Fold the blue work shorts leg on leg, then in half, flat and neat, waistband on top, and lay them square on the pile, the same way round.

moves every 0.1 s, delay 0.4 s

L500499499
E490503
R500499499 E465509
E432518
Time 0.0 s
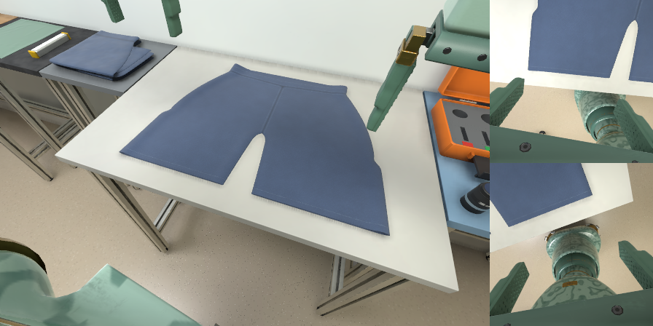C552 R545543289499600499589500455110e601496243 L459539351500600501589500454110e400508314 E527552

E403526
E387530
L500500500 E390530
E412524
E446514
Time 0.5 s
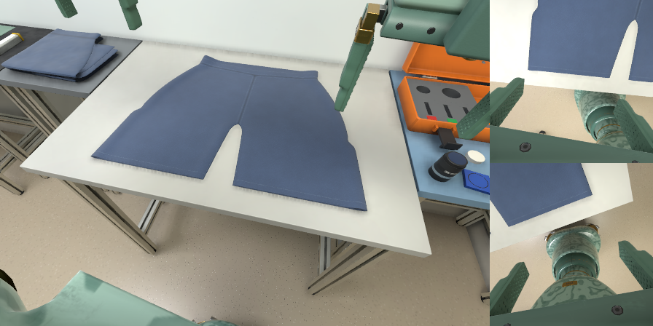C554 R534542297499600499596500471110e597495261 L439538343500600501596500470110e387507296 E517554

hold
hold
hold
hold
hold
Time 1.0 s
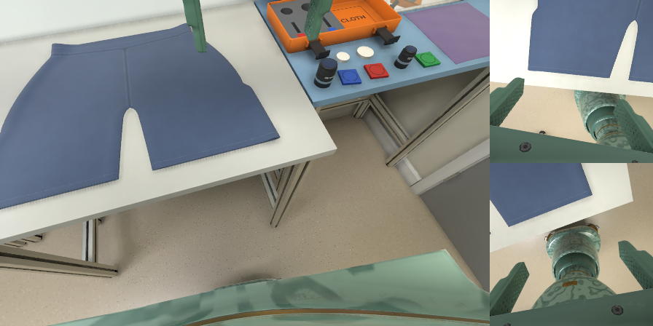C562 R500540308500600499598500518110e572493306 L394536305500600501598500518110e370505240 E490562

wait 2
B502503503
B505508508
R498500500 B509513513
B512518517
B514522521
B517527526
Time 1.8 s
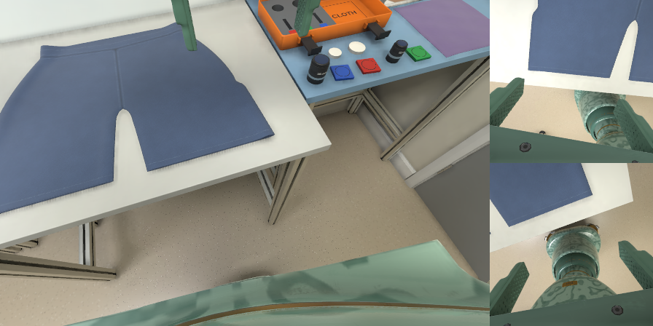C562 R498539308500600499598501520110e570493307 L392536303500600501598500520110e369505237 E488562

B519530529
B521533532
B522535534
B523537535
B523538536
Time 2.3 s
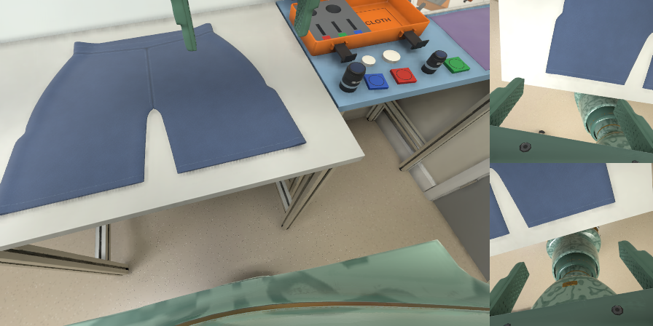C562 R498540308500600499598501520110e570493307 L392536303500600501598500520110e369505237 E488562

B523537535
B522536534
B521533532
B520531530
B518528527
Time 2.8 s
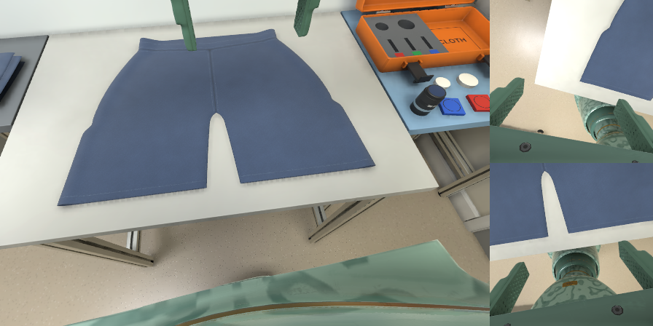C562 R498540308500600499598500520110e571493307 L392536303500600501598500520110e370505237 E488562

B515524523
B513520520
B510515515
B506510509
B503505504
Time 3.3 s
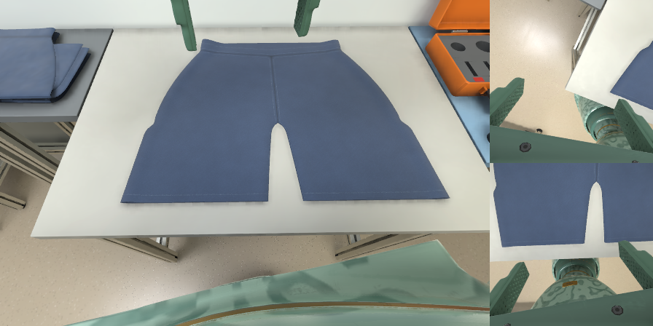C562 R498540308500600499598500520110e571493307 L392536303500600501598500520110e370505237 E488562

hold
hold
hold
hold
hold
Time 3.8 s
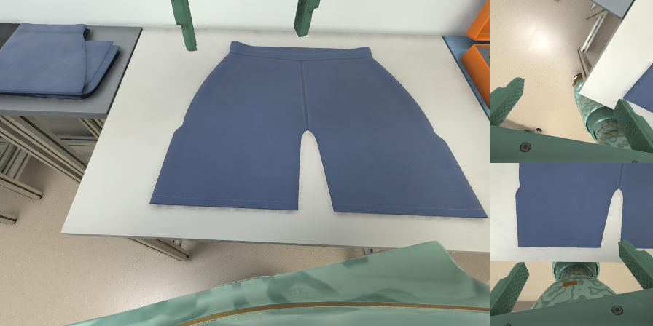C562 R498540308500600499598500520110e571493307 L392536303500600501598500520110e370505237 E488562

hold
R500501507501501500500 L507501499500501500500
R499502516503502500495 L514504498500502500495
R498504523504503500500 L519506497500503500500
R497505526505504500496 L522507497500504500493
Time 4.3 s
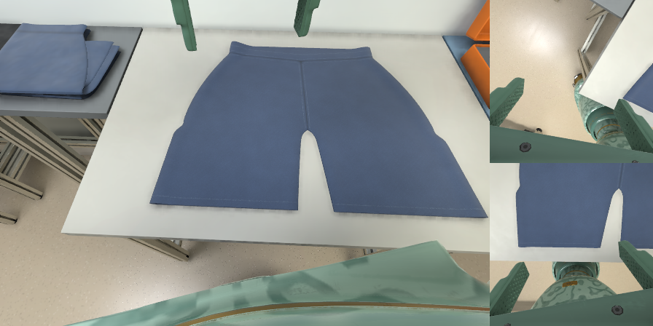C562 R498540308500600499598500520110e570493307 L392536303500600501598500520110e370505237 E488562

R497507529505504501500 L524509497500504500500
R497508532506504501496 L527511496500504500496
R497510535507505500500 L530513496500505500500
R496512537507505500495 L531515496500505499495
R496514538507505501500 L532517496500505499500
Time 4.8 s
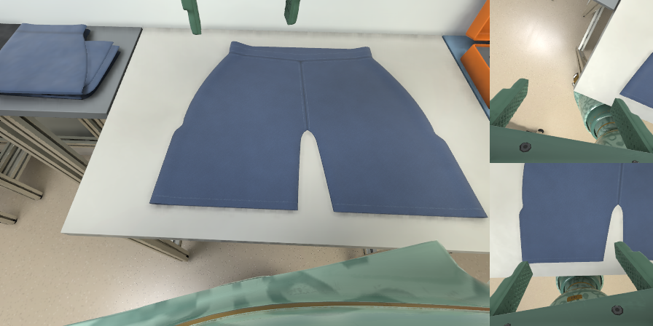C562 R497542319500600505599499515101e569494308 L401539302500600501599500515101e370505239 E488562

R496517540507505501494 L533519495499505499494
R496519540507504501500 L533520495499505500500
R496521540507504500495 L533523496500505500494
R496523539508504500500 L532525496500504499500
R496524539508504501494 L531526496500504499494
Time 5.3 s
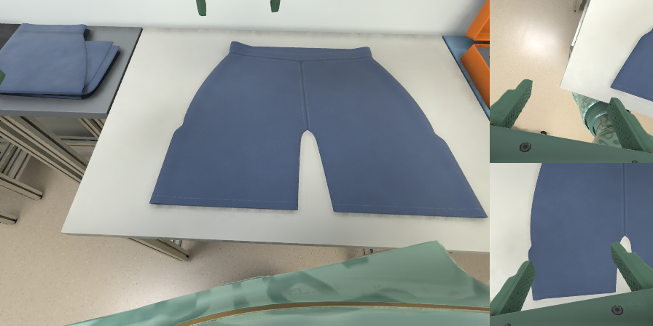C562 R495548339500599516600499506086e566497311 L418548300499600501600501506086e372505244 E488562

R496525536506503501500 L529527496
R496526534506502500495 L527528496500502499495
R496527531506501500500 L525528496500502499500
R496528529505501500497 L523529496
R497528526504500500500 L521529497501500500500
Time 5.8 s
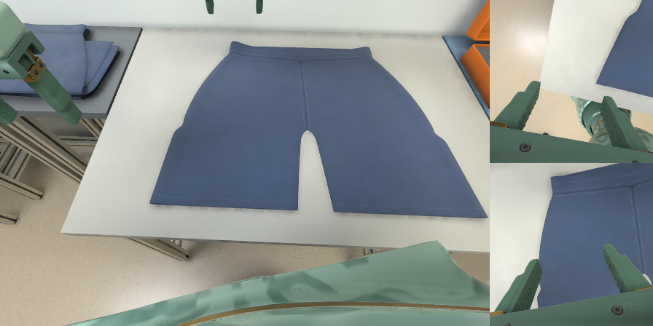C562 R492561361501596528600500498075e559505315 L435561298499600500600501498074e376507254 E488562

R497529524504500500500 L519529497501500500496
R497530521504500501500 L516530497
R497531518503499501496 L514530498
R498530516503499500500 L512528498
R498529514 L511526498500500500496
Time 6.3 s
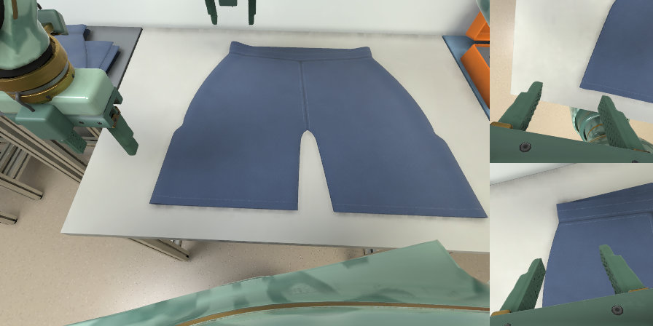C562 R491576377502594535600499496067e551516318 L448577296500600500600500496065e382512265 E488562

R498526511502500500500 L508524498
R498523509502500500497 L507521498
R498519507 L506518499
R498516505 L505515499
R499509503 L502507499
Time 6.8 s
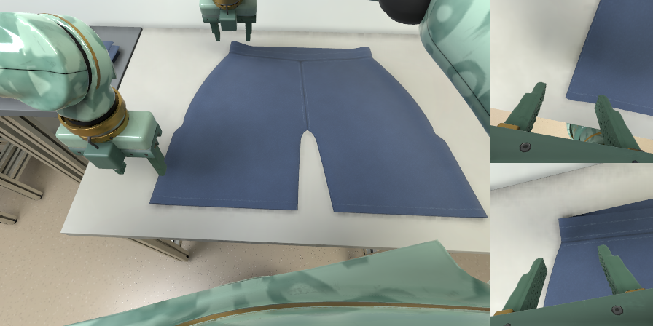C562 R489592386502592539600500496063e544529319 L455593295500600499600500496061e387520274 E488562

L500502499e498506499
hold
hold
hold
hold
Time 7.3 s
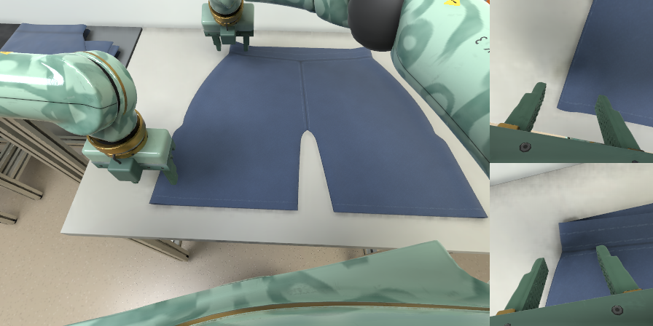C562 R489601390502592540600500496060e539536318 L457600295500600499600500496061e389526277 E488562

R500500500 L500501499
R500502500501500500500 L500504499
R499505501 L500506500
R499507501501500500500 L500507500
R498508501502500500500 L499509499
R499508501 L499510499
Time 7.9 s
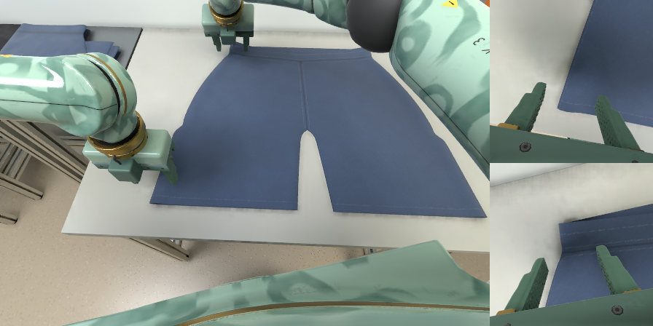C562 R489601390502591541600500496060e539537318 L457601295500600500600500496061e389527277 E488562

R499508502501500500500 L499509500
R499507502 L499508499
R499505501501500500500 L499507499
R499504500 L500505499
R500502500501500500500
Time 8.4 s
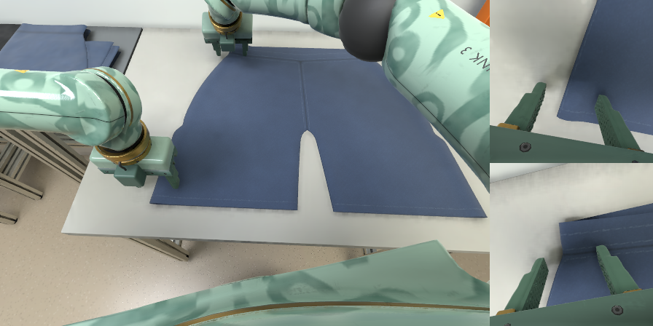C562 R488605391502590543600500496060e537539317 L456606295500600500600500496061e389531277 E488562

hold
hold
R501502500500500501495 L501502500500500501494
R501502500500500501490 L502502500500500501489
R502502500
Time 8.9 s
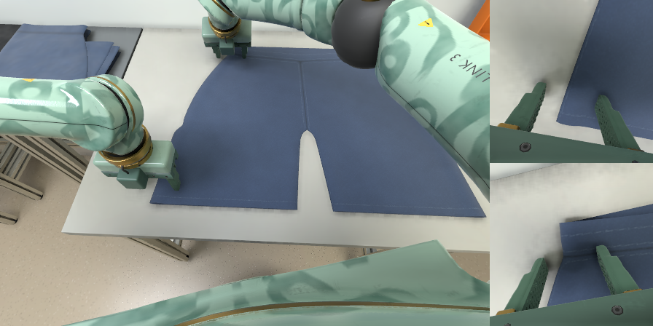C562 R488607392502590544600500496060e536541317 L456608295500600500600500496061e388533277 E488562

R502502500499500500493 L501502499500500500495
R503502500 L502502499
R503502500500500501496 L502502500500500501496
R503502500 L503502500
R503502500500500500494 L503502500499500501493
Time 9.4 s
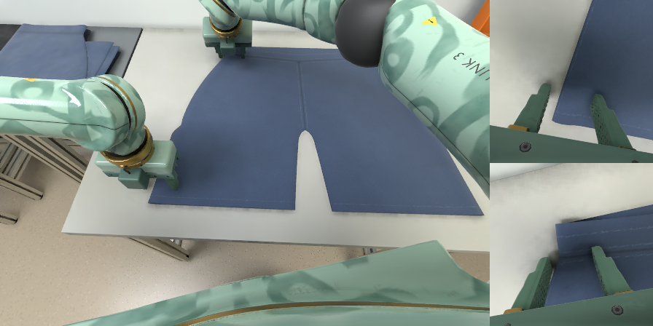C562 R488607392502590544600500496043e536541317 L457608295501600500600499496045e389533278 E488562

R503502500
R503502500500500501496 L502502499500500500496
R503502500 L503502499
R503502500499500500494 L503502499500500501494
R504502500 L502502500
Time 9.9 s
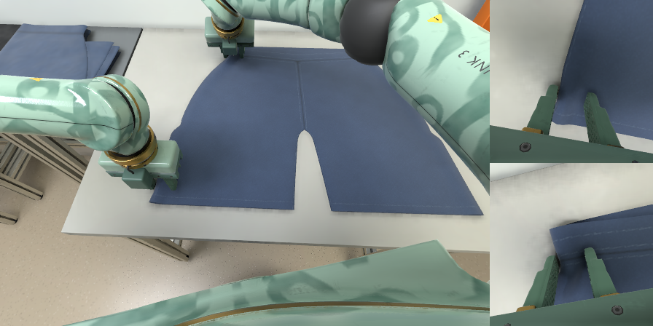C562 R489607392502590544600500496033e538541318 L458608295500600500600500496033e390533279 E488562

R503502500500500500496 L502502500500500500495
R504502500
R503502500500500500494 L502502499499500500495
R503502500 L503502499
R503502500499500500496 L503502499500500501496
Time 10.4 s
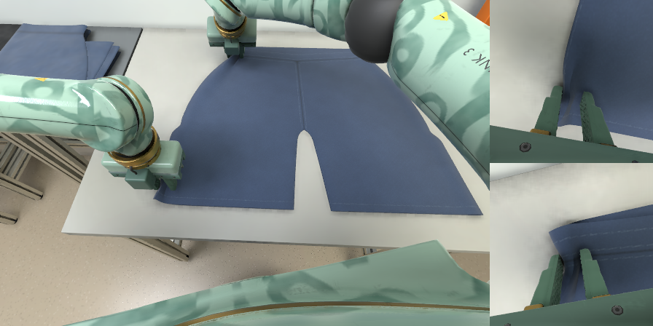C562 R491607392502590544600500496019e540540318 L459608295500600500600500496019e391533279 E488562

R504502500 L503502499
R504503500500500500497 L502502499500500500497
R504502500 L502502500
L503502500
R504503500 L503502499
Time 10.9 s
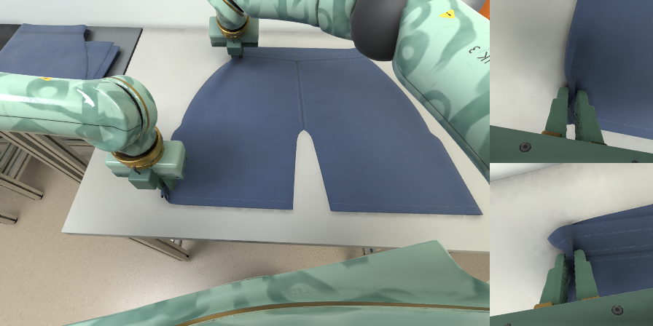C562 R492607392502590544600500496010e541540318 L461608295500600500600500496010e392533280 E488562

L503502499
R503502500
hold
hold
hold
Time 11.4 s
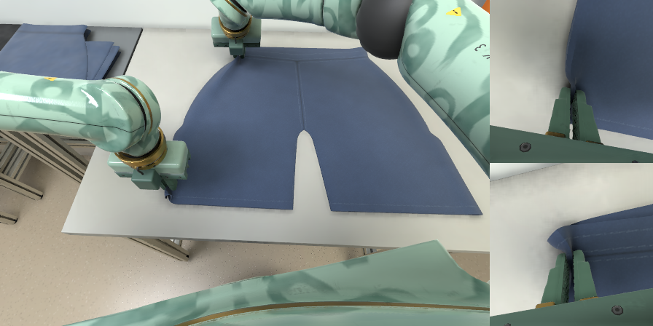C562 R493607391502590544600500496008e543540319 L462608295500600501600500496006e393533281 E488562

hold
R502500500 L502498500
R503497500 L503493500
R504494500 L504487500499500500495
R504492500 L505483499
R504490500 L506480500500500500500
R504489499 L508479500
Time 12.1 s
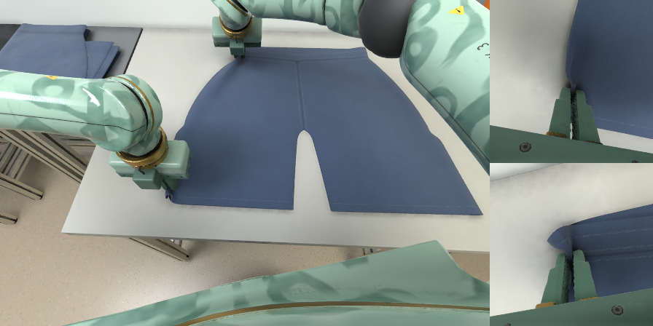C562 R493607391502590544600500496008e544539319 L462607295500600500600500496005e394532281 E488562

R505488499 L510477500
R505489500500500501500 L511475500
R505489500 L513474500
R505488500500500501500e510496501 L515474500
R505489500500500502500 L517474500
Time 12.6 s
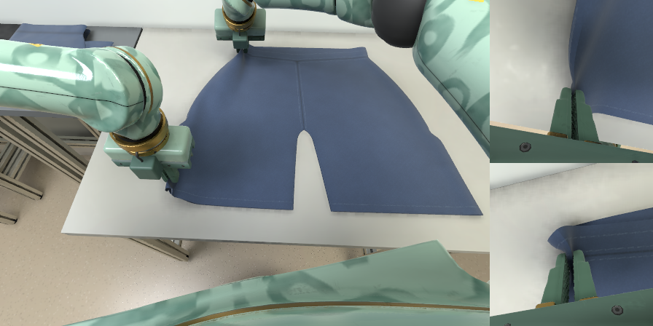C562 R495602391502590544600500496008e546536319 L466598295500600500600500496003e396525282 E488562

R506490500500500502500 L518473501
R506489500500500502500 L518474501
R506489499500500502500 L518476500
R506489500500500502500 L518477500
R506490501500500502500 L518479500e516488502
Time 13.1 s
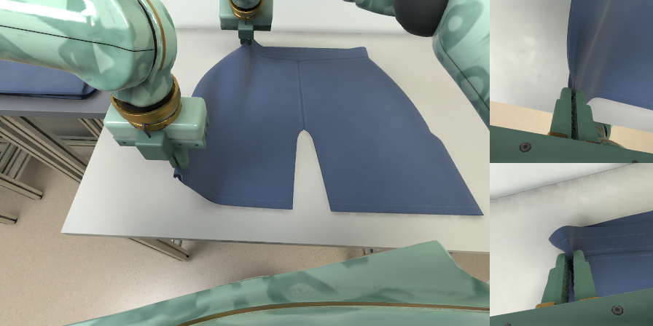C562 R498596391499590544600503496008e551533320 L473583295500600500600500496003e402514283 E488562

R507492501500500502500 L517481500e516490502
R506492501500500503500 L516483500e516489501
R505492500 L515485500e515491501
R505493500500500502500 L514487500
R504495500500500502500 L511489500
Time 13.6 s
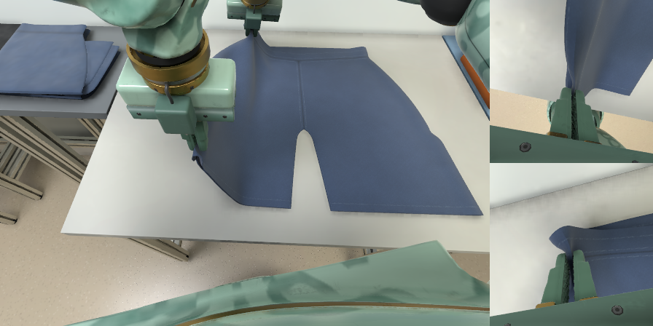C562 R501591392496590544600506496008e557530320 L483571295500600500600500496003e411505284 E488562

R503496500 L509492500
R502498500 L505496500
hold
hold
L500499499
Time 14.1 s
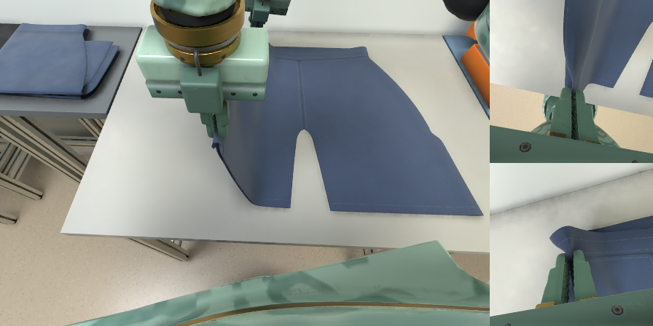C562 R504587392492590544599510496008e562528320 L490564295500600499600500496003e418500285 E488562

hold
hold
R499499499
L500499499
hold
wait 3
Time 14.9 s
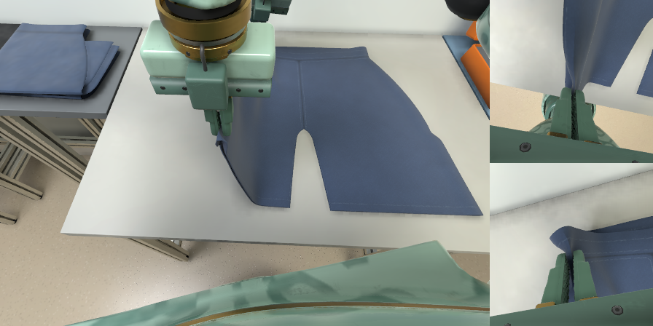C562 R504587392492590544599510496008e562528320 L491563295500600499600500496003e420499285 E488562

hold
B498496502
B496489504
B494482505
B492476507
B490471509
B488466511
B486461512
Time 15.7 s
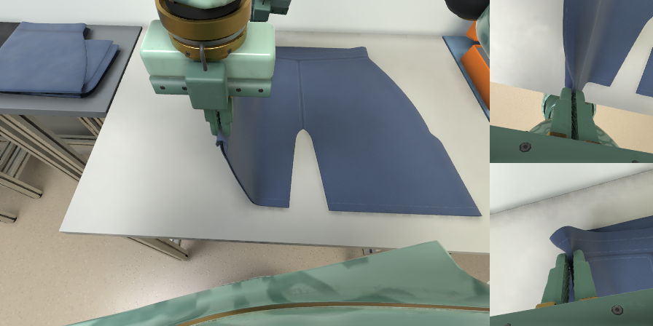C562 R504587392493590544599510496008e563528320 L491563295501600499600499496003e420499285 E488562

B484457513
R501499499 B483453515
B482450516
B482449515
B482448516
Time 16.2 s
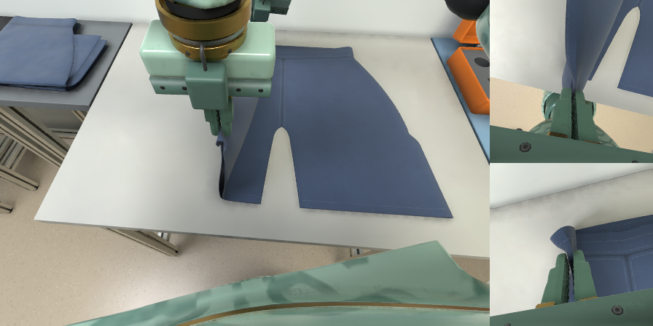C562 R504587392493590544599510496008e562528320 L491563295500600499600500496003e420499285 E488562

B482448516
B482449516
B482450516
B483452515
B484456513
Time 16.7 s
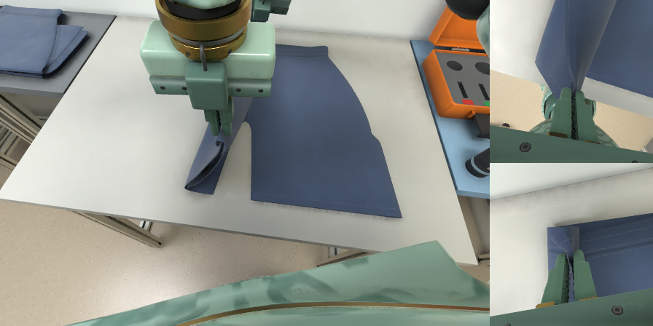C562 R504587392492590544599510496008e562528320 L491563295500600499600500496003e420499285 E488562

B485459512
B487464511
L499499499 B489469510
B491475508
B493481506
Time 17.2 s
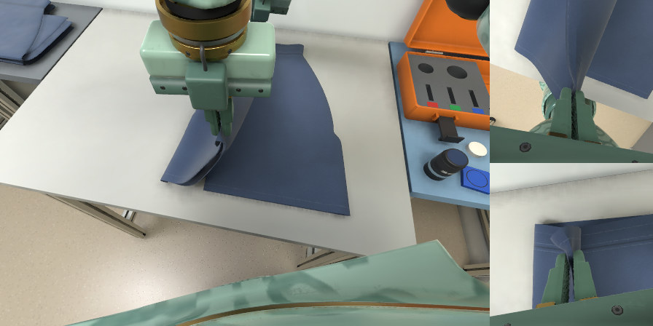C562 R504587392492590544599510496008e562528320 L491563295500600499600500496003e420499285 E488562

B495487504
hold
hold
hold
hold
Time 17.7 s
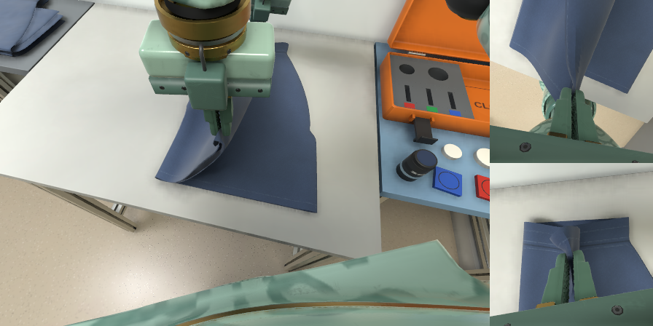C562 R504587392492590544599510496008e562528320 L491563295500600499600500496003e419499285 E488562

hold
hold
hold
hold
hold
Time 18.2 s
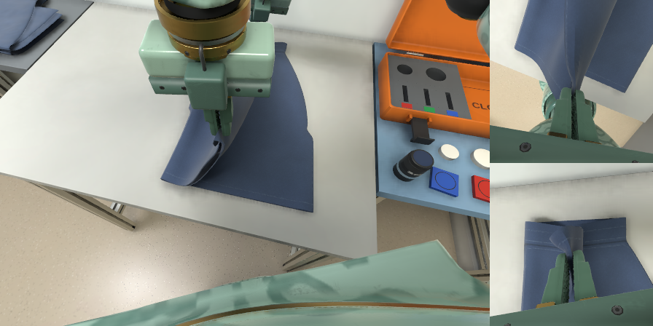C562 R504587392492590544599510496008e562528320 L491563295500600499600500496003e420499284 E488562

hold
hold
hold
hold
hold
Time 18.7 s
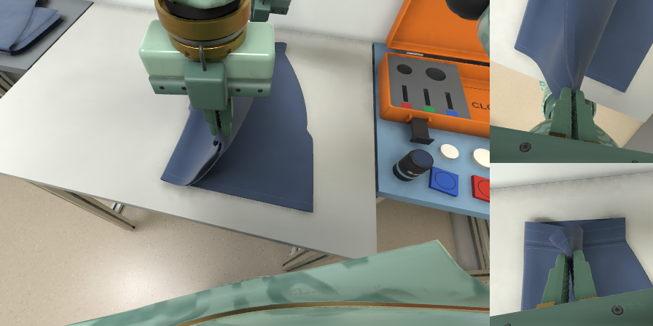C562 R504587392492590544599510496008e562528320 L491563295500600499600500496003e420499285 E488562

hold
R501500500500501501500 L503502499500501501500
R501501500500503503500 L506504499500503501500
R502501500500504504500 L508506499500504501500
R503501500501504505500 L510507498501504502500
R504502500501505505500 L511509498501505502500
R504503500500505506500 L513510498500505502500
R504503501500505507500 L514513498500505503500
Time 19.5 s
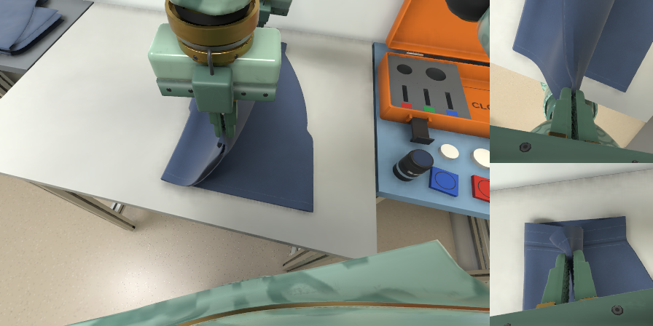C562 R504588392491589544599513493008e563528320 L493564295499600499600501493003e421500285 E488562

R504504501501505507500 L515514498501506503500
R505505500501504508500 L516515498501505503500
R505505501501504509500 L516517498501504503500
R505506501500503509500 L517518498501503504500
R505506500500501509500 L517519498501503504500
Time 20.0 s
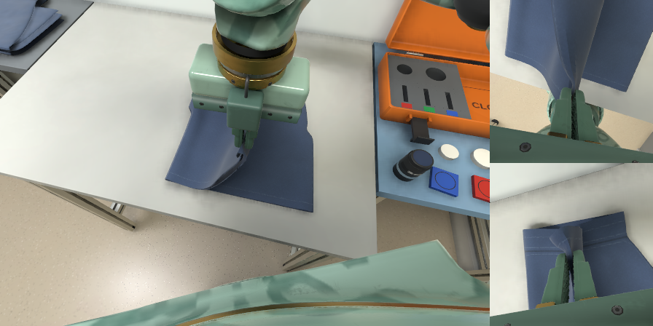C562 R506589393486588546596524485008e568531319 L500570294494600500598506484003e430502288 E488562

R505506500501500510500 L517520498501501504500
R505507500501500511500 L518520498502500504500
R505508499501500511500 L518522498502500504500
R506508499501499510500 L517522498501500504500
R506508499501499509500 L515521498501500503500
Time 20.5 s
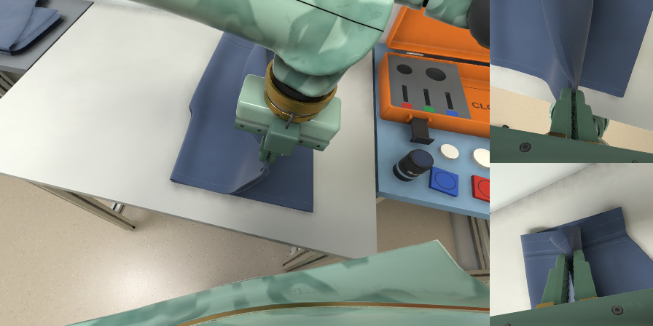C562 R509593393474584547590539480008e575536318 L509580294488599502597512477003e444507291 E488562

R504507499501499509500 L513520499502501503500e520516499
R503507499502499507500 L510519498e512526503
R504506500502500506500 L508518498501500502500e505540506
R503505500501500505500 L506516499e501547506
R502505499501500504500 L505515498501500502500e500548503
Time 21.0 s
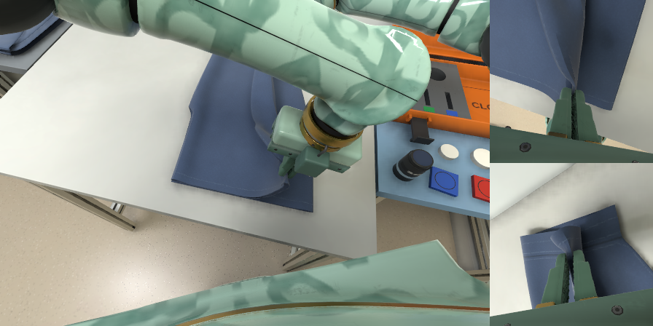C562 R512597393459577548581555481008e584543315 L518592293480598504595520478003e459513290 E488562

R501504499 L504512498e501542500
R501503499500500502500 L503509498e501534498
L501505499e501520498
hold
hold
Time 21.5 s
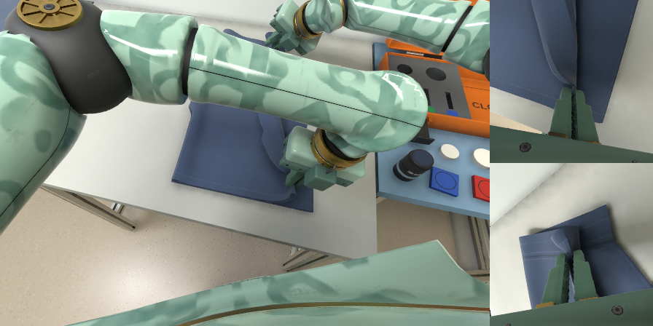C562 R514601393452572550576563483008e588548313 L521601292477597505595523478003e462534292 E488562

hold
R501500499500500499497 L501500499500501500510
R502500499500500498510 L501500499499501499507
R502499499499500497504 L502499499499500498500
R502498499499500496500 L503499499499500497507
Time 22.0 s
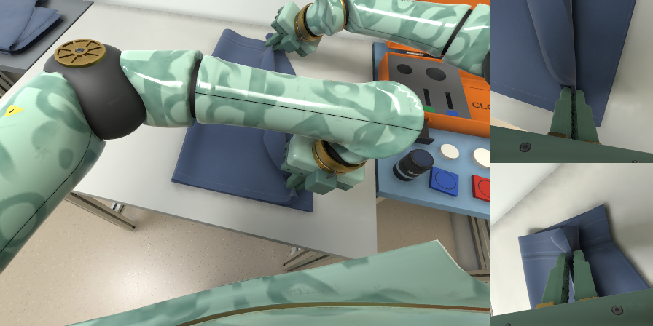C562 R514601393450571550575564483008e589549312 L522603292477597505595524478003e462543292 E488562

R504498499499500495505 L504499499499500496500
R505498498499500495517 L504499498499500496516
R506498498499500495500 L505500498499500495500
R507498497499500495506 L506500498499500495507
R508499497498500494500 L508499498499500494500
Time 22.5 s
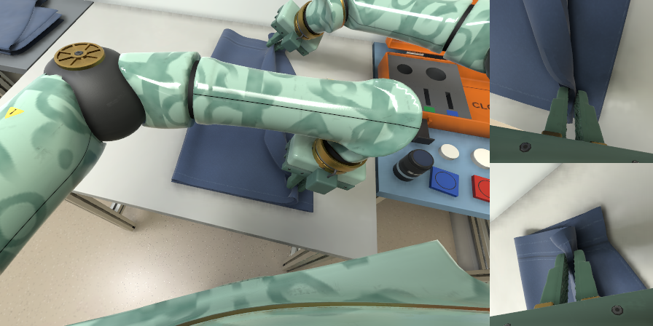C562 R515601393454574549578560482012e589548313 L523603292480598504595520477017e461544292 E488562

R510498497498500493500 L510499498499500493500
R512498496499500493500 L512499497498500492500
R513499495499500493504 L514499497498500491503
R515499495498500493500 L516499497498500490500e498515497
R516499495498500493500 L517499497498500490500e499517496
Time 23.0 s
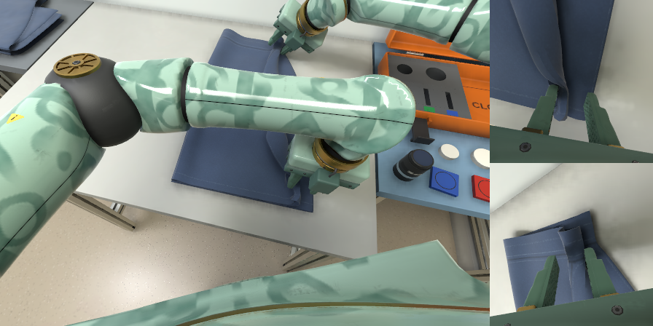C562 R519600392462579547584551481033e588544313 L527603291490599502597510477033e459547292 E488562

R516498495498500493500 L515498498498500491500
R514498495498500494504 L512497499498500492505
R512495494498500494500 L508496501499500493500
R511493493498500494504 L505493502499500494503
R509488492497500495500 L503489502499500496500
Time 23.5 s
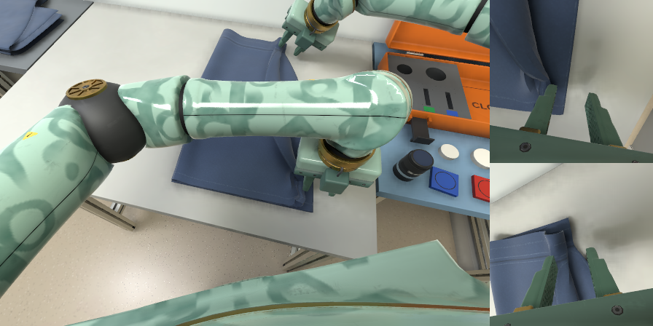C562 R527600390472585545590540480037e591540313 L535602290507600498597493477036e458554291 E488562

R506484491496500495500 L502485502499500496500
R505481490496500496500 L502481502499500497500
R504480490497499496504 L502480503500500498504
R503480491497499497500 L502481503500500498500
R502482492497500497500 L502483502
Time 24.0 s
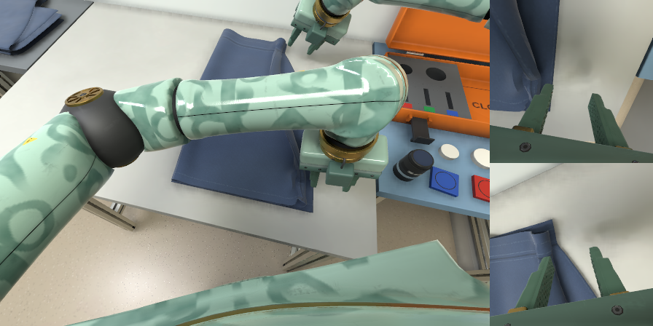C562 R533596386481589541593529479045e593536312 L538598291518598495596482478044e457557290 E488562

R501484493497500498500 L501484502500500499500e501494501
R501488493498499498500 L501488501500500499500
R501493496 L501493500
L500497500500500500503
R500499500
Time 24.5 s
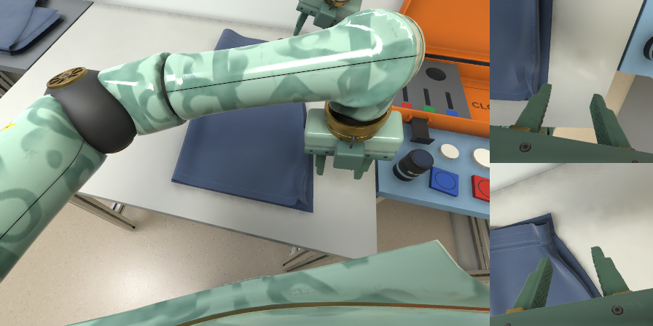C562 R534586381487592536595522478049e594528311 L539589293521598494595478478048e456551292 E488562

hold
L500500499
hold
hold
hold
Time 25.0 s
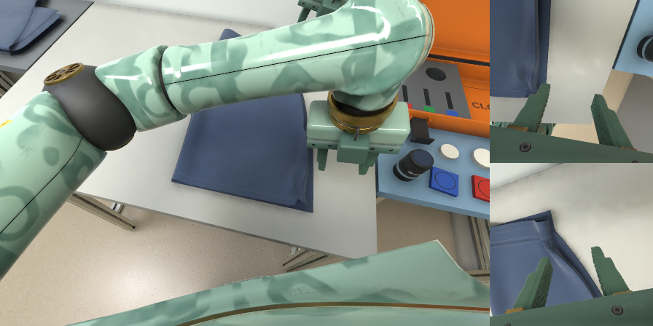C562 R535584380488593534596521479049e594526311 L539586293522597494595477478051e456550292 E488562

R501498498499502500503 L494498502500502501500
R502497497498503500500 L487496504501504502500
R502497496498503499500 L482494506501505502500
R503498495497504499500 L480494507501507503503
R503497494497505499500 L477494509502508504500
R503497494497506499504 L475494510502508504500
R503497493497507499500 L473493512502509504500
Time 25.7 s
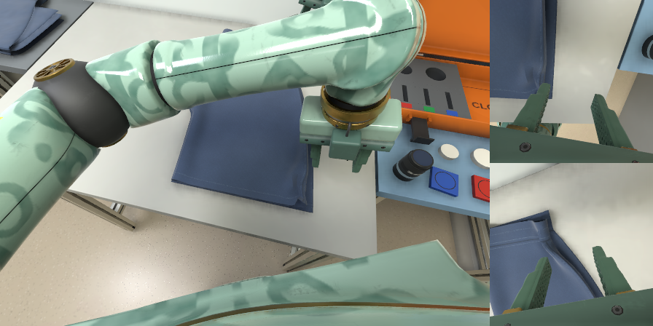C562 R535583379489594533595520476052e594526311 L535585294520598494594479474051e455549293 E488562

R503497492496507499500 L471493513502511505503e483495502
R503498491496508499500 L470494514502511505500
R503498490496509499504 L469495515502512505500
R502498489496510500500 L469495516502513504500
R501498488496511500500 L469495516502514504504
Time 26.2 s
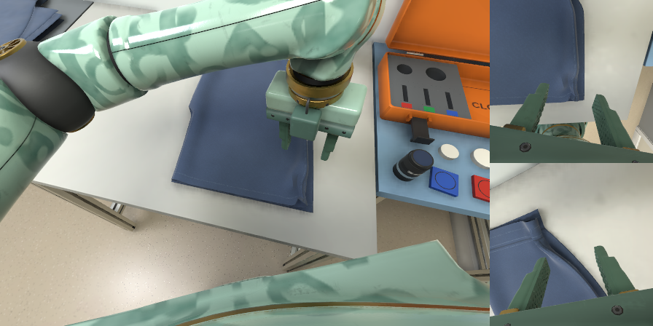C562 R537582376494596529592517465056e593524311 L522582300513599496590486459057e446545295 E488562

R501498488495512500500 L470496517502514504500e483500499
R500499488495513500504 L470497518502515504503e484502498
R499499487496514500500 L471498518501515503500e485503498
R497499486496514500503 L473498518501516503500e486504498
R496500486496515501500 L476499517501516502500
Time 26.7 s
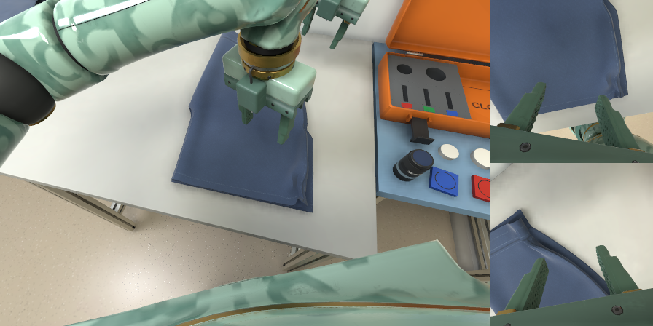C562 R538581371499598522584513447060e593522311 L506579309505600498578495438061e435543295 E488562

R496500487496516501500 L477500517500516501504
R496501486497516501500 L478502518500516501500e489500498
R494503485497516501505 L481503519500517501503e491498498
R494505484497517502500 L483504521500517501500e494500499
R493506484497517502500 L485506522500516500500e497504499
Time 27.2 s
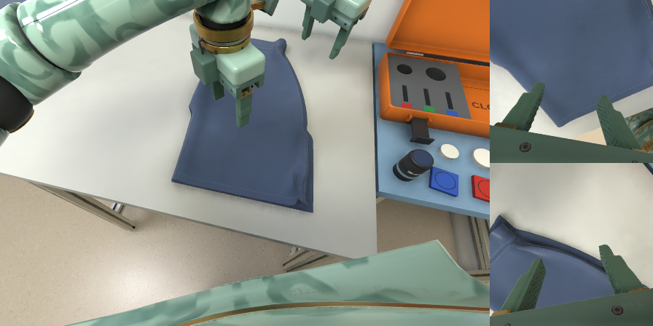C562 R537581364503599513566508425067e592521311 L491579319500600499556499417068e427545294 E488562

R492507484498518502500 L486508522501516500500
R491507484498518502504 L488509522501516500504
R492508483498517502500 L490510521501515500500e507510500
R491508484499517502500 L492510521501514500500e507506500
R491509485499517502500 L493510520501514500500
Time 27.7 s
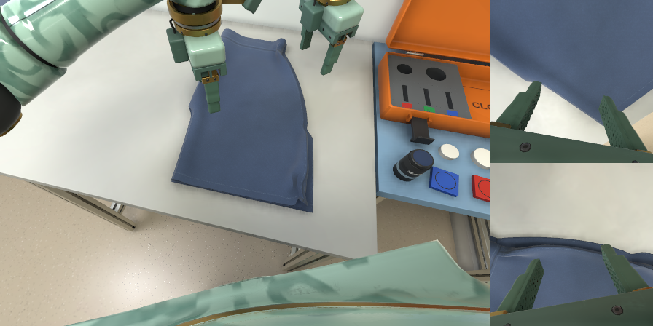C562 R534584356504600507539505408072e592523311 L481581330499600499528499404071e423546293 E488562

R491509485499516502503 L494510519501513500503
R492509486499515502500 L496510518500512500500
R492507488499514501500 L497510517500511500500
R492507489499512501500 L498509514501510500500
R492506490499511502500 L499508512501509500500
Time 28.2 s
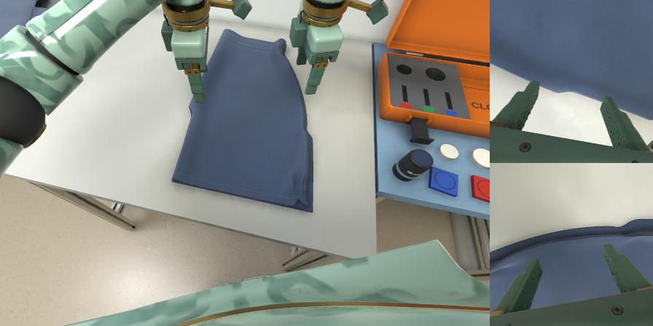C562 R529589348502600503507503400079e592527312 L476587342500600500501500400078e426551293 E488562

R494505491499510502500 L500506511501508500500
R496504493499508501500 L500505510501506500503
R497502496500504500500 L500503505501503500500
L500500501
hold
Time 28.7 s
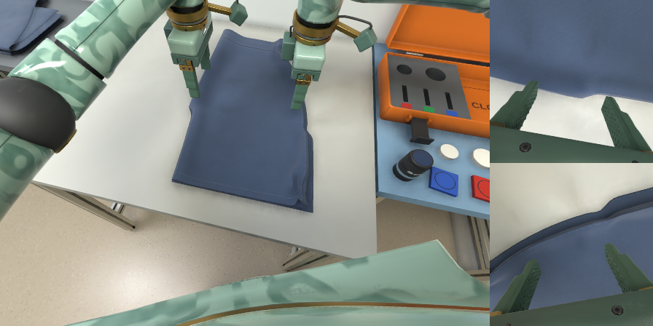C562 R525593342500600501483501401079e591531313 L475593350500600499481499402078e434555293 E488562

hold
hold
R500500499
hold
hold
hold
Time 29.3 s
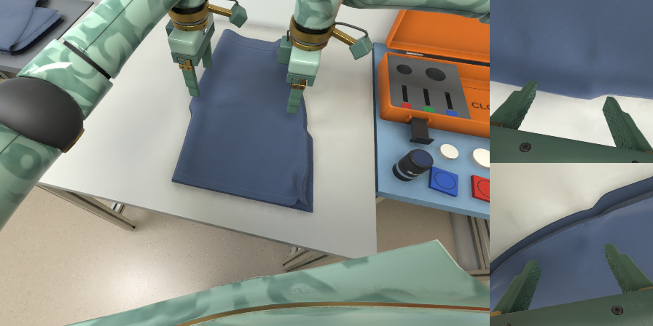C562 R524594341500600500478500402079e591532313 L474594352500600500477500403081e436555293 E488562

R500502500 L500502500
R500505500 L500505500500500500497
R501508500 L501508500
R501510500500501500500 L501511500500501500500
R501511500 L500512500
R500513500 L501513500
R500513500 L501513500
R501513500500500500497 L500513500
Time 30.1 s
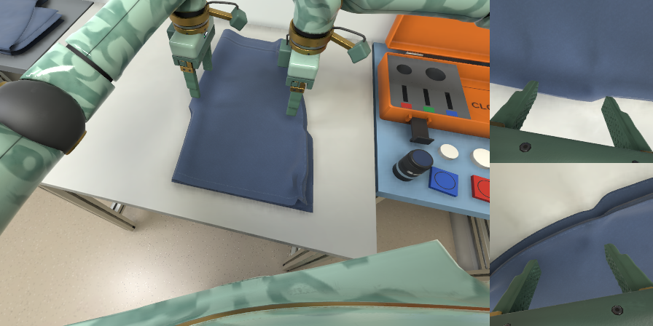C562 R524596341500600500478500402079e591534313 L475596353500600500477500403078e437556293 E488562

R501513500500500500497 L500512500
R500511500 L500511500501500500497
R500508499 L501509500
R500506500 L500507500
R500503500
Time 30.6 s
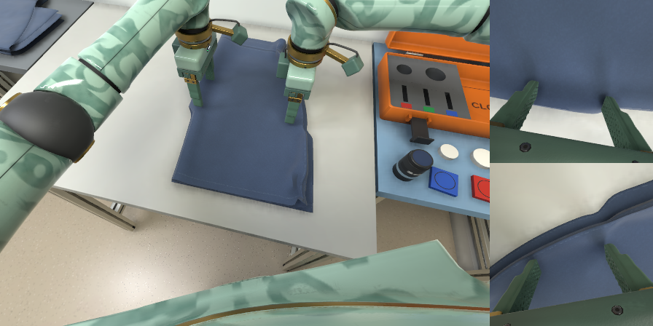C562 R524603341500600500477500403076e591537313 L475603353500600499477499403078e438559292 E488562

hold
hold
hold
R500503500500500500494 L500502500500500499494
R500503500500500500490 L500503500500500499490
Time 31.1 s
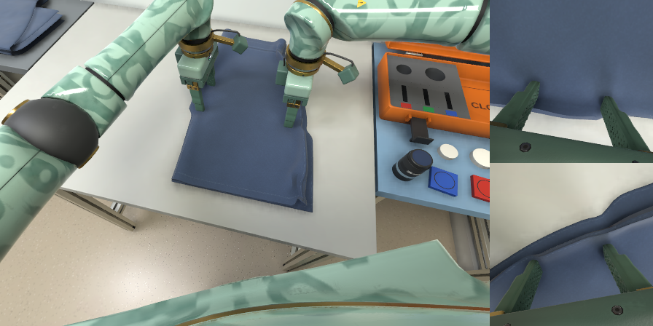C562 R524607341500600500477500403075e590540313 L475607353500600500477500403075e438561291 E488562

hold
hold
R501503500500500500494 L499503500500500500494
hold
R500503500500500500496 L499503500500500500496
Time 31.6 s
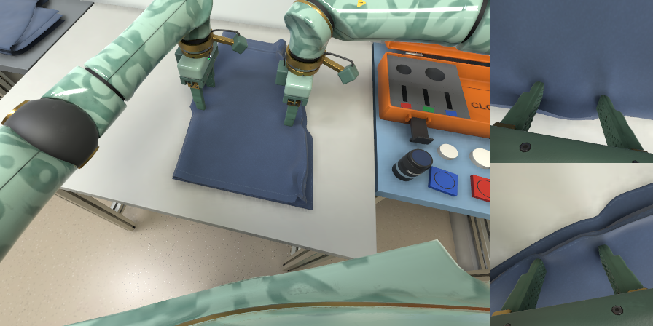C562 R524607342500600500477500403066e590540313 L475608353500600500477500403066e438561291 E488562

hold
R500503500500500500494 L499503500500500500494
hold
R501503500500500500495 L500503500500500501495
hold
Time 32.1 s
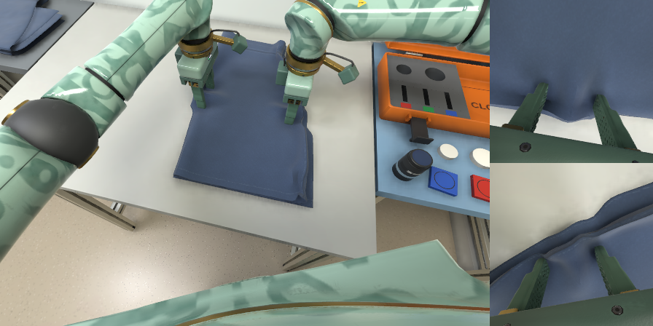C562 R524607342500600500477500403056e590540313 L475608353500600500477500403056e438561291 E488562

R501503500500500499494 L499503500500500500495
hold
hold
hold
hold
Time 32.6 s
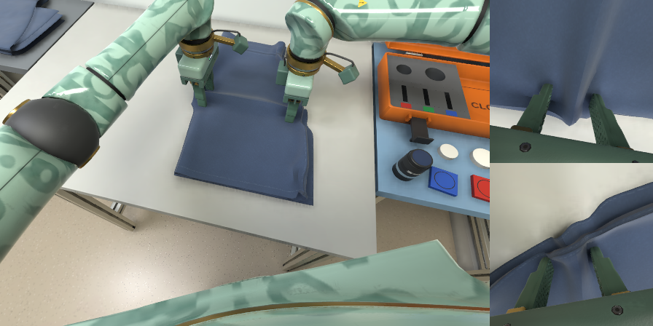C562 R524607342499600500477500403041e590540313 L475608353500600500476500403041e439561291 E488562

R500503500500500500495 L499503500500500500494
hold
hold
hold
R501503500500500500494 L499503500500500500494
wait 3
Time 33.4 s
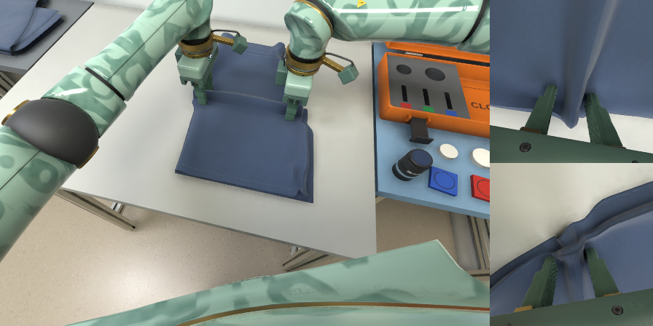C562 R524607342500600500477500403036e590540313 L475608353500600500476500403036e438561291 E488562

R500503500500501500494 L499503500500500500495
hold
hold
hold
R501503500500500500495 L499503500500500501494
hold
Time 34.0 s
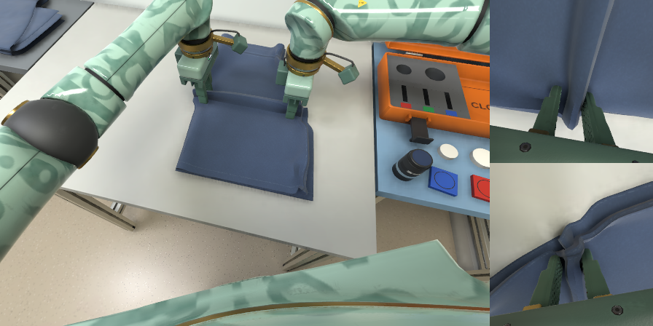C562 R524607342499600500476500403025e590540313 L475608353500600500476500403026e438561291 E488562

hold
hold
R500503500499500499494 L499503500499500500494
hold
R501503499500500500494 L499503500500500500494
hold
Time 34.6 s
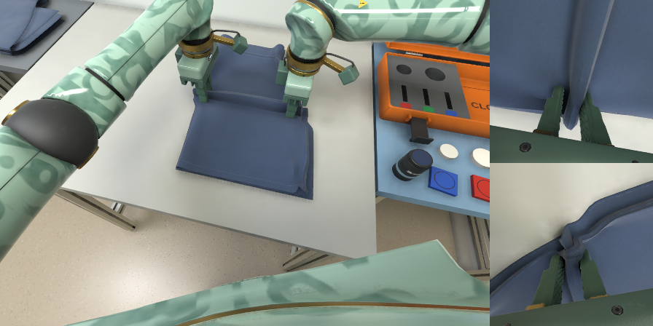C562 R524607342499600501476500403021e591540313 L475607353500600501476501403020e438561291 E488562

R500504500499500500494 L499503500500500500494
hold
R501504500500500500495 L499505499499500500495
R501504500500500500495 L499505499499499501495
R501503500499500500495 L499504499499499501495
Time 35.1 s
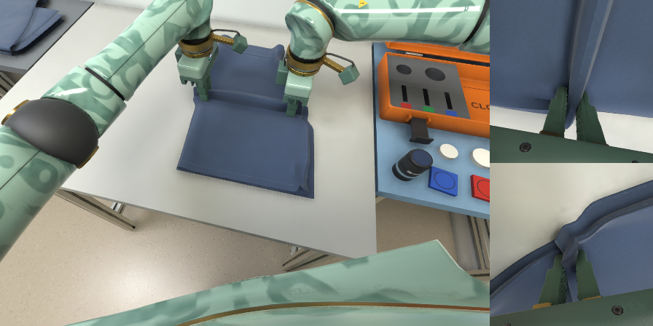C562 R524607342499600501476501403012e591540313 L475607353500600501476501403013e438561291 E488562

L499504500499500500500
hold
R500504500500500499500
L498505499
hold
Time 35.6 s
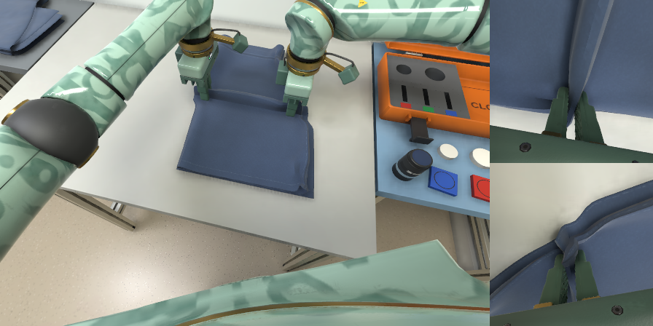C562 R524607342499600500477500403010e590540313 L475607354500600501477501403010e438561292 E488562

hold
R501500500 L499501499
R501495500 L499497499
R500491500 L499492500
R500487500 L499488499
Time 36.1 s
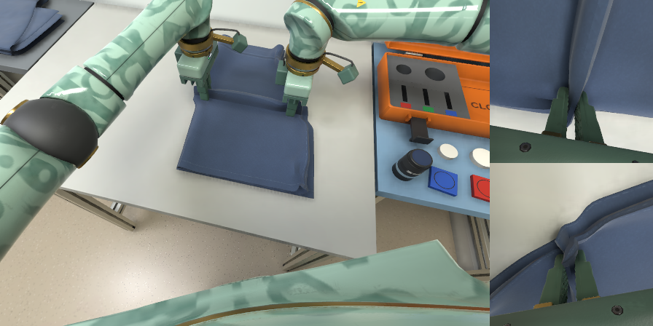C562 R524607342500600500477500403010e590540313 L475607354501600501476501403010e438561291 E488562

R500484499 L499485499
R500482499 L500482499
R500480500 L500480499
R500478500 L500478499
R500476499 L500476500
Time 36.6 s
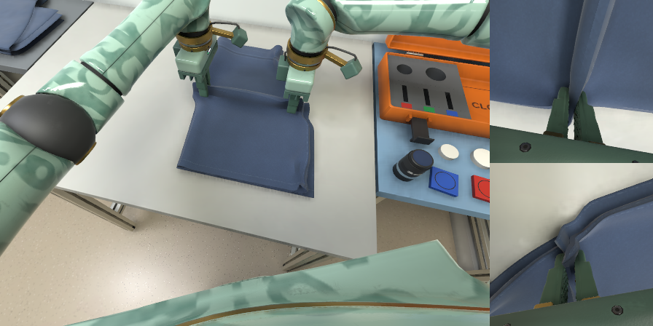C562 R524604341500600500477500403010e591538313 L475604353500600500476500403008e438559292 E488562

R500476499 L500475500
R501475500 L500474499
R500473500 L500473499
R500473500 L499473500
R500472499 L500472500
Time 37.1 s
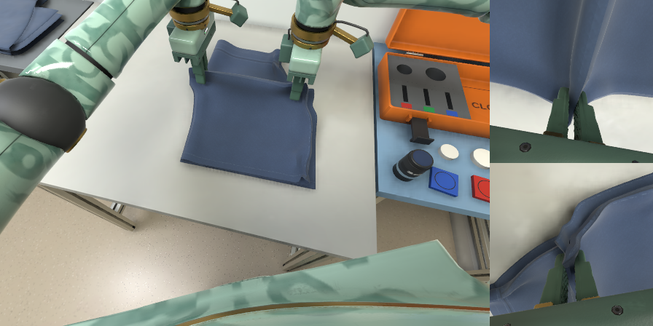C562 R524592341500600500477500403010e591532313 L475593353500600500476500403008e437554293 E488562

R500472499 L500472499
R500472500 L500472499
R500473499 L499472499e499476502
R500474499 L500473499e498474501
R500474499 L499474499e499474501
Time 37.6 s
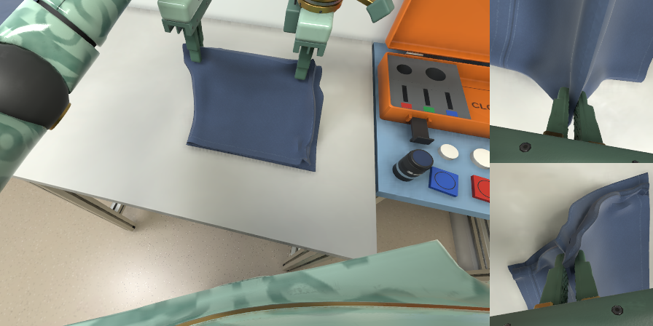C562 R524578341500600500477500403010e591524312 L475578353500600500476500403008e437545295 E488562

R500475499 L499475499500499500500
R500475499500501500500 L499475499
R500477499 L500477499
R500480499 L500479499
R500481499 L500480499
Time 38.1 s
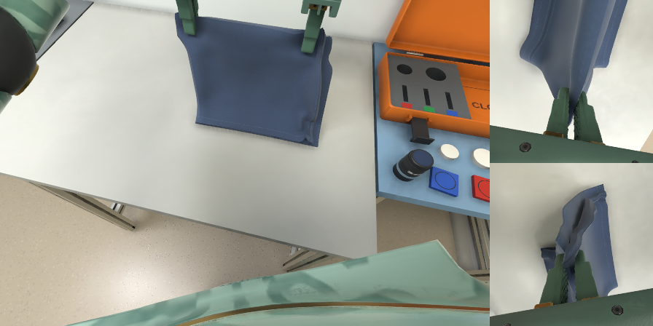C562 R524564341500600500477500403010e590516311 L475564353500600500476500403008e436532296 E488562

R500483499 L500483499
R500485499 L500485499
R500487499 L500487499
R500490499 L500489499e502489497
R500494499 Le500492498
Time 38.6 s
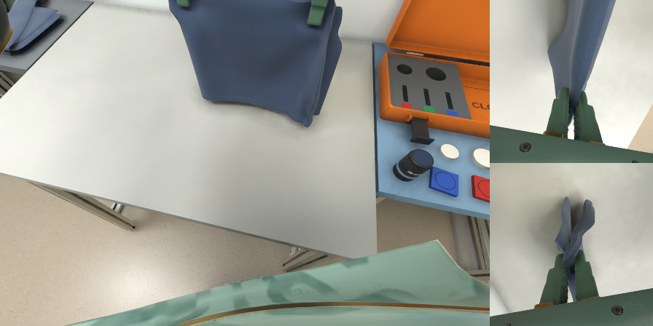C562 R524552341500600500476500403010e589510309 L475552353500600500477500403008e439523295 E488562

L499497499
hold
hold
R501499499
hold
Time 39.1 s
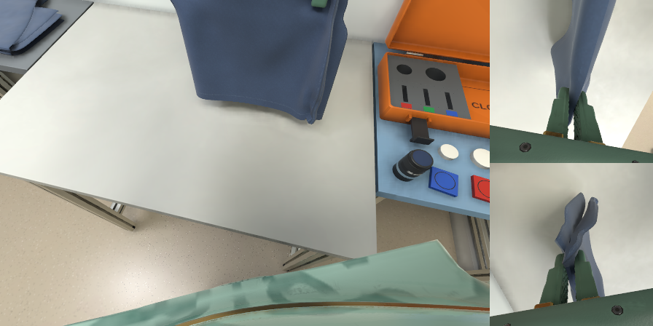C562 R524547341500600500477500403010e588506309 L475547353500600500477500403008e441517294 E488562

hold
L500499500
hold
hold
hold
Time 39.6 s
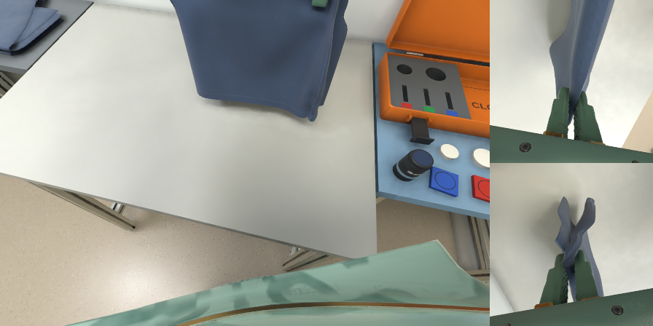C562 R524547341500600500476500403010e588506308 L475547352500600500476500403008e440517294 E488562

hold
hold
hold
hold
hold
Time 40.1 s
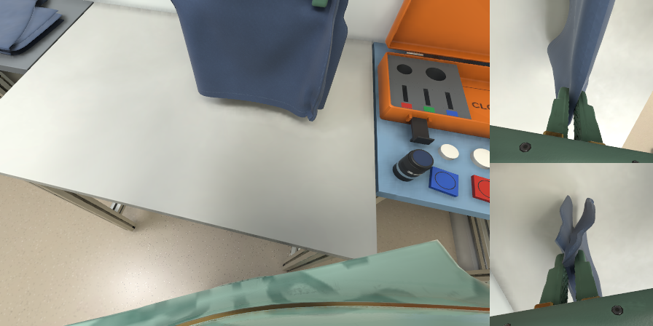C562 R524547341500600500476500403010e588506308 L475547353500600500476500403008e441517294 E488562

hold
hold
hold
hold
hold
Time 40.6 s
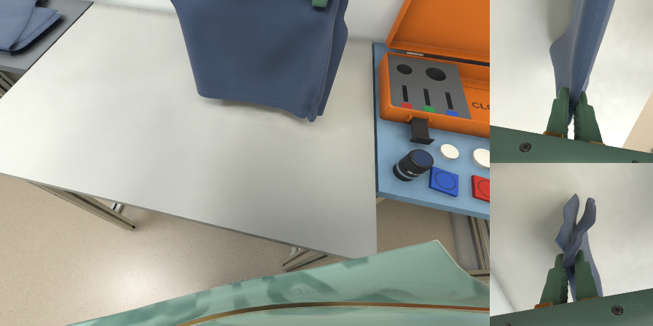C562 R524547341500600500476500403010e588506308 L475547353500600500476500403008e441517294 E488562

hold
hold
hold
hold
hold
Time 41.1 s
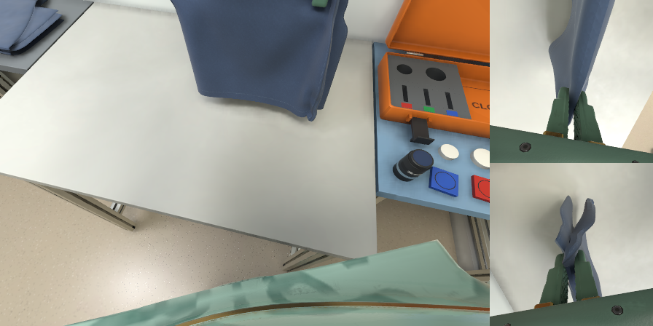C562 R524547341500600500476500403010e588506308 L475547353500600500476500403008e441517294 E488562

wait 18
R498498499500499500500 L497499497501499500500
R496498499501497499500 L495499495502497500500
R493498499502496499500 L492498493502496499500
R492498499502496500500 L490498491501496499500
R491498500502495500500 L489499490501495500500
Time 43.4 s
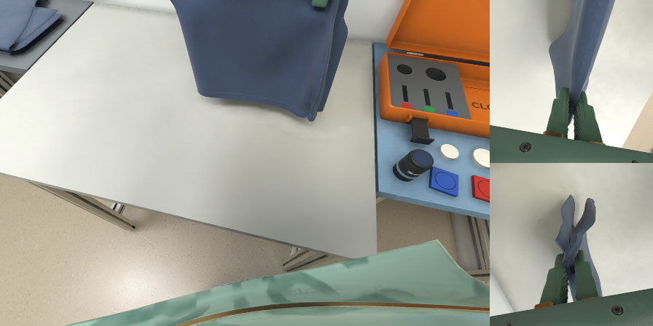C562 R524547341500600500477500403010e588506308 L475547353500600500477500403008e441517294 E488562

R490498500502494499500 L488499489502494500500
R489497500503493499500 L487498488502493499500
R487497499503493500500 L486498486502493499500
R486497499503492500500 L485497486503492500500
R486498499503492500500 L485498486503492500500
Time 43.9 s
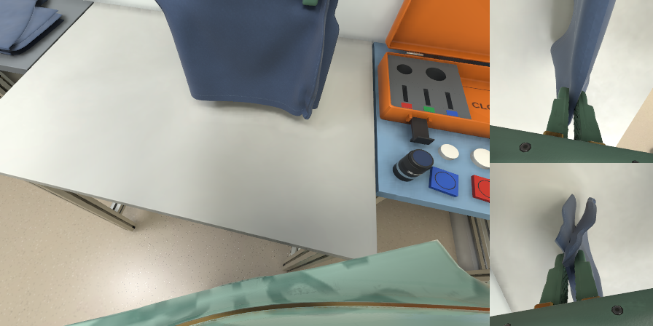C562 R520546341500600503485503401010e585505309 L470546349500600504485504401008e430518293 E488562

R486497500503492500500 L485498486502492500500
R486497500503492500500 L485497485503492500500
R486497500503493500500 L486497486503492500500
R486498499503493500500 L487498487502493500500
R487498500503493500500 L488498488502493500500
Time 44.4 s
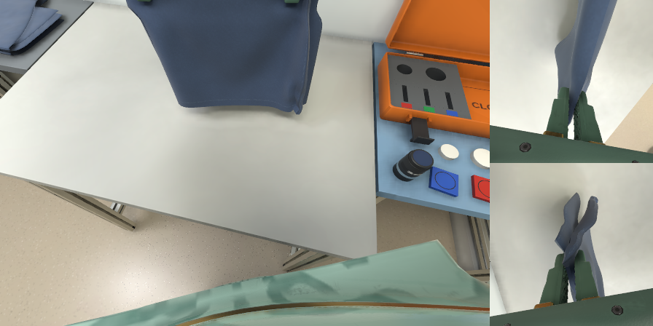C562 R513545341500600508499508400010e580504310 L462546342500600509498509400008e415518290 E488562

R488498500503494501500 L489497488502494501500
R489498499503494501500 L490497489502494501500
R491498499502495500500 L492498491502495500500
R492498500501496500500 L493499493501496500500
R494498500501497500500 L494498494501497500500
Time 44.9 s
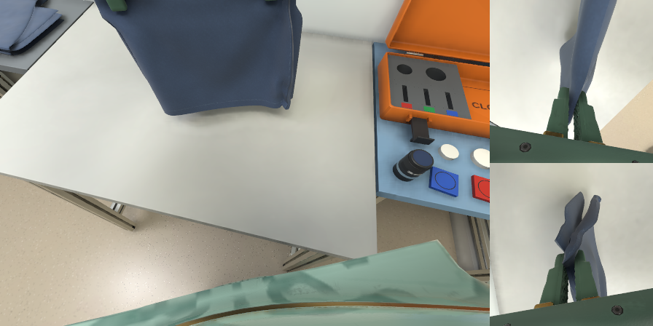C562 R505544342499599514512514402010e575503311 L455545335498599514512515402008e404516285 E488562

R497499499 L497498496
hold
hold
hold
hold
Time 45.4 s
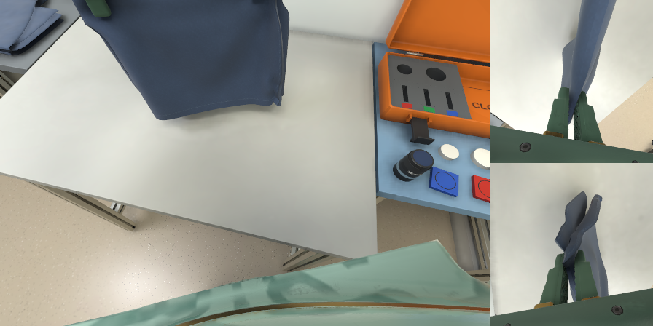C562 R501544342497599516520517403010e572502312 L451544331497598517519517403008e398515281 E488562

hold
R501498499
hold
hold
R501499499
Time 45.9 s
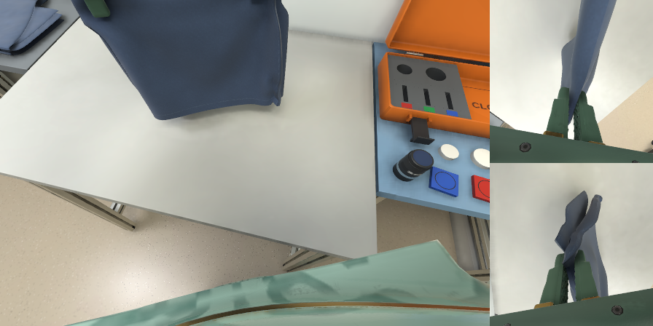C562 R501544341497599516519517403010e572502312 L451544331497598517519517403008e398515281 E488562

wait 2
R500497499 L500497499
R501490498501500500500e501489495 L500491498e501482493
R501481497e501477491 L500481498501499500500e501465487
R501474497e500469489 L500473497e503458485
R501472498e498468488 L499471497e505460487
R500475500e498472490 L499475500e505467490
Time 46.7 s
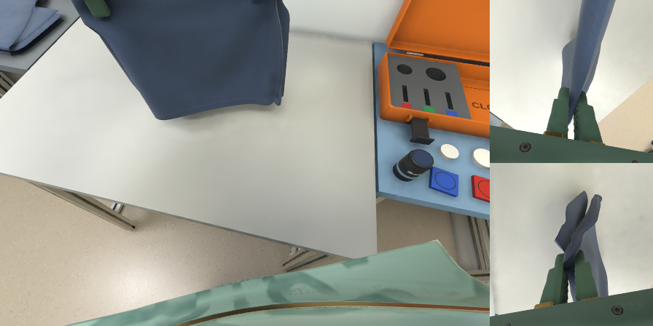C562 R501544341497599516519517403010e572502312 L451544331497599517519517403008e398515281 E488562

R500478501e498475492 L499479501e505471492
R500482501e498476493 L499482501e505474493
R501488500e499481495 L500488500e504481496
R501496500500500500500e500491497
L499501501
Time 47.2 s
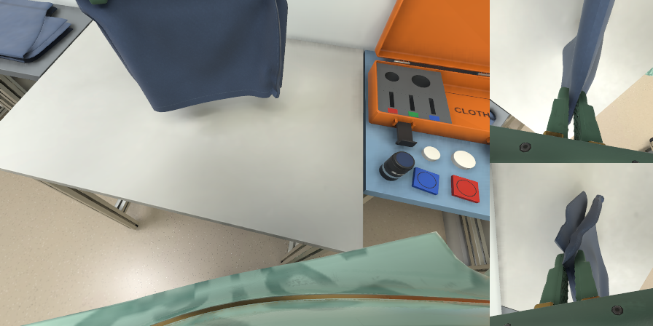C562 R500542346496598517519518403010e570498312 L450542336497598518519518404008e399506280 E488562

hold
hold
hold
hold
hold
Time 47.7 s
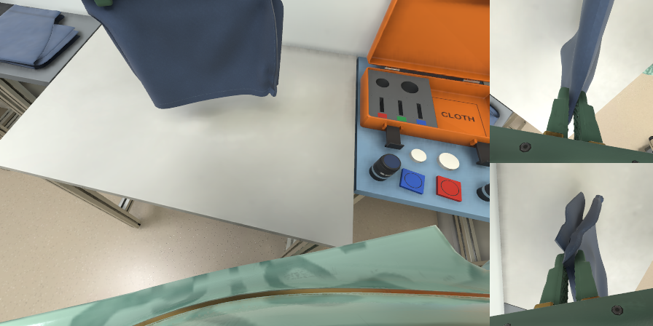C562 R500545349496598517519517403010e568498312 L450545339497598517519518404008e400506281 E488562

hold
hold
hold
hold
hold
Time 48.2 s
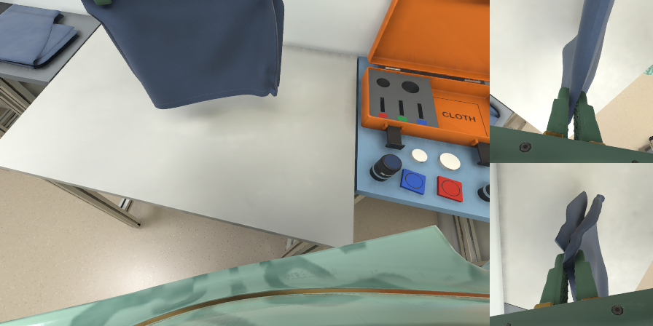C562 R500544349496598517519517403010e568498312 L450544339497598518519518404008e400506280 E488562

hold
hold
hold
hold
hold
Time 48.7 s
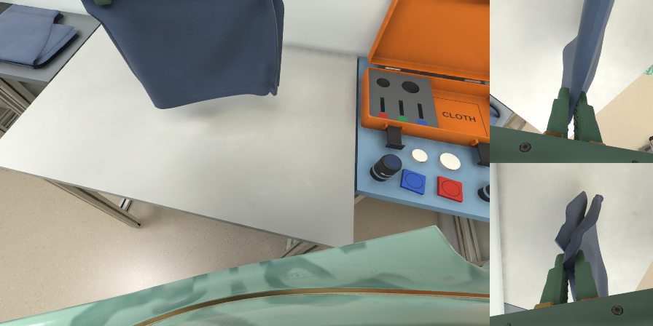C562 R500544349496598517519517403010e568498312 L450544339497598518519518404008e400506280 E488562

hold
hold
hold
hold
hold
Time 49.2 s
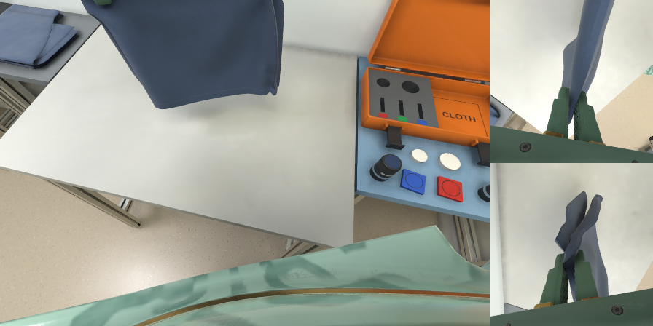C562 R500544349496598517519517403010e568498312 L450544339497598518519518404008e400506280 E488562

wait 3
B500502500
B501506499
B503511497
B505516495
B506521494
L499499499 B507525493
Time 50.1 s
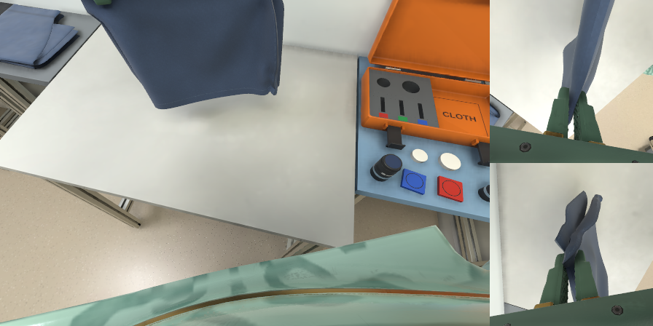C562 R500544349496598517519517403010e568498312 L449544339497598518519518404008e400506280 E488562

B508530492
B510536490
B511540489
B512543489
B513548487
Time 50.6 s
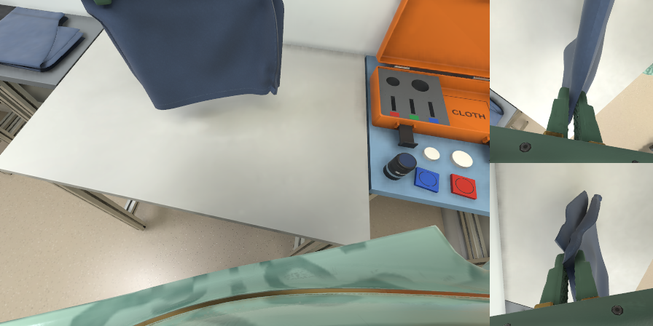C562 R500544349496598517519517403010e570498312 L449544339497598518519518404008e401506280 E488562

B515552486
B516555485
B516559484
B517561484
B518564482
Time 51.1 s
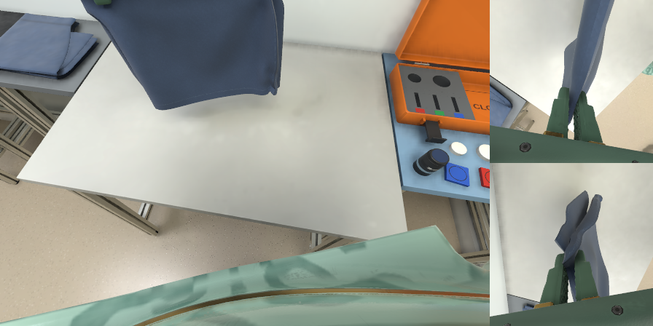C562 R500544349496598517519517403010e570498312 L449544339497598518519518404008e402505280 E488562

B519566482
B520568482
B520569481
B520570481
B520572480
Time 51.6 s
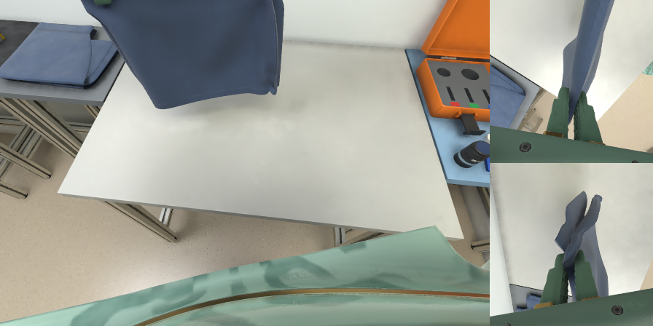C562 R500544349496598517519517403010e571498312 L449544339497598518520518404008e403505280 E488562

B520572480
B521572481
B521572481
B520571481
B520570481
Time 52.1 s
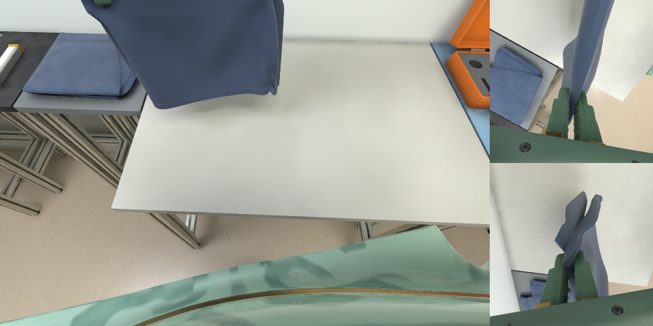C562 R500544349496598517519517403010e572498312 L450544339497598518520518404008e403505279 E488562

B520570481
B519567482
B518565482
B518564482
B517560484
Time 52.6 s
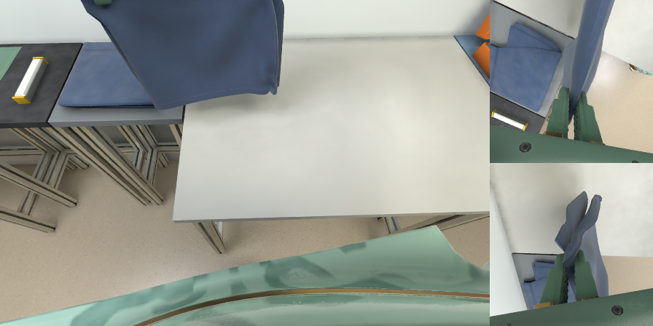C562 R500544349496598517519517403010e571498313 L449544339497598518520518404008e403505280 E488562

B516558485
B515554486
B515551486
B513547487
B512543488
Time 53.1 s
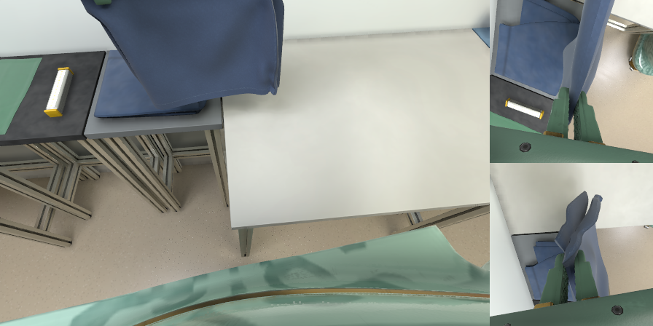C562 R500544349496598517519517403010e572498312 L450544339497598518520518404008e403505280 E488562

R501499499 B511539489
B509534491
B508530492
B507525493
B506520494
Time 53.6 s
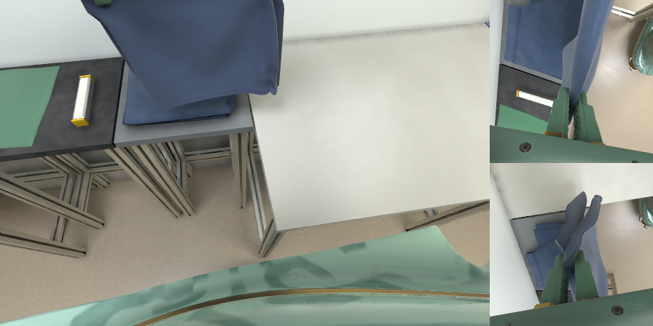C562 R500544349496598517519517403010e571498312 L450544339497598518520518404008e402505280 E488562

B504515496
B503510498
hold
hold
hold
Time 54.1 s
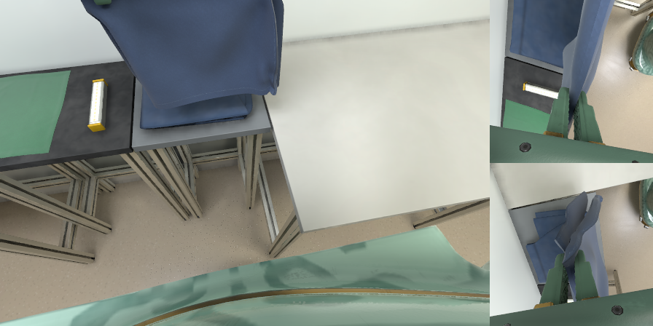C562 R500544349496598517519517403010e569498312 L450544339497598518520518404008e401505280 E488562

hold
hold
hold
hold
hold
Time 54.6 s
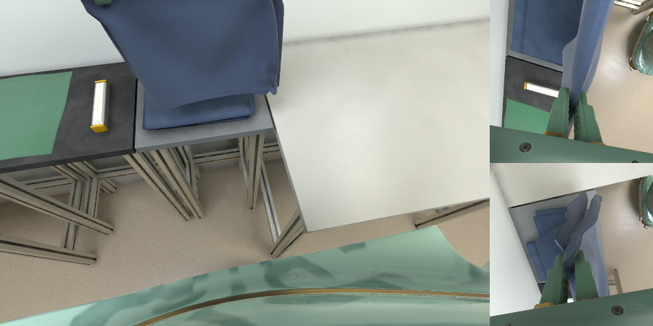C562 R499544349496598517519517403010e568498312 L449544339497598518520518404008e399505280 E488562

R500499499 L500499499
hold
hold
hold
hold
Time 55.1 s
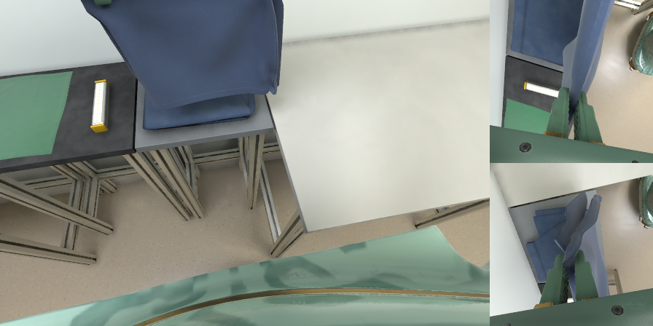C562 R499544349496598517519517403010e568498312 L449544339497598518520518404008e400505280 E488562

hold
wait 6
R500499503501500500500 L499499503501500501500
R498500506502500500500 L497499506502500501500
R497500509503500500500 L496499509502500501500
R497500511504500501500 L495499511503500501500
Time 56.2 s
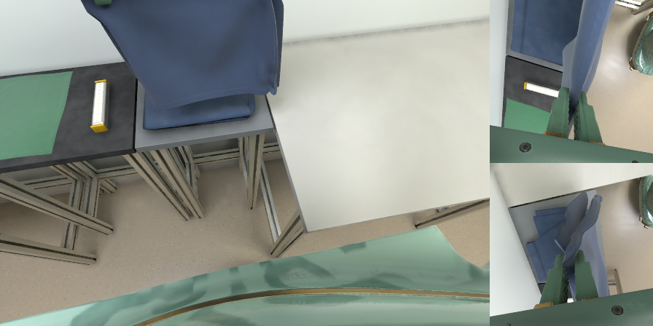C562 R499544349496598517519517403010e568498312 L450544339497598518520518404008e400505280 E488562

R497500513504500501500 L496500513504501501500
R496500514504501501500 L495500515505501501500
R495500516505501501500 L494501516505500501500
R494501517506500501500 L493501517506500502500
R494502518506500501500 L494501518506501502500
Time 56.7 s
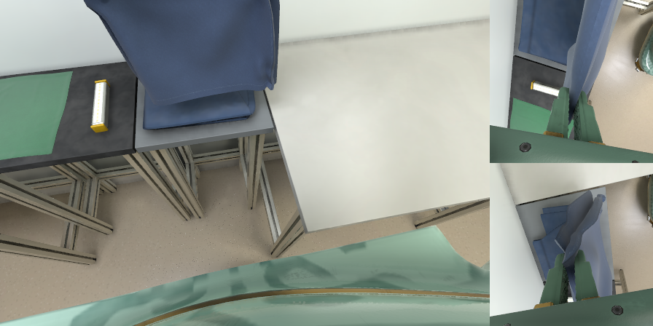C562 R498545354495598521519522404010e567498313 L448544344496598521520522404008e401506281 E488562

R495502519506500501500 L494502519506501502500
R494503520507500501500 L493503521507501502500
R493503522507500501500 L492503522508500501500
R493504522507501501500 L492504522507500501500
R494504522507501501500 L492504523507501502500
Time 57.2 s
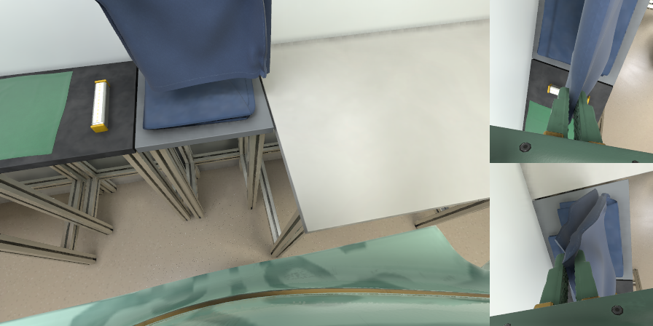C562 R495546363494595530518531407010e563500314 L445546353494595530518530407008e401510283 E488562

R494505523508500501500 L492505524508501502500
R494505523508500501500 L493505524508500502500
R493505523508500501500 L492505523508500502500
R494505523507500501500 L492505523508501502500
R494506522507500501500 L493506523508501502500
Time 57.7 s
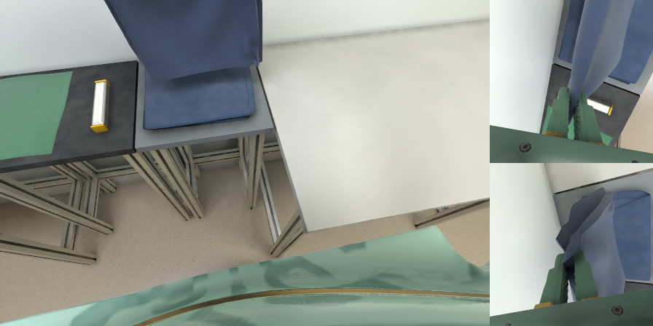C562 R491548375492591541517542411010e558504316 L441548366492591541517542411008e403515286 E488562

R494506522507500501500 L493506522507500501500
R494508521507500501500 L493507521507500501500
R495508520507500501500 L494508520507500502500
R495509519507501501500 L494509519507501502500
R496509518506501501500 L494508518507501501500
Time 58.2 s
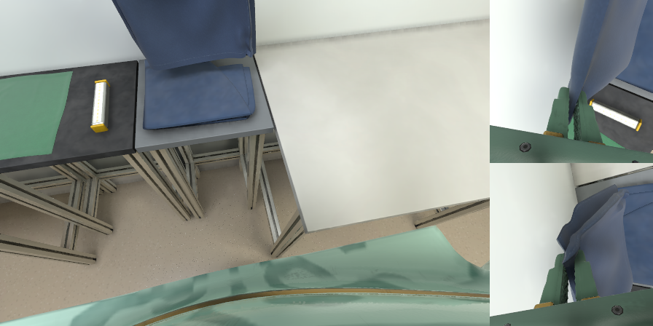C562 R487552388491585552516553416010e553509318 L437552379490585552515553416008e406521289 E488562

R496508516505500501500 L495508517506500501500
R496508515505500501500 L495508516506500501500
R497508514505500501500 L496508514505500501500
R497508513505500501500 L496507513505500501500
R497506511504500501500 L496506512505500501500
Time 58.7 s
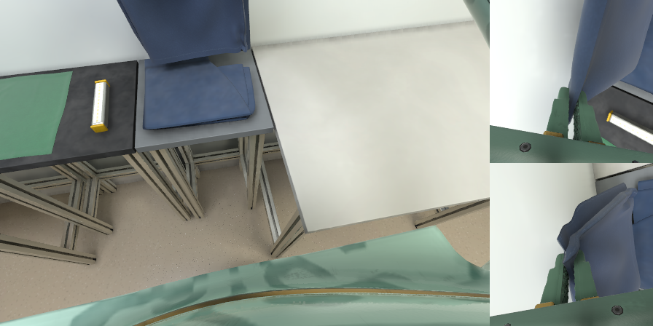C562 R484557398489579560514561422009e547516319 L434557389489579561514562422008e409526291 E488562

R498506509504500500500 L497506510504500501500
R498504508 L497504508503500501500
R499504507503501500500 L498503506503500501500
L499501503
hold
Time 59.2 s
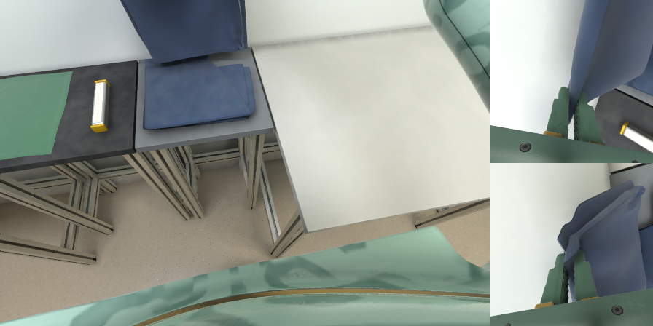C562 R482562406488574566513567427009e542521319 L432562397488574566513567427008e413530293 E488562

hold
hold
hold
hold
hold
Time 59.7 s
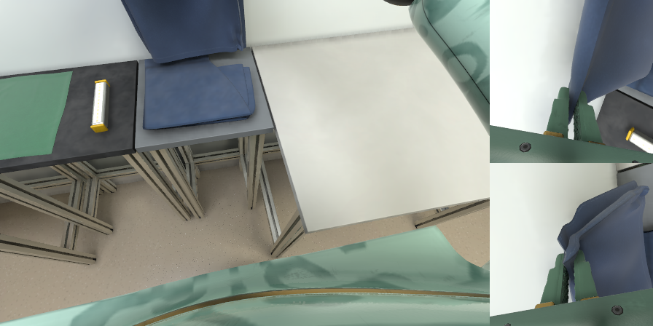C562 R482564408489572569512569429009e539524319 L431564399488572568513569429008e415532293 E488562

hold
hold
hold
hold
hold
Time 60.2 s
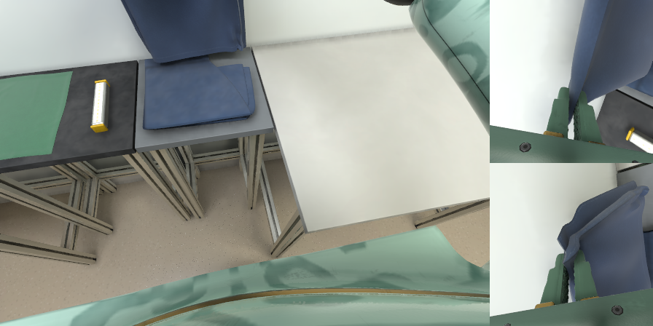C562 R482564408488572568512569429009e539524319 L431564399488572568513569429008e414532293 E488562

hold
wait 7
R500500501 L499500501
R500501502501500500500 L499501502501500501500
R500502503502500501500 L499502503502500501500
R500503503 L500502502
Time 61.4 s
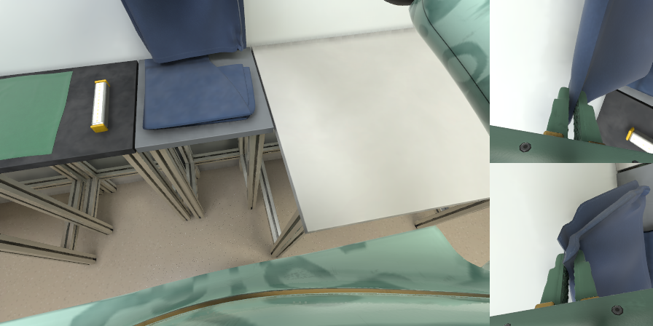C562 R482564408488572568512569429009e539524319 L431564399488572568513569429008e414532293 E488562

R500503502502500500500 L500503502502500500500
R500504501 L499504501502500500500
R500504501 L499504500502500500500
R501504499501500500500 L500504499
R501505496 L501505496
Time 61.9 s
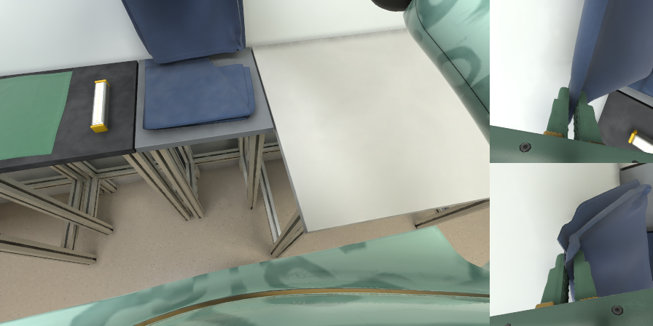C562 R481565410488571570512571430008e539525319 L431565401488571569512570430008e415533294 E488562

R502506493 L501506493
R502505491 L501505491
R502503490 L502503490
R503502487 L502502487e486498495
R503502485499500500500 L503502485499500500500
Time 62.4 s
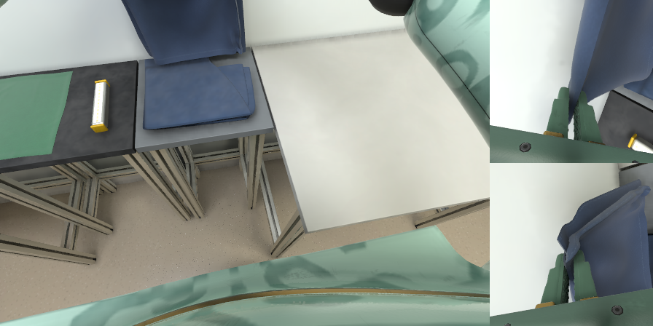C562 R481569409488570571512572431008e539527319 L431569400488570571512572431008e414535293 E488562

R503502485 L503502485
R503503485499500500500 L502503485498500500500
R502504485498500500500 L502505485
R503505486 L502505486499500500500
R503506487 L502506486499500500500
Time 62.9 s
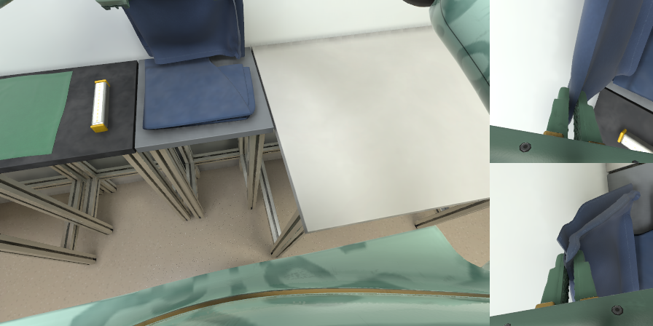C562 R482571403488570570512571431008e546525321 L432571394488570570512571431008e407535291 E488562

R503507487 L503507487
R502507487 L503507488
R502507488 L502507488
R502506489 L502507489
R502507490 L502507490
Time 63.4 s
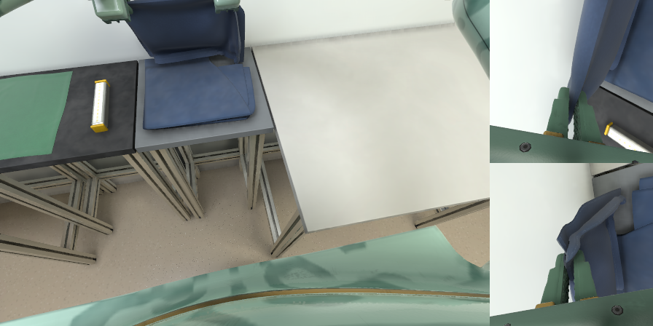C562 R484574396488571569512570430008e552523321 L433574387488572569512570429008e402536288 E488562

R502506491 L501506491
R501506492 L501505492
R501504494 L501504493
R501504494 L501504494
hold
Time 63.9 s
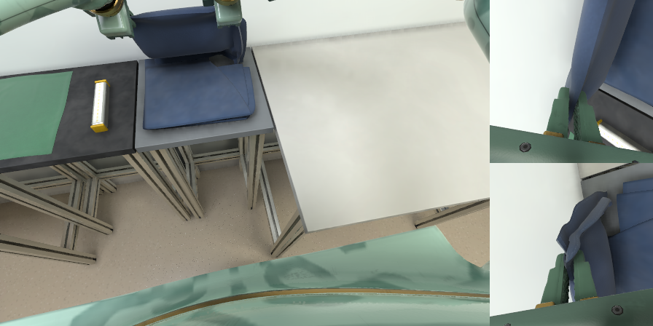C562 R485578390488572569512570430008e555524321 L434578382488572569512570429008e398538286 E488562

hold
hold
hold
hold
hold
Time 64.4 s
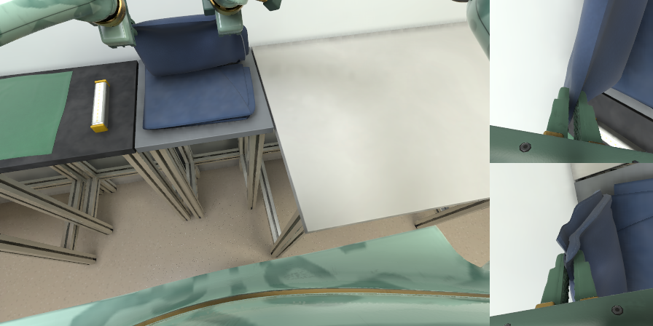C562 R485580388488572569512570429008e556524321 L435580379488572569512570429008e396539284 E488562

hold
R500501497 L501501497
R500503495 L501503495
R501504493 L501504493
R502504492500500500500 L501505492
R502506491 L501506491
R502507490 L502507490
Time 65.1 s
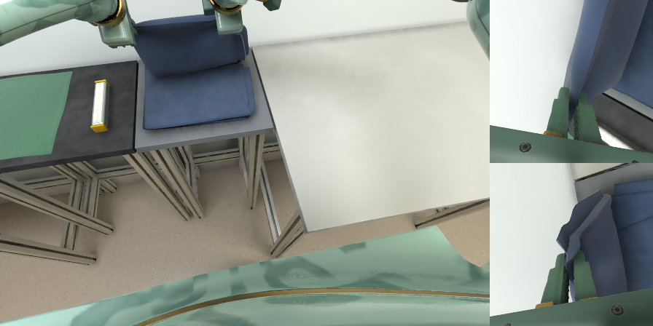C562 R485581388488572569512570429008e556524321 L435580379488572568512570429008e396539284 E488562

R502508489 L502508489500500500500
R502509488 L502509488
R502510488 L502510487
R502511487 L502511487
R502511486 L502511487e495502496
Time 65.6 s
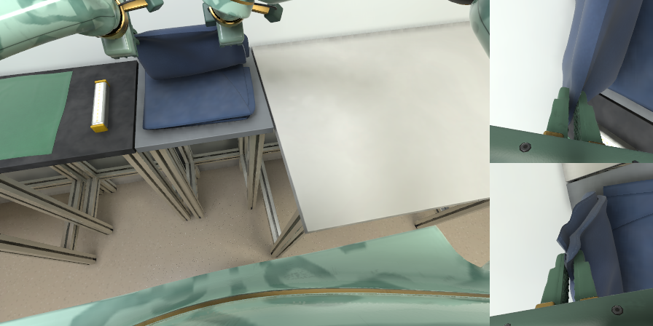C562 R486584383488572569513570429008e558525321 L436584375488572569512570429008e394541283 E488562

R503511486 L503512486
R503513486 L503512485
R502513486 L503513485
R502513486 L502514486
R503514485 L502514486
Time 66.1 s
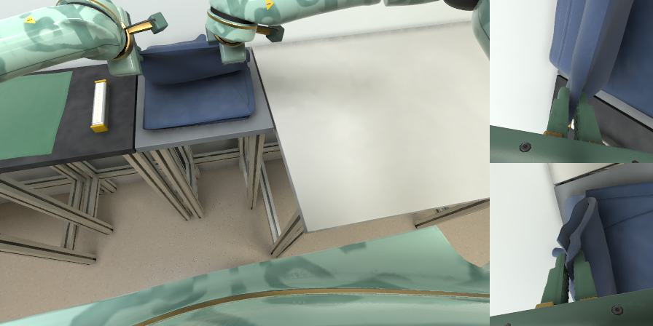C562 R487590377488572569512570429008e560527321 L437590368488572568512570429008e391543280 E488562

R503514486 L502514486
R503514486501500501500 L503514486501500500500
R502514487 L503514487
R502513487 L503513487501501500500
R502513487 L502513488
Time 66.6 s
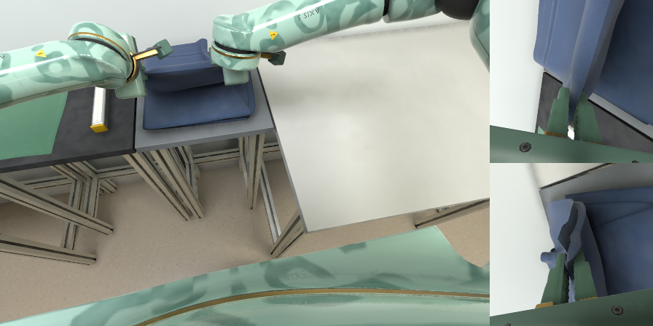C562 R488597370488572569513570429008e561529322 L438597361488572569512570429008e389547278 E488562

R502512488501500500500 L502512488501500500500
R502511489 L502511489
R502510489 L502511489501500500500
R502510489 L502510490
R502509491e481486498 L502509491
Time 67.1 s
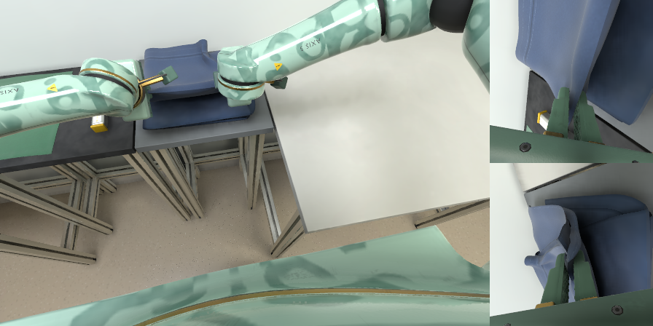C562 R490605363488571569512570430008e561533322 L439605354488571569512570430008e387552275 E488562

R501508492501500500500e483487498 L501507492501500501500
R501507492e486492498 L501507492
R502506493e488493498 L501506493
R502504495e490493498 L501504495
Re495497499
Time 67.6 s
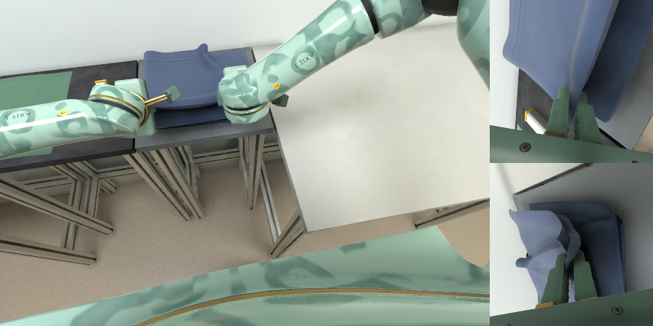C562 R490611358488570570512571431008e554527321 L440611349488570570512571431008e387556273 E488562

hold
L501500499
hold
R500500499500500500505 L500500499500500500506
R500499499
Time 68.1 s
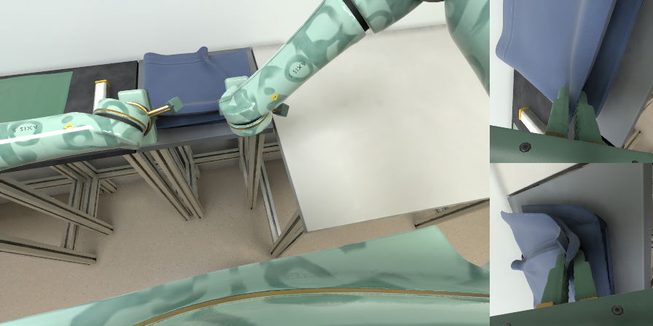C562 R491614355488569571512572432008e548524321 L441614347487569571512572432008e387558272 E488562

L500498500
R500497500
R500497500500500500505 L500497500500500500504
R500497499 L500497499
R500498499500500500504 L501497499500500500504
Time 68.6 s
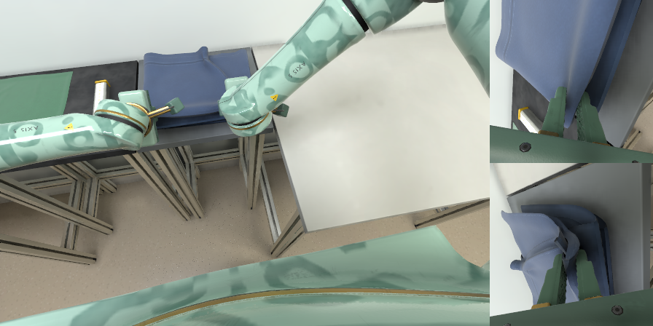C562 R491614355488569571512572432013e548524321 L441614346487569571512572432014e387559272 E488562

R500498499 L500497499
R500497499499500500506 L500497499500500500506
hold
R501498499 L500498499499500500503
R501498498 L500498498
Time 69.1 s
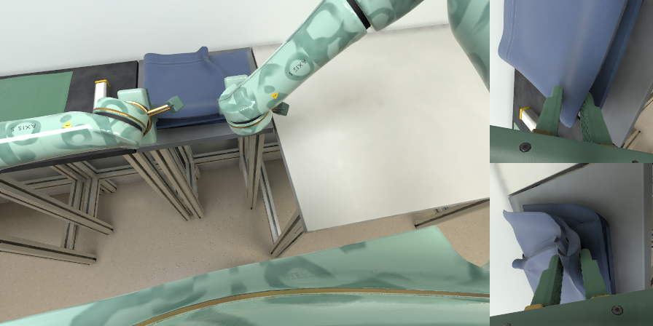C562 R491613355488569571512572432022e548523321 L441613346487569571512572432022e386558272 E488562

R501498497500500500504 L501498497
R501498495499500500500 L501498495
R501498493 L501499493499500499500
R501499490499500500500 L502499490498500499500
R502499488498500500500 L503499488498500500504
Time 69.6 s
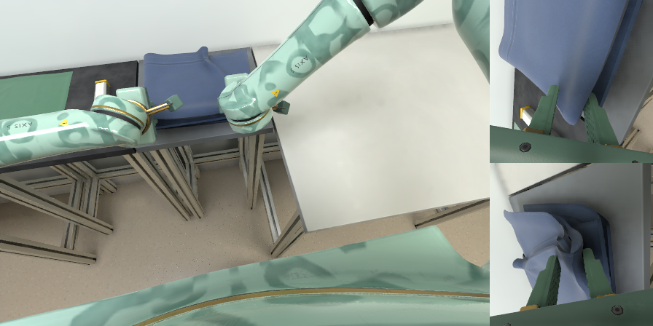C562 R491612355488570570512571431032e549522321 L441612346487570570512571431031e386557272 E488562

R503499487498500499500 L503499487498500500500
R503499486498500499504 L503499487498500500500
R502499486498500500500 L502499487498500500500e497497499
R502498487497500500505 L502498487497500500506
R502495489496500499500 L502495487496500499500
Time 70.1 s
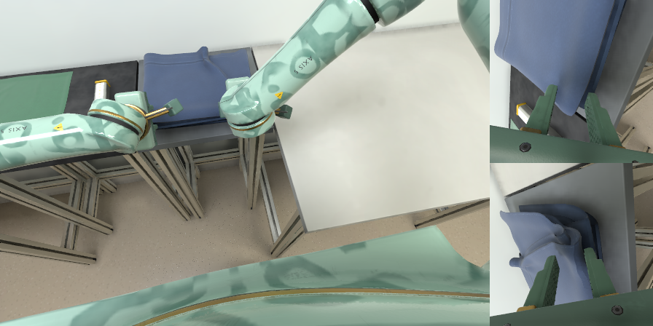C562 R492612350488572568512570429032e549521320 L442612341488572568512569429035e385557271 E488562

R503492489495500499504 L501492488495500499504
R504488489494500499500 L500488489494500499500
R505484489493501499505 L499484489493500499505
R506482490492500499500 L498481489492499499500
R507481491492500498506 L498480489492499499506
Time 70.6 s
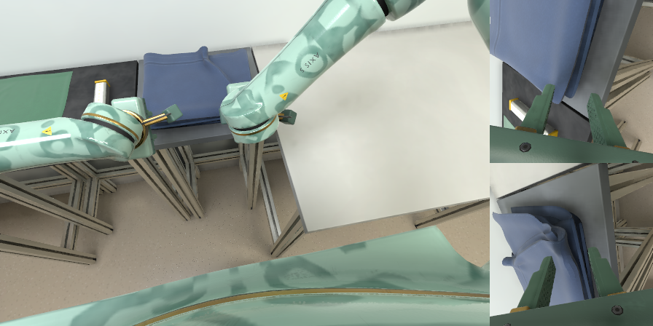C562 R493610343489576564513565425045e550519320 L443610334489576564513565425045e383556270 E488562

R507480492493500498500 L497481490492500498500
R508480492493500499505 L495481490492500498506
R510480493493500499500 L493479490492500499500
R511479494492500498505 L492478490493500499505
R512479495493501498500 L491478491493500499500
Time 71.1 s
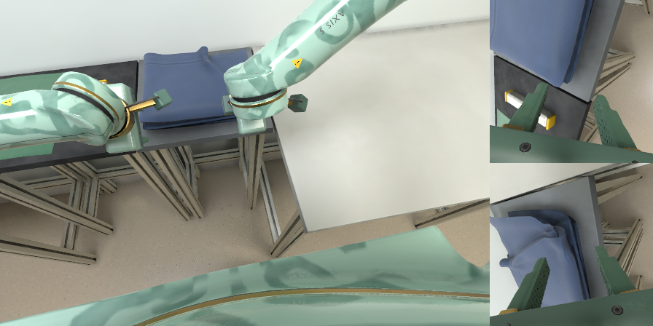C562 R496601338491584553515554417056e557511318 L442601328490584554514554417056e381549270 E488562

R513479495493501499505e519483490 L490479491493499499504
R513479495493500499500e518486490 L490479492493499499500
R513480496493500499504e518490491 L490479492493500499504
R513481497494500498500 L489480493494500499500
R512482498495500498500 L489482494494500499503
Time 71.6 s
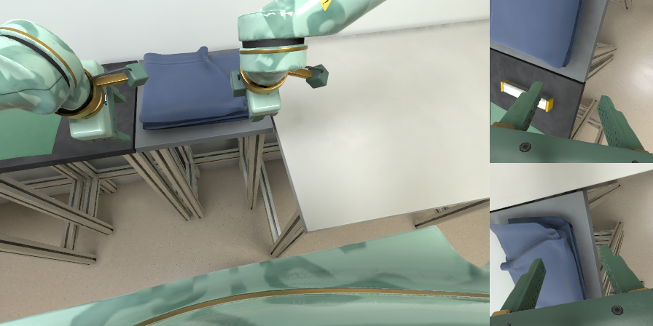C562 R502590334493591542515543411071e566503315 L438590323493591542515542411071e377540267 E488562

R511482497495500499500 L490482494495500499500
R511484498495500499505 L492483495495500499500
R509486498496500499500 L493486495496500500500
R508489499497501499500 L494489496497500500500
L496494497498499500500
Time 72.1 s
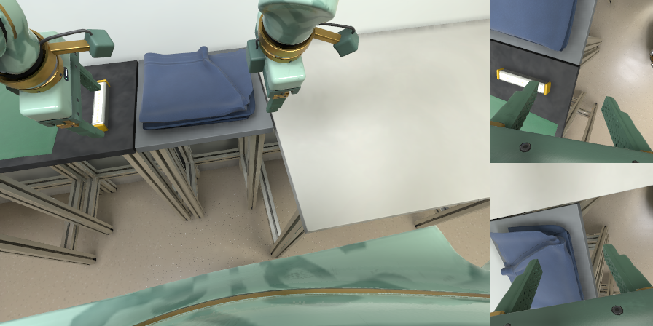C562 R509580332495595531516532407075e576496310 L432580319495595531516531406078e374532263 E488562

R501498499 L498498499499499500503
hold
R500499500
hold
hold
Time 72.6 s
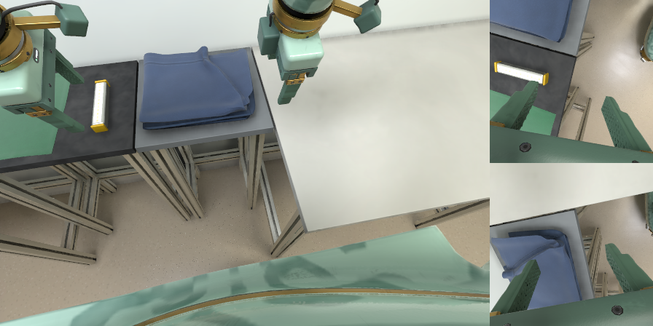C562 R512574332495596526516526405080e581494307 L429574317495597526517526405078e373527260 E488562

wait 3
R501501500
hold
hold
R500499499
hold
hold
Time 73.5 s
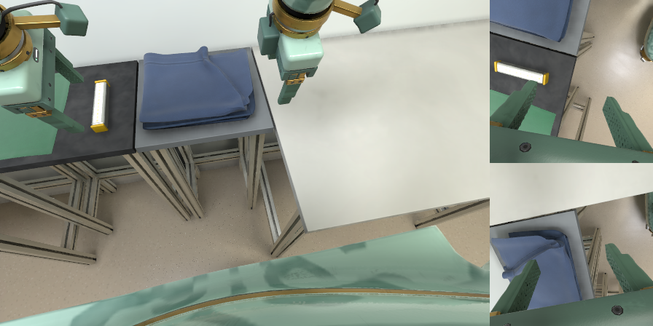C562 R512574332496596526516526405080e581494307 L429574317495597526517526405081e373527260 E488562

hold
hold
hold
hold
hold
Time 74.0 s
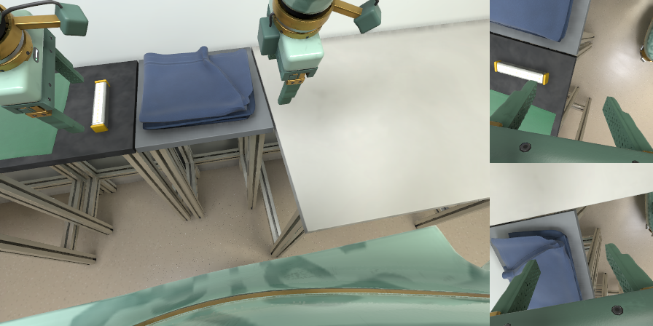C562 R512574332496596526516526405080e581494306 L429574317495597526517526405081e373527260 E488562

hold
hold
hold
hold
hold
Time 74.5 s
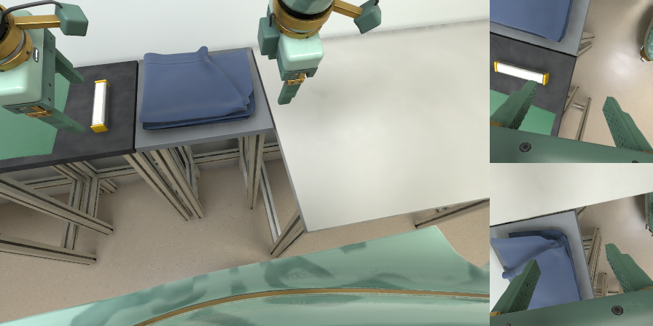C562 R512574332496596526516526405080e581494306 L429574317495597526517526405081e373527260 E488562

done
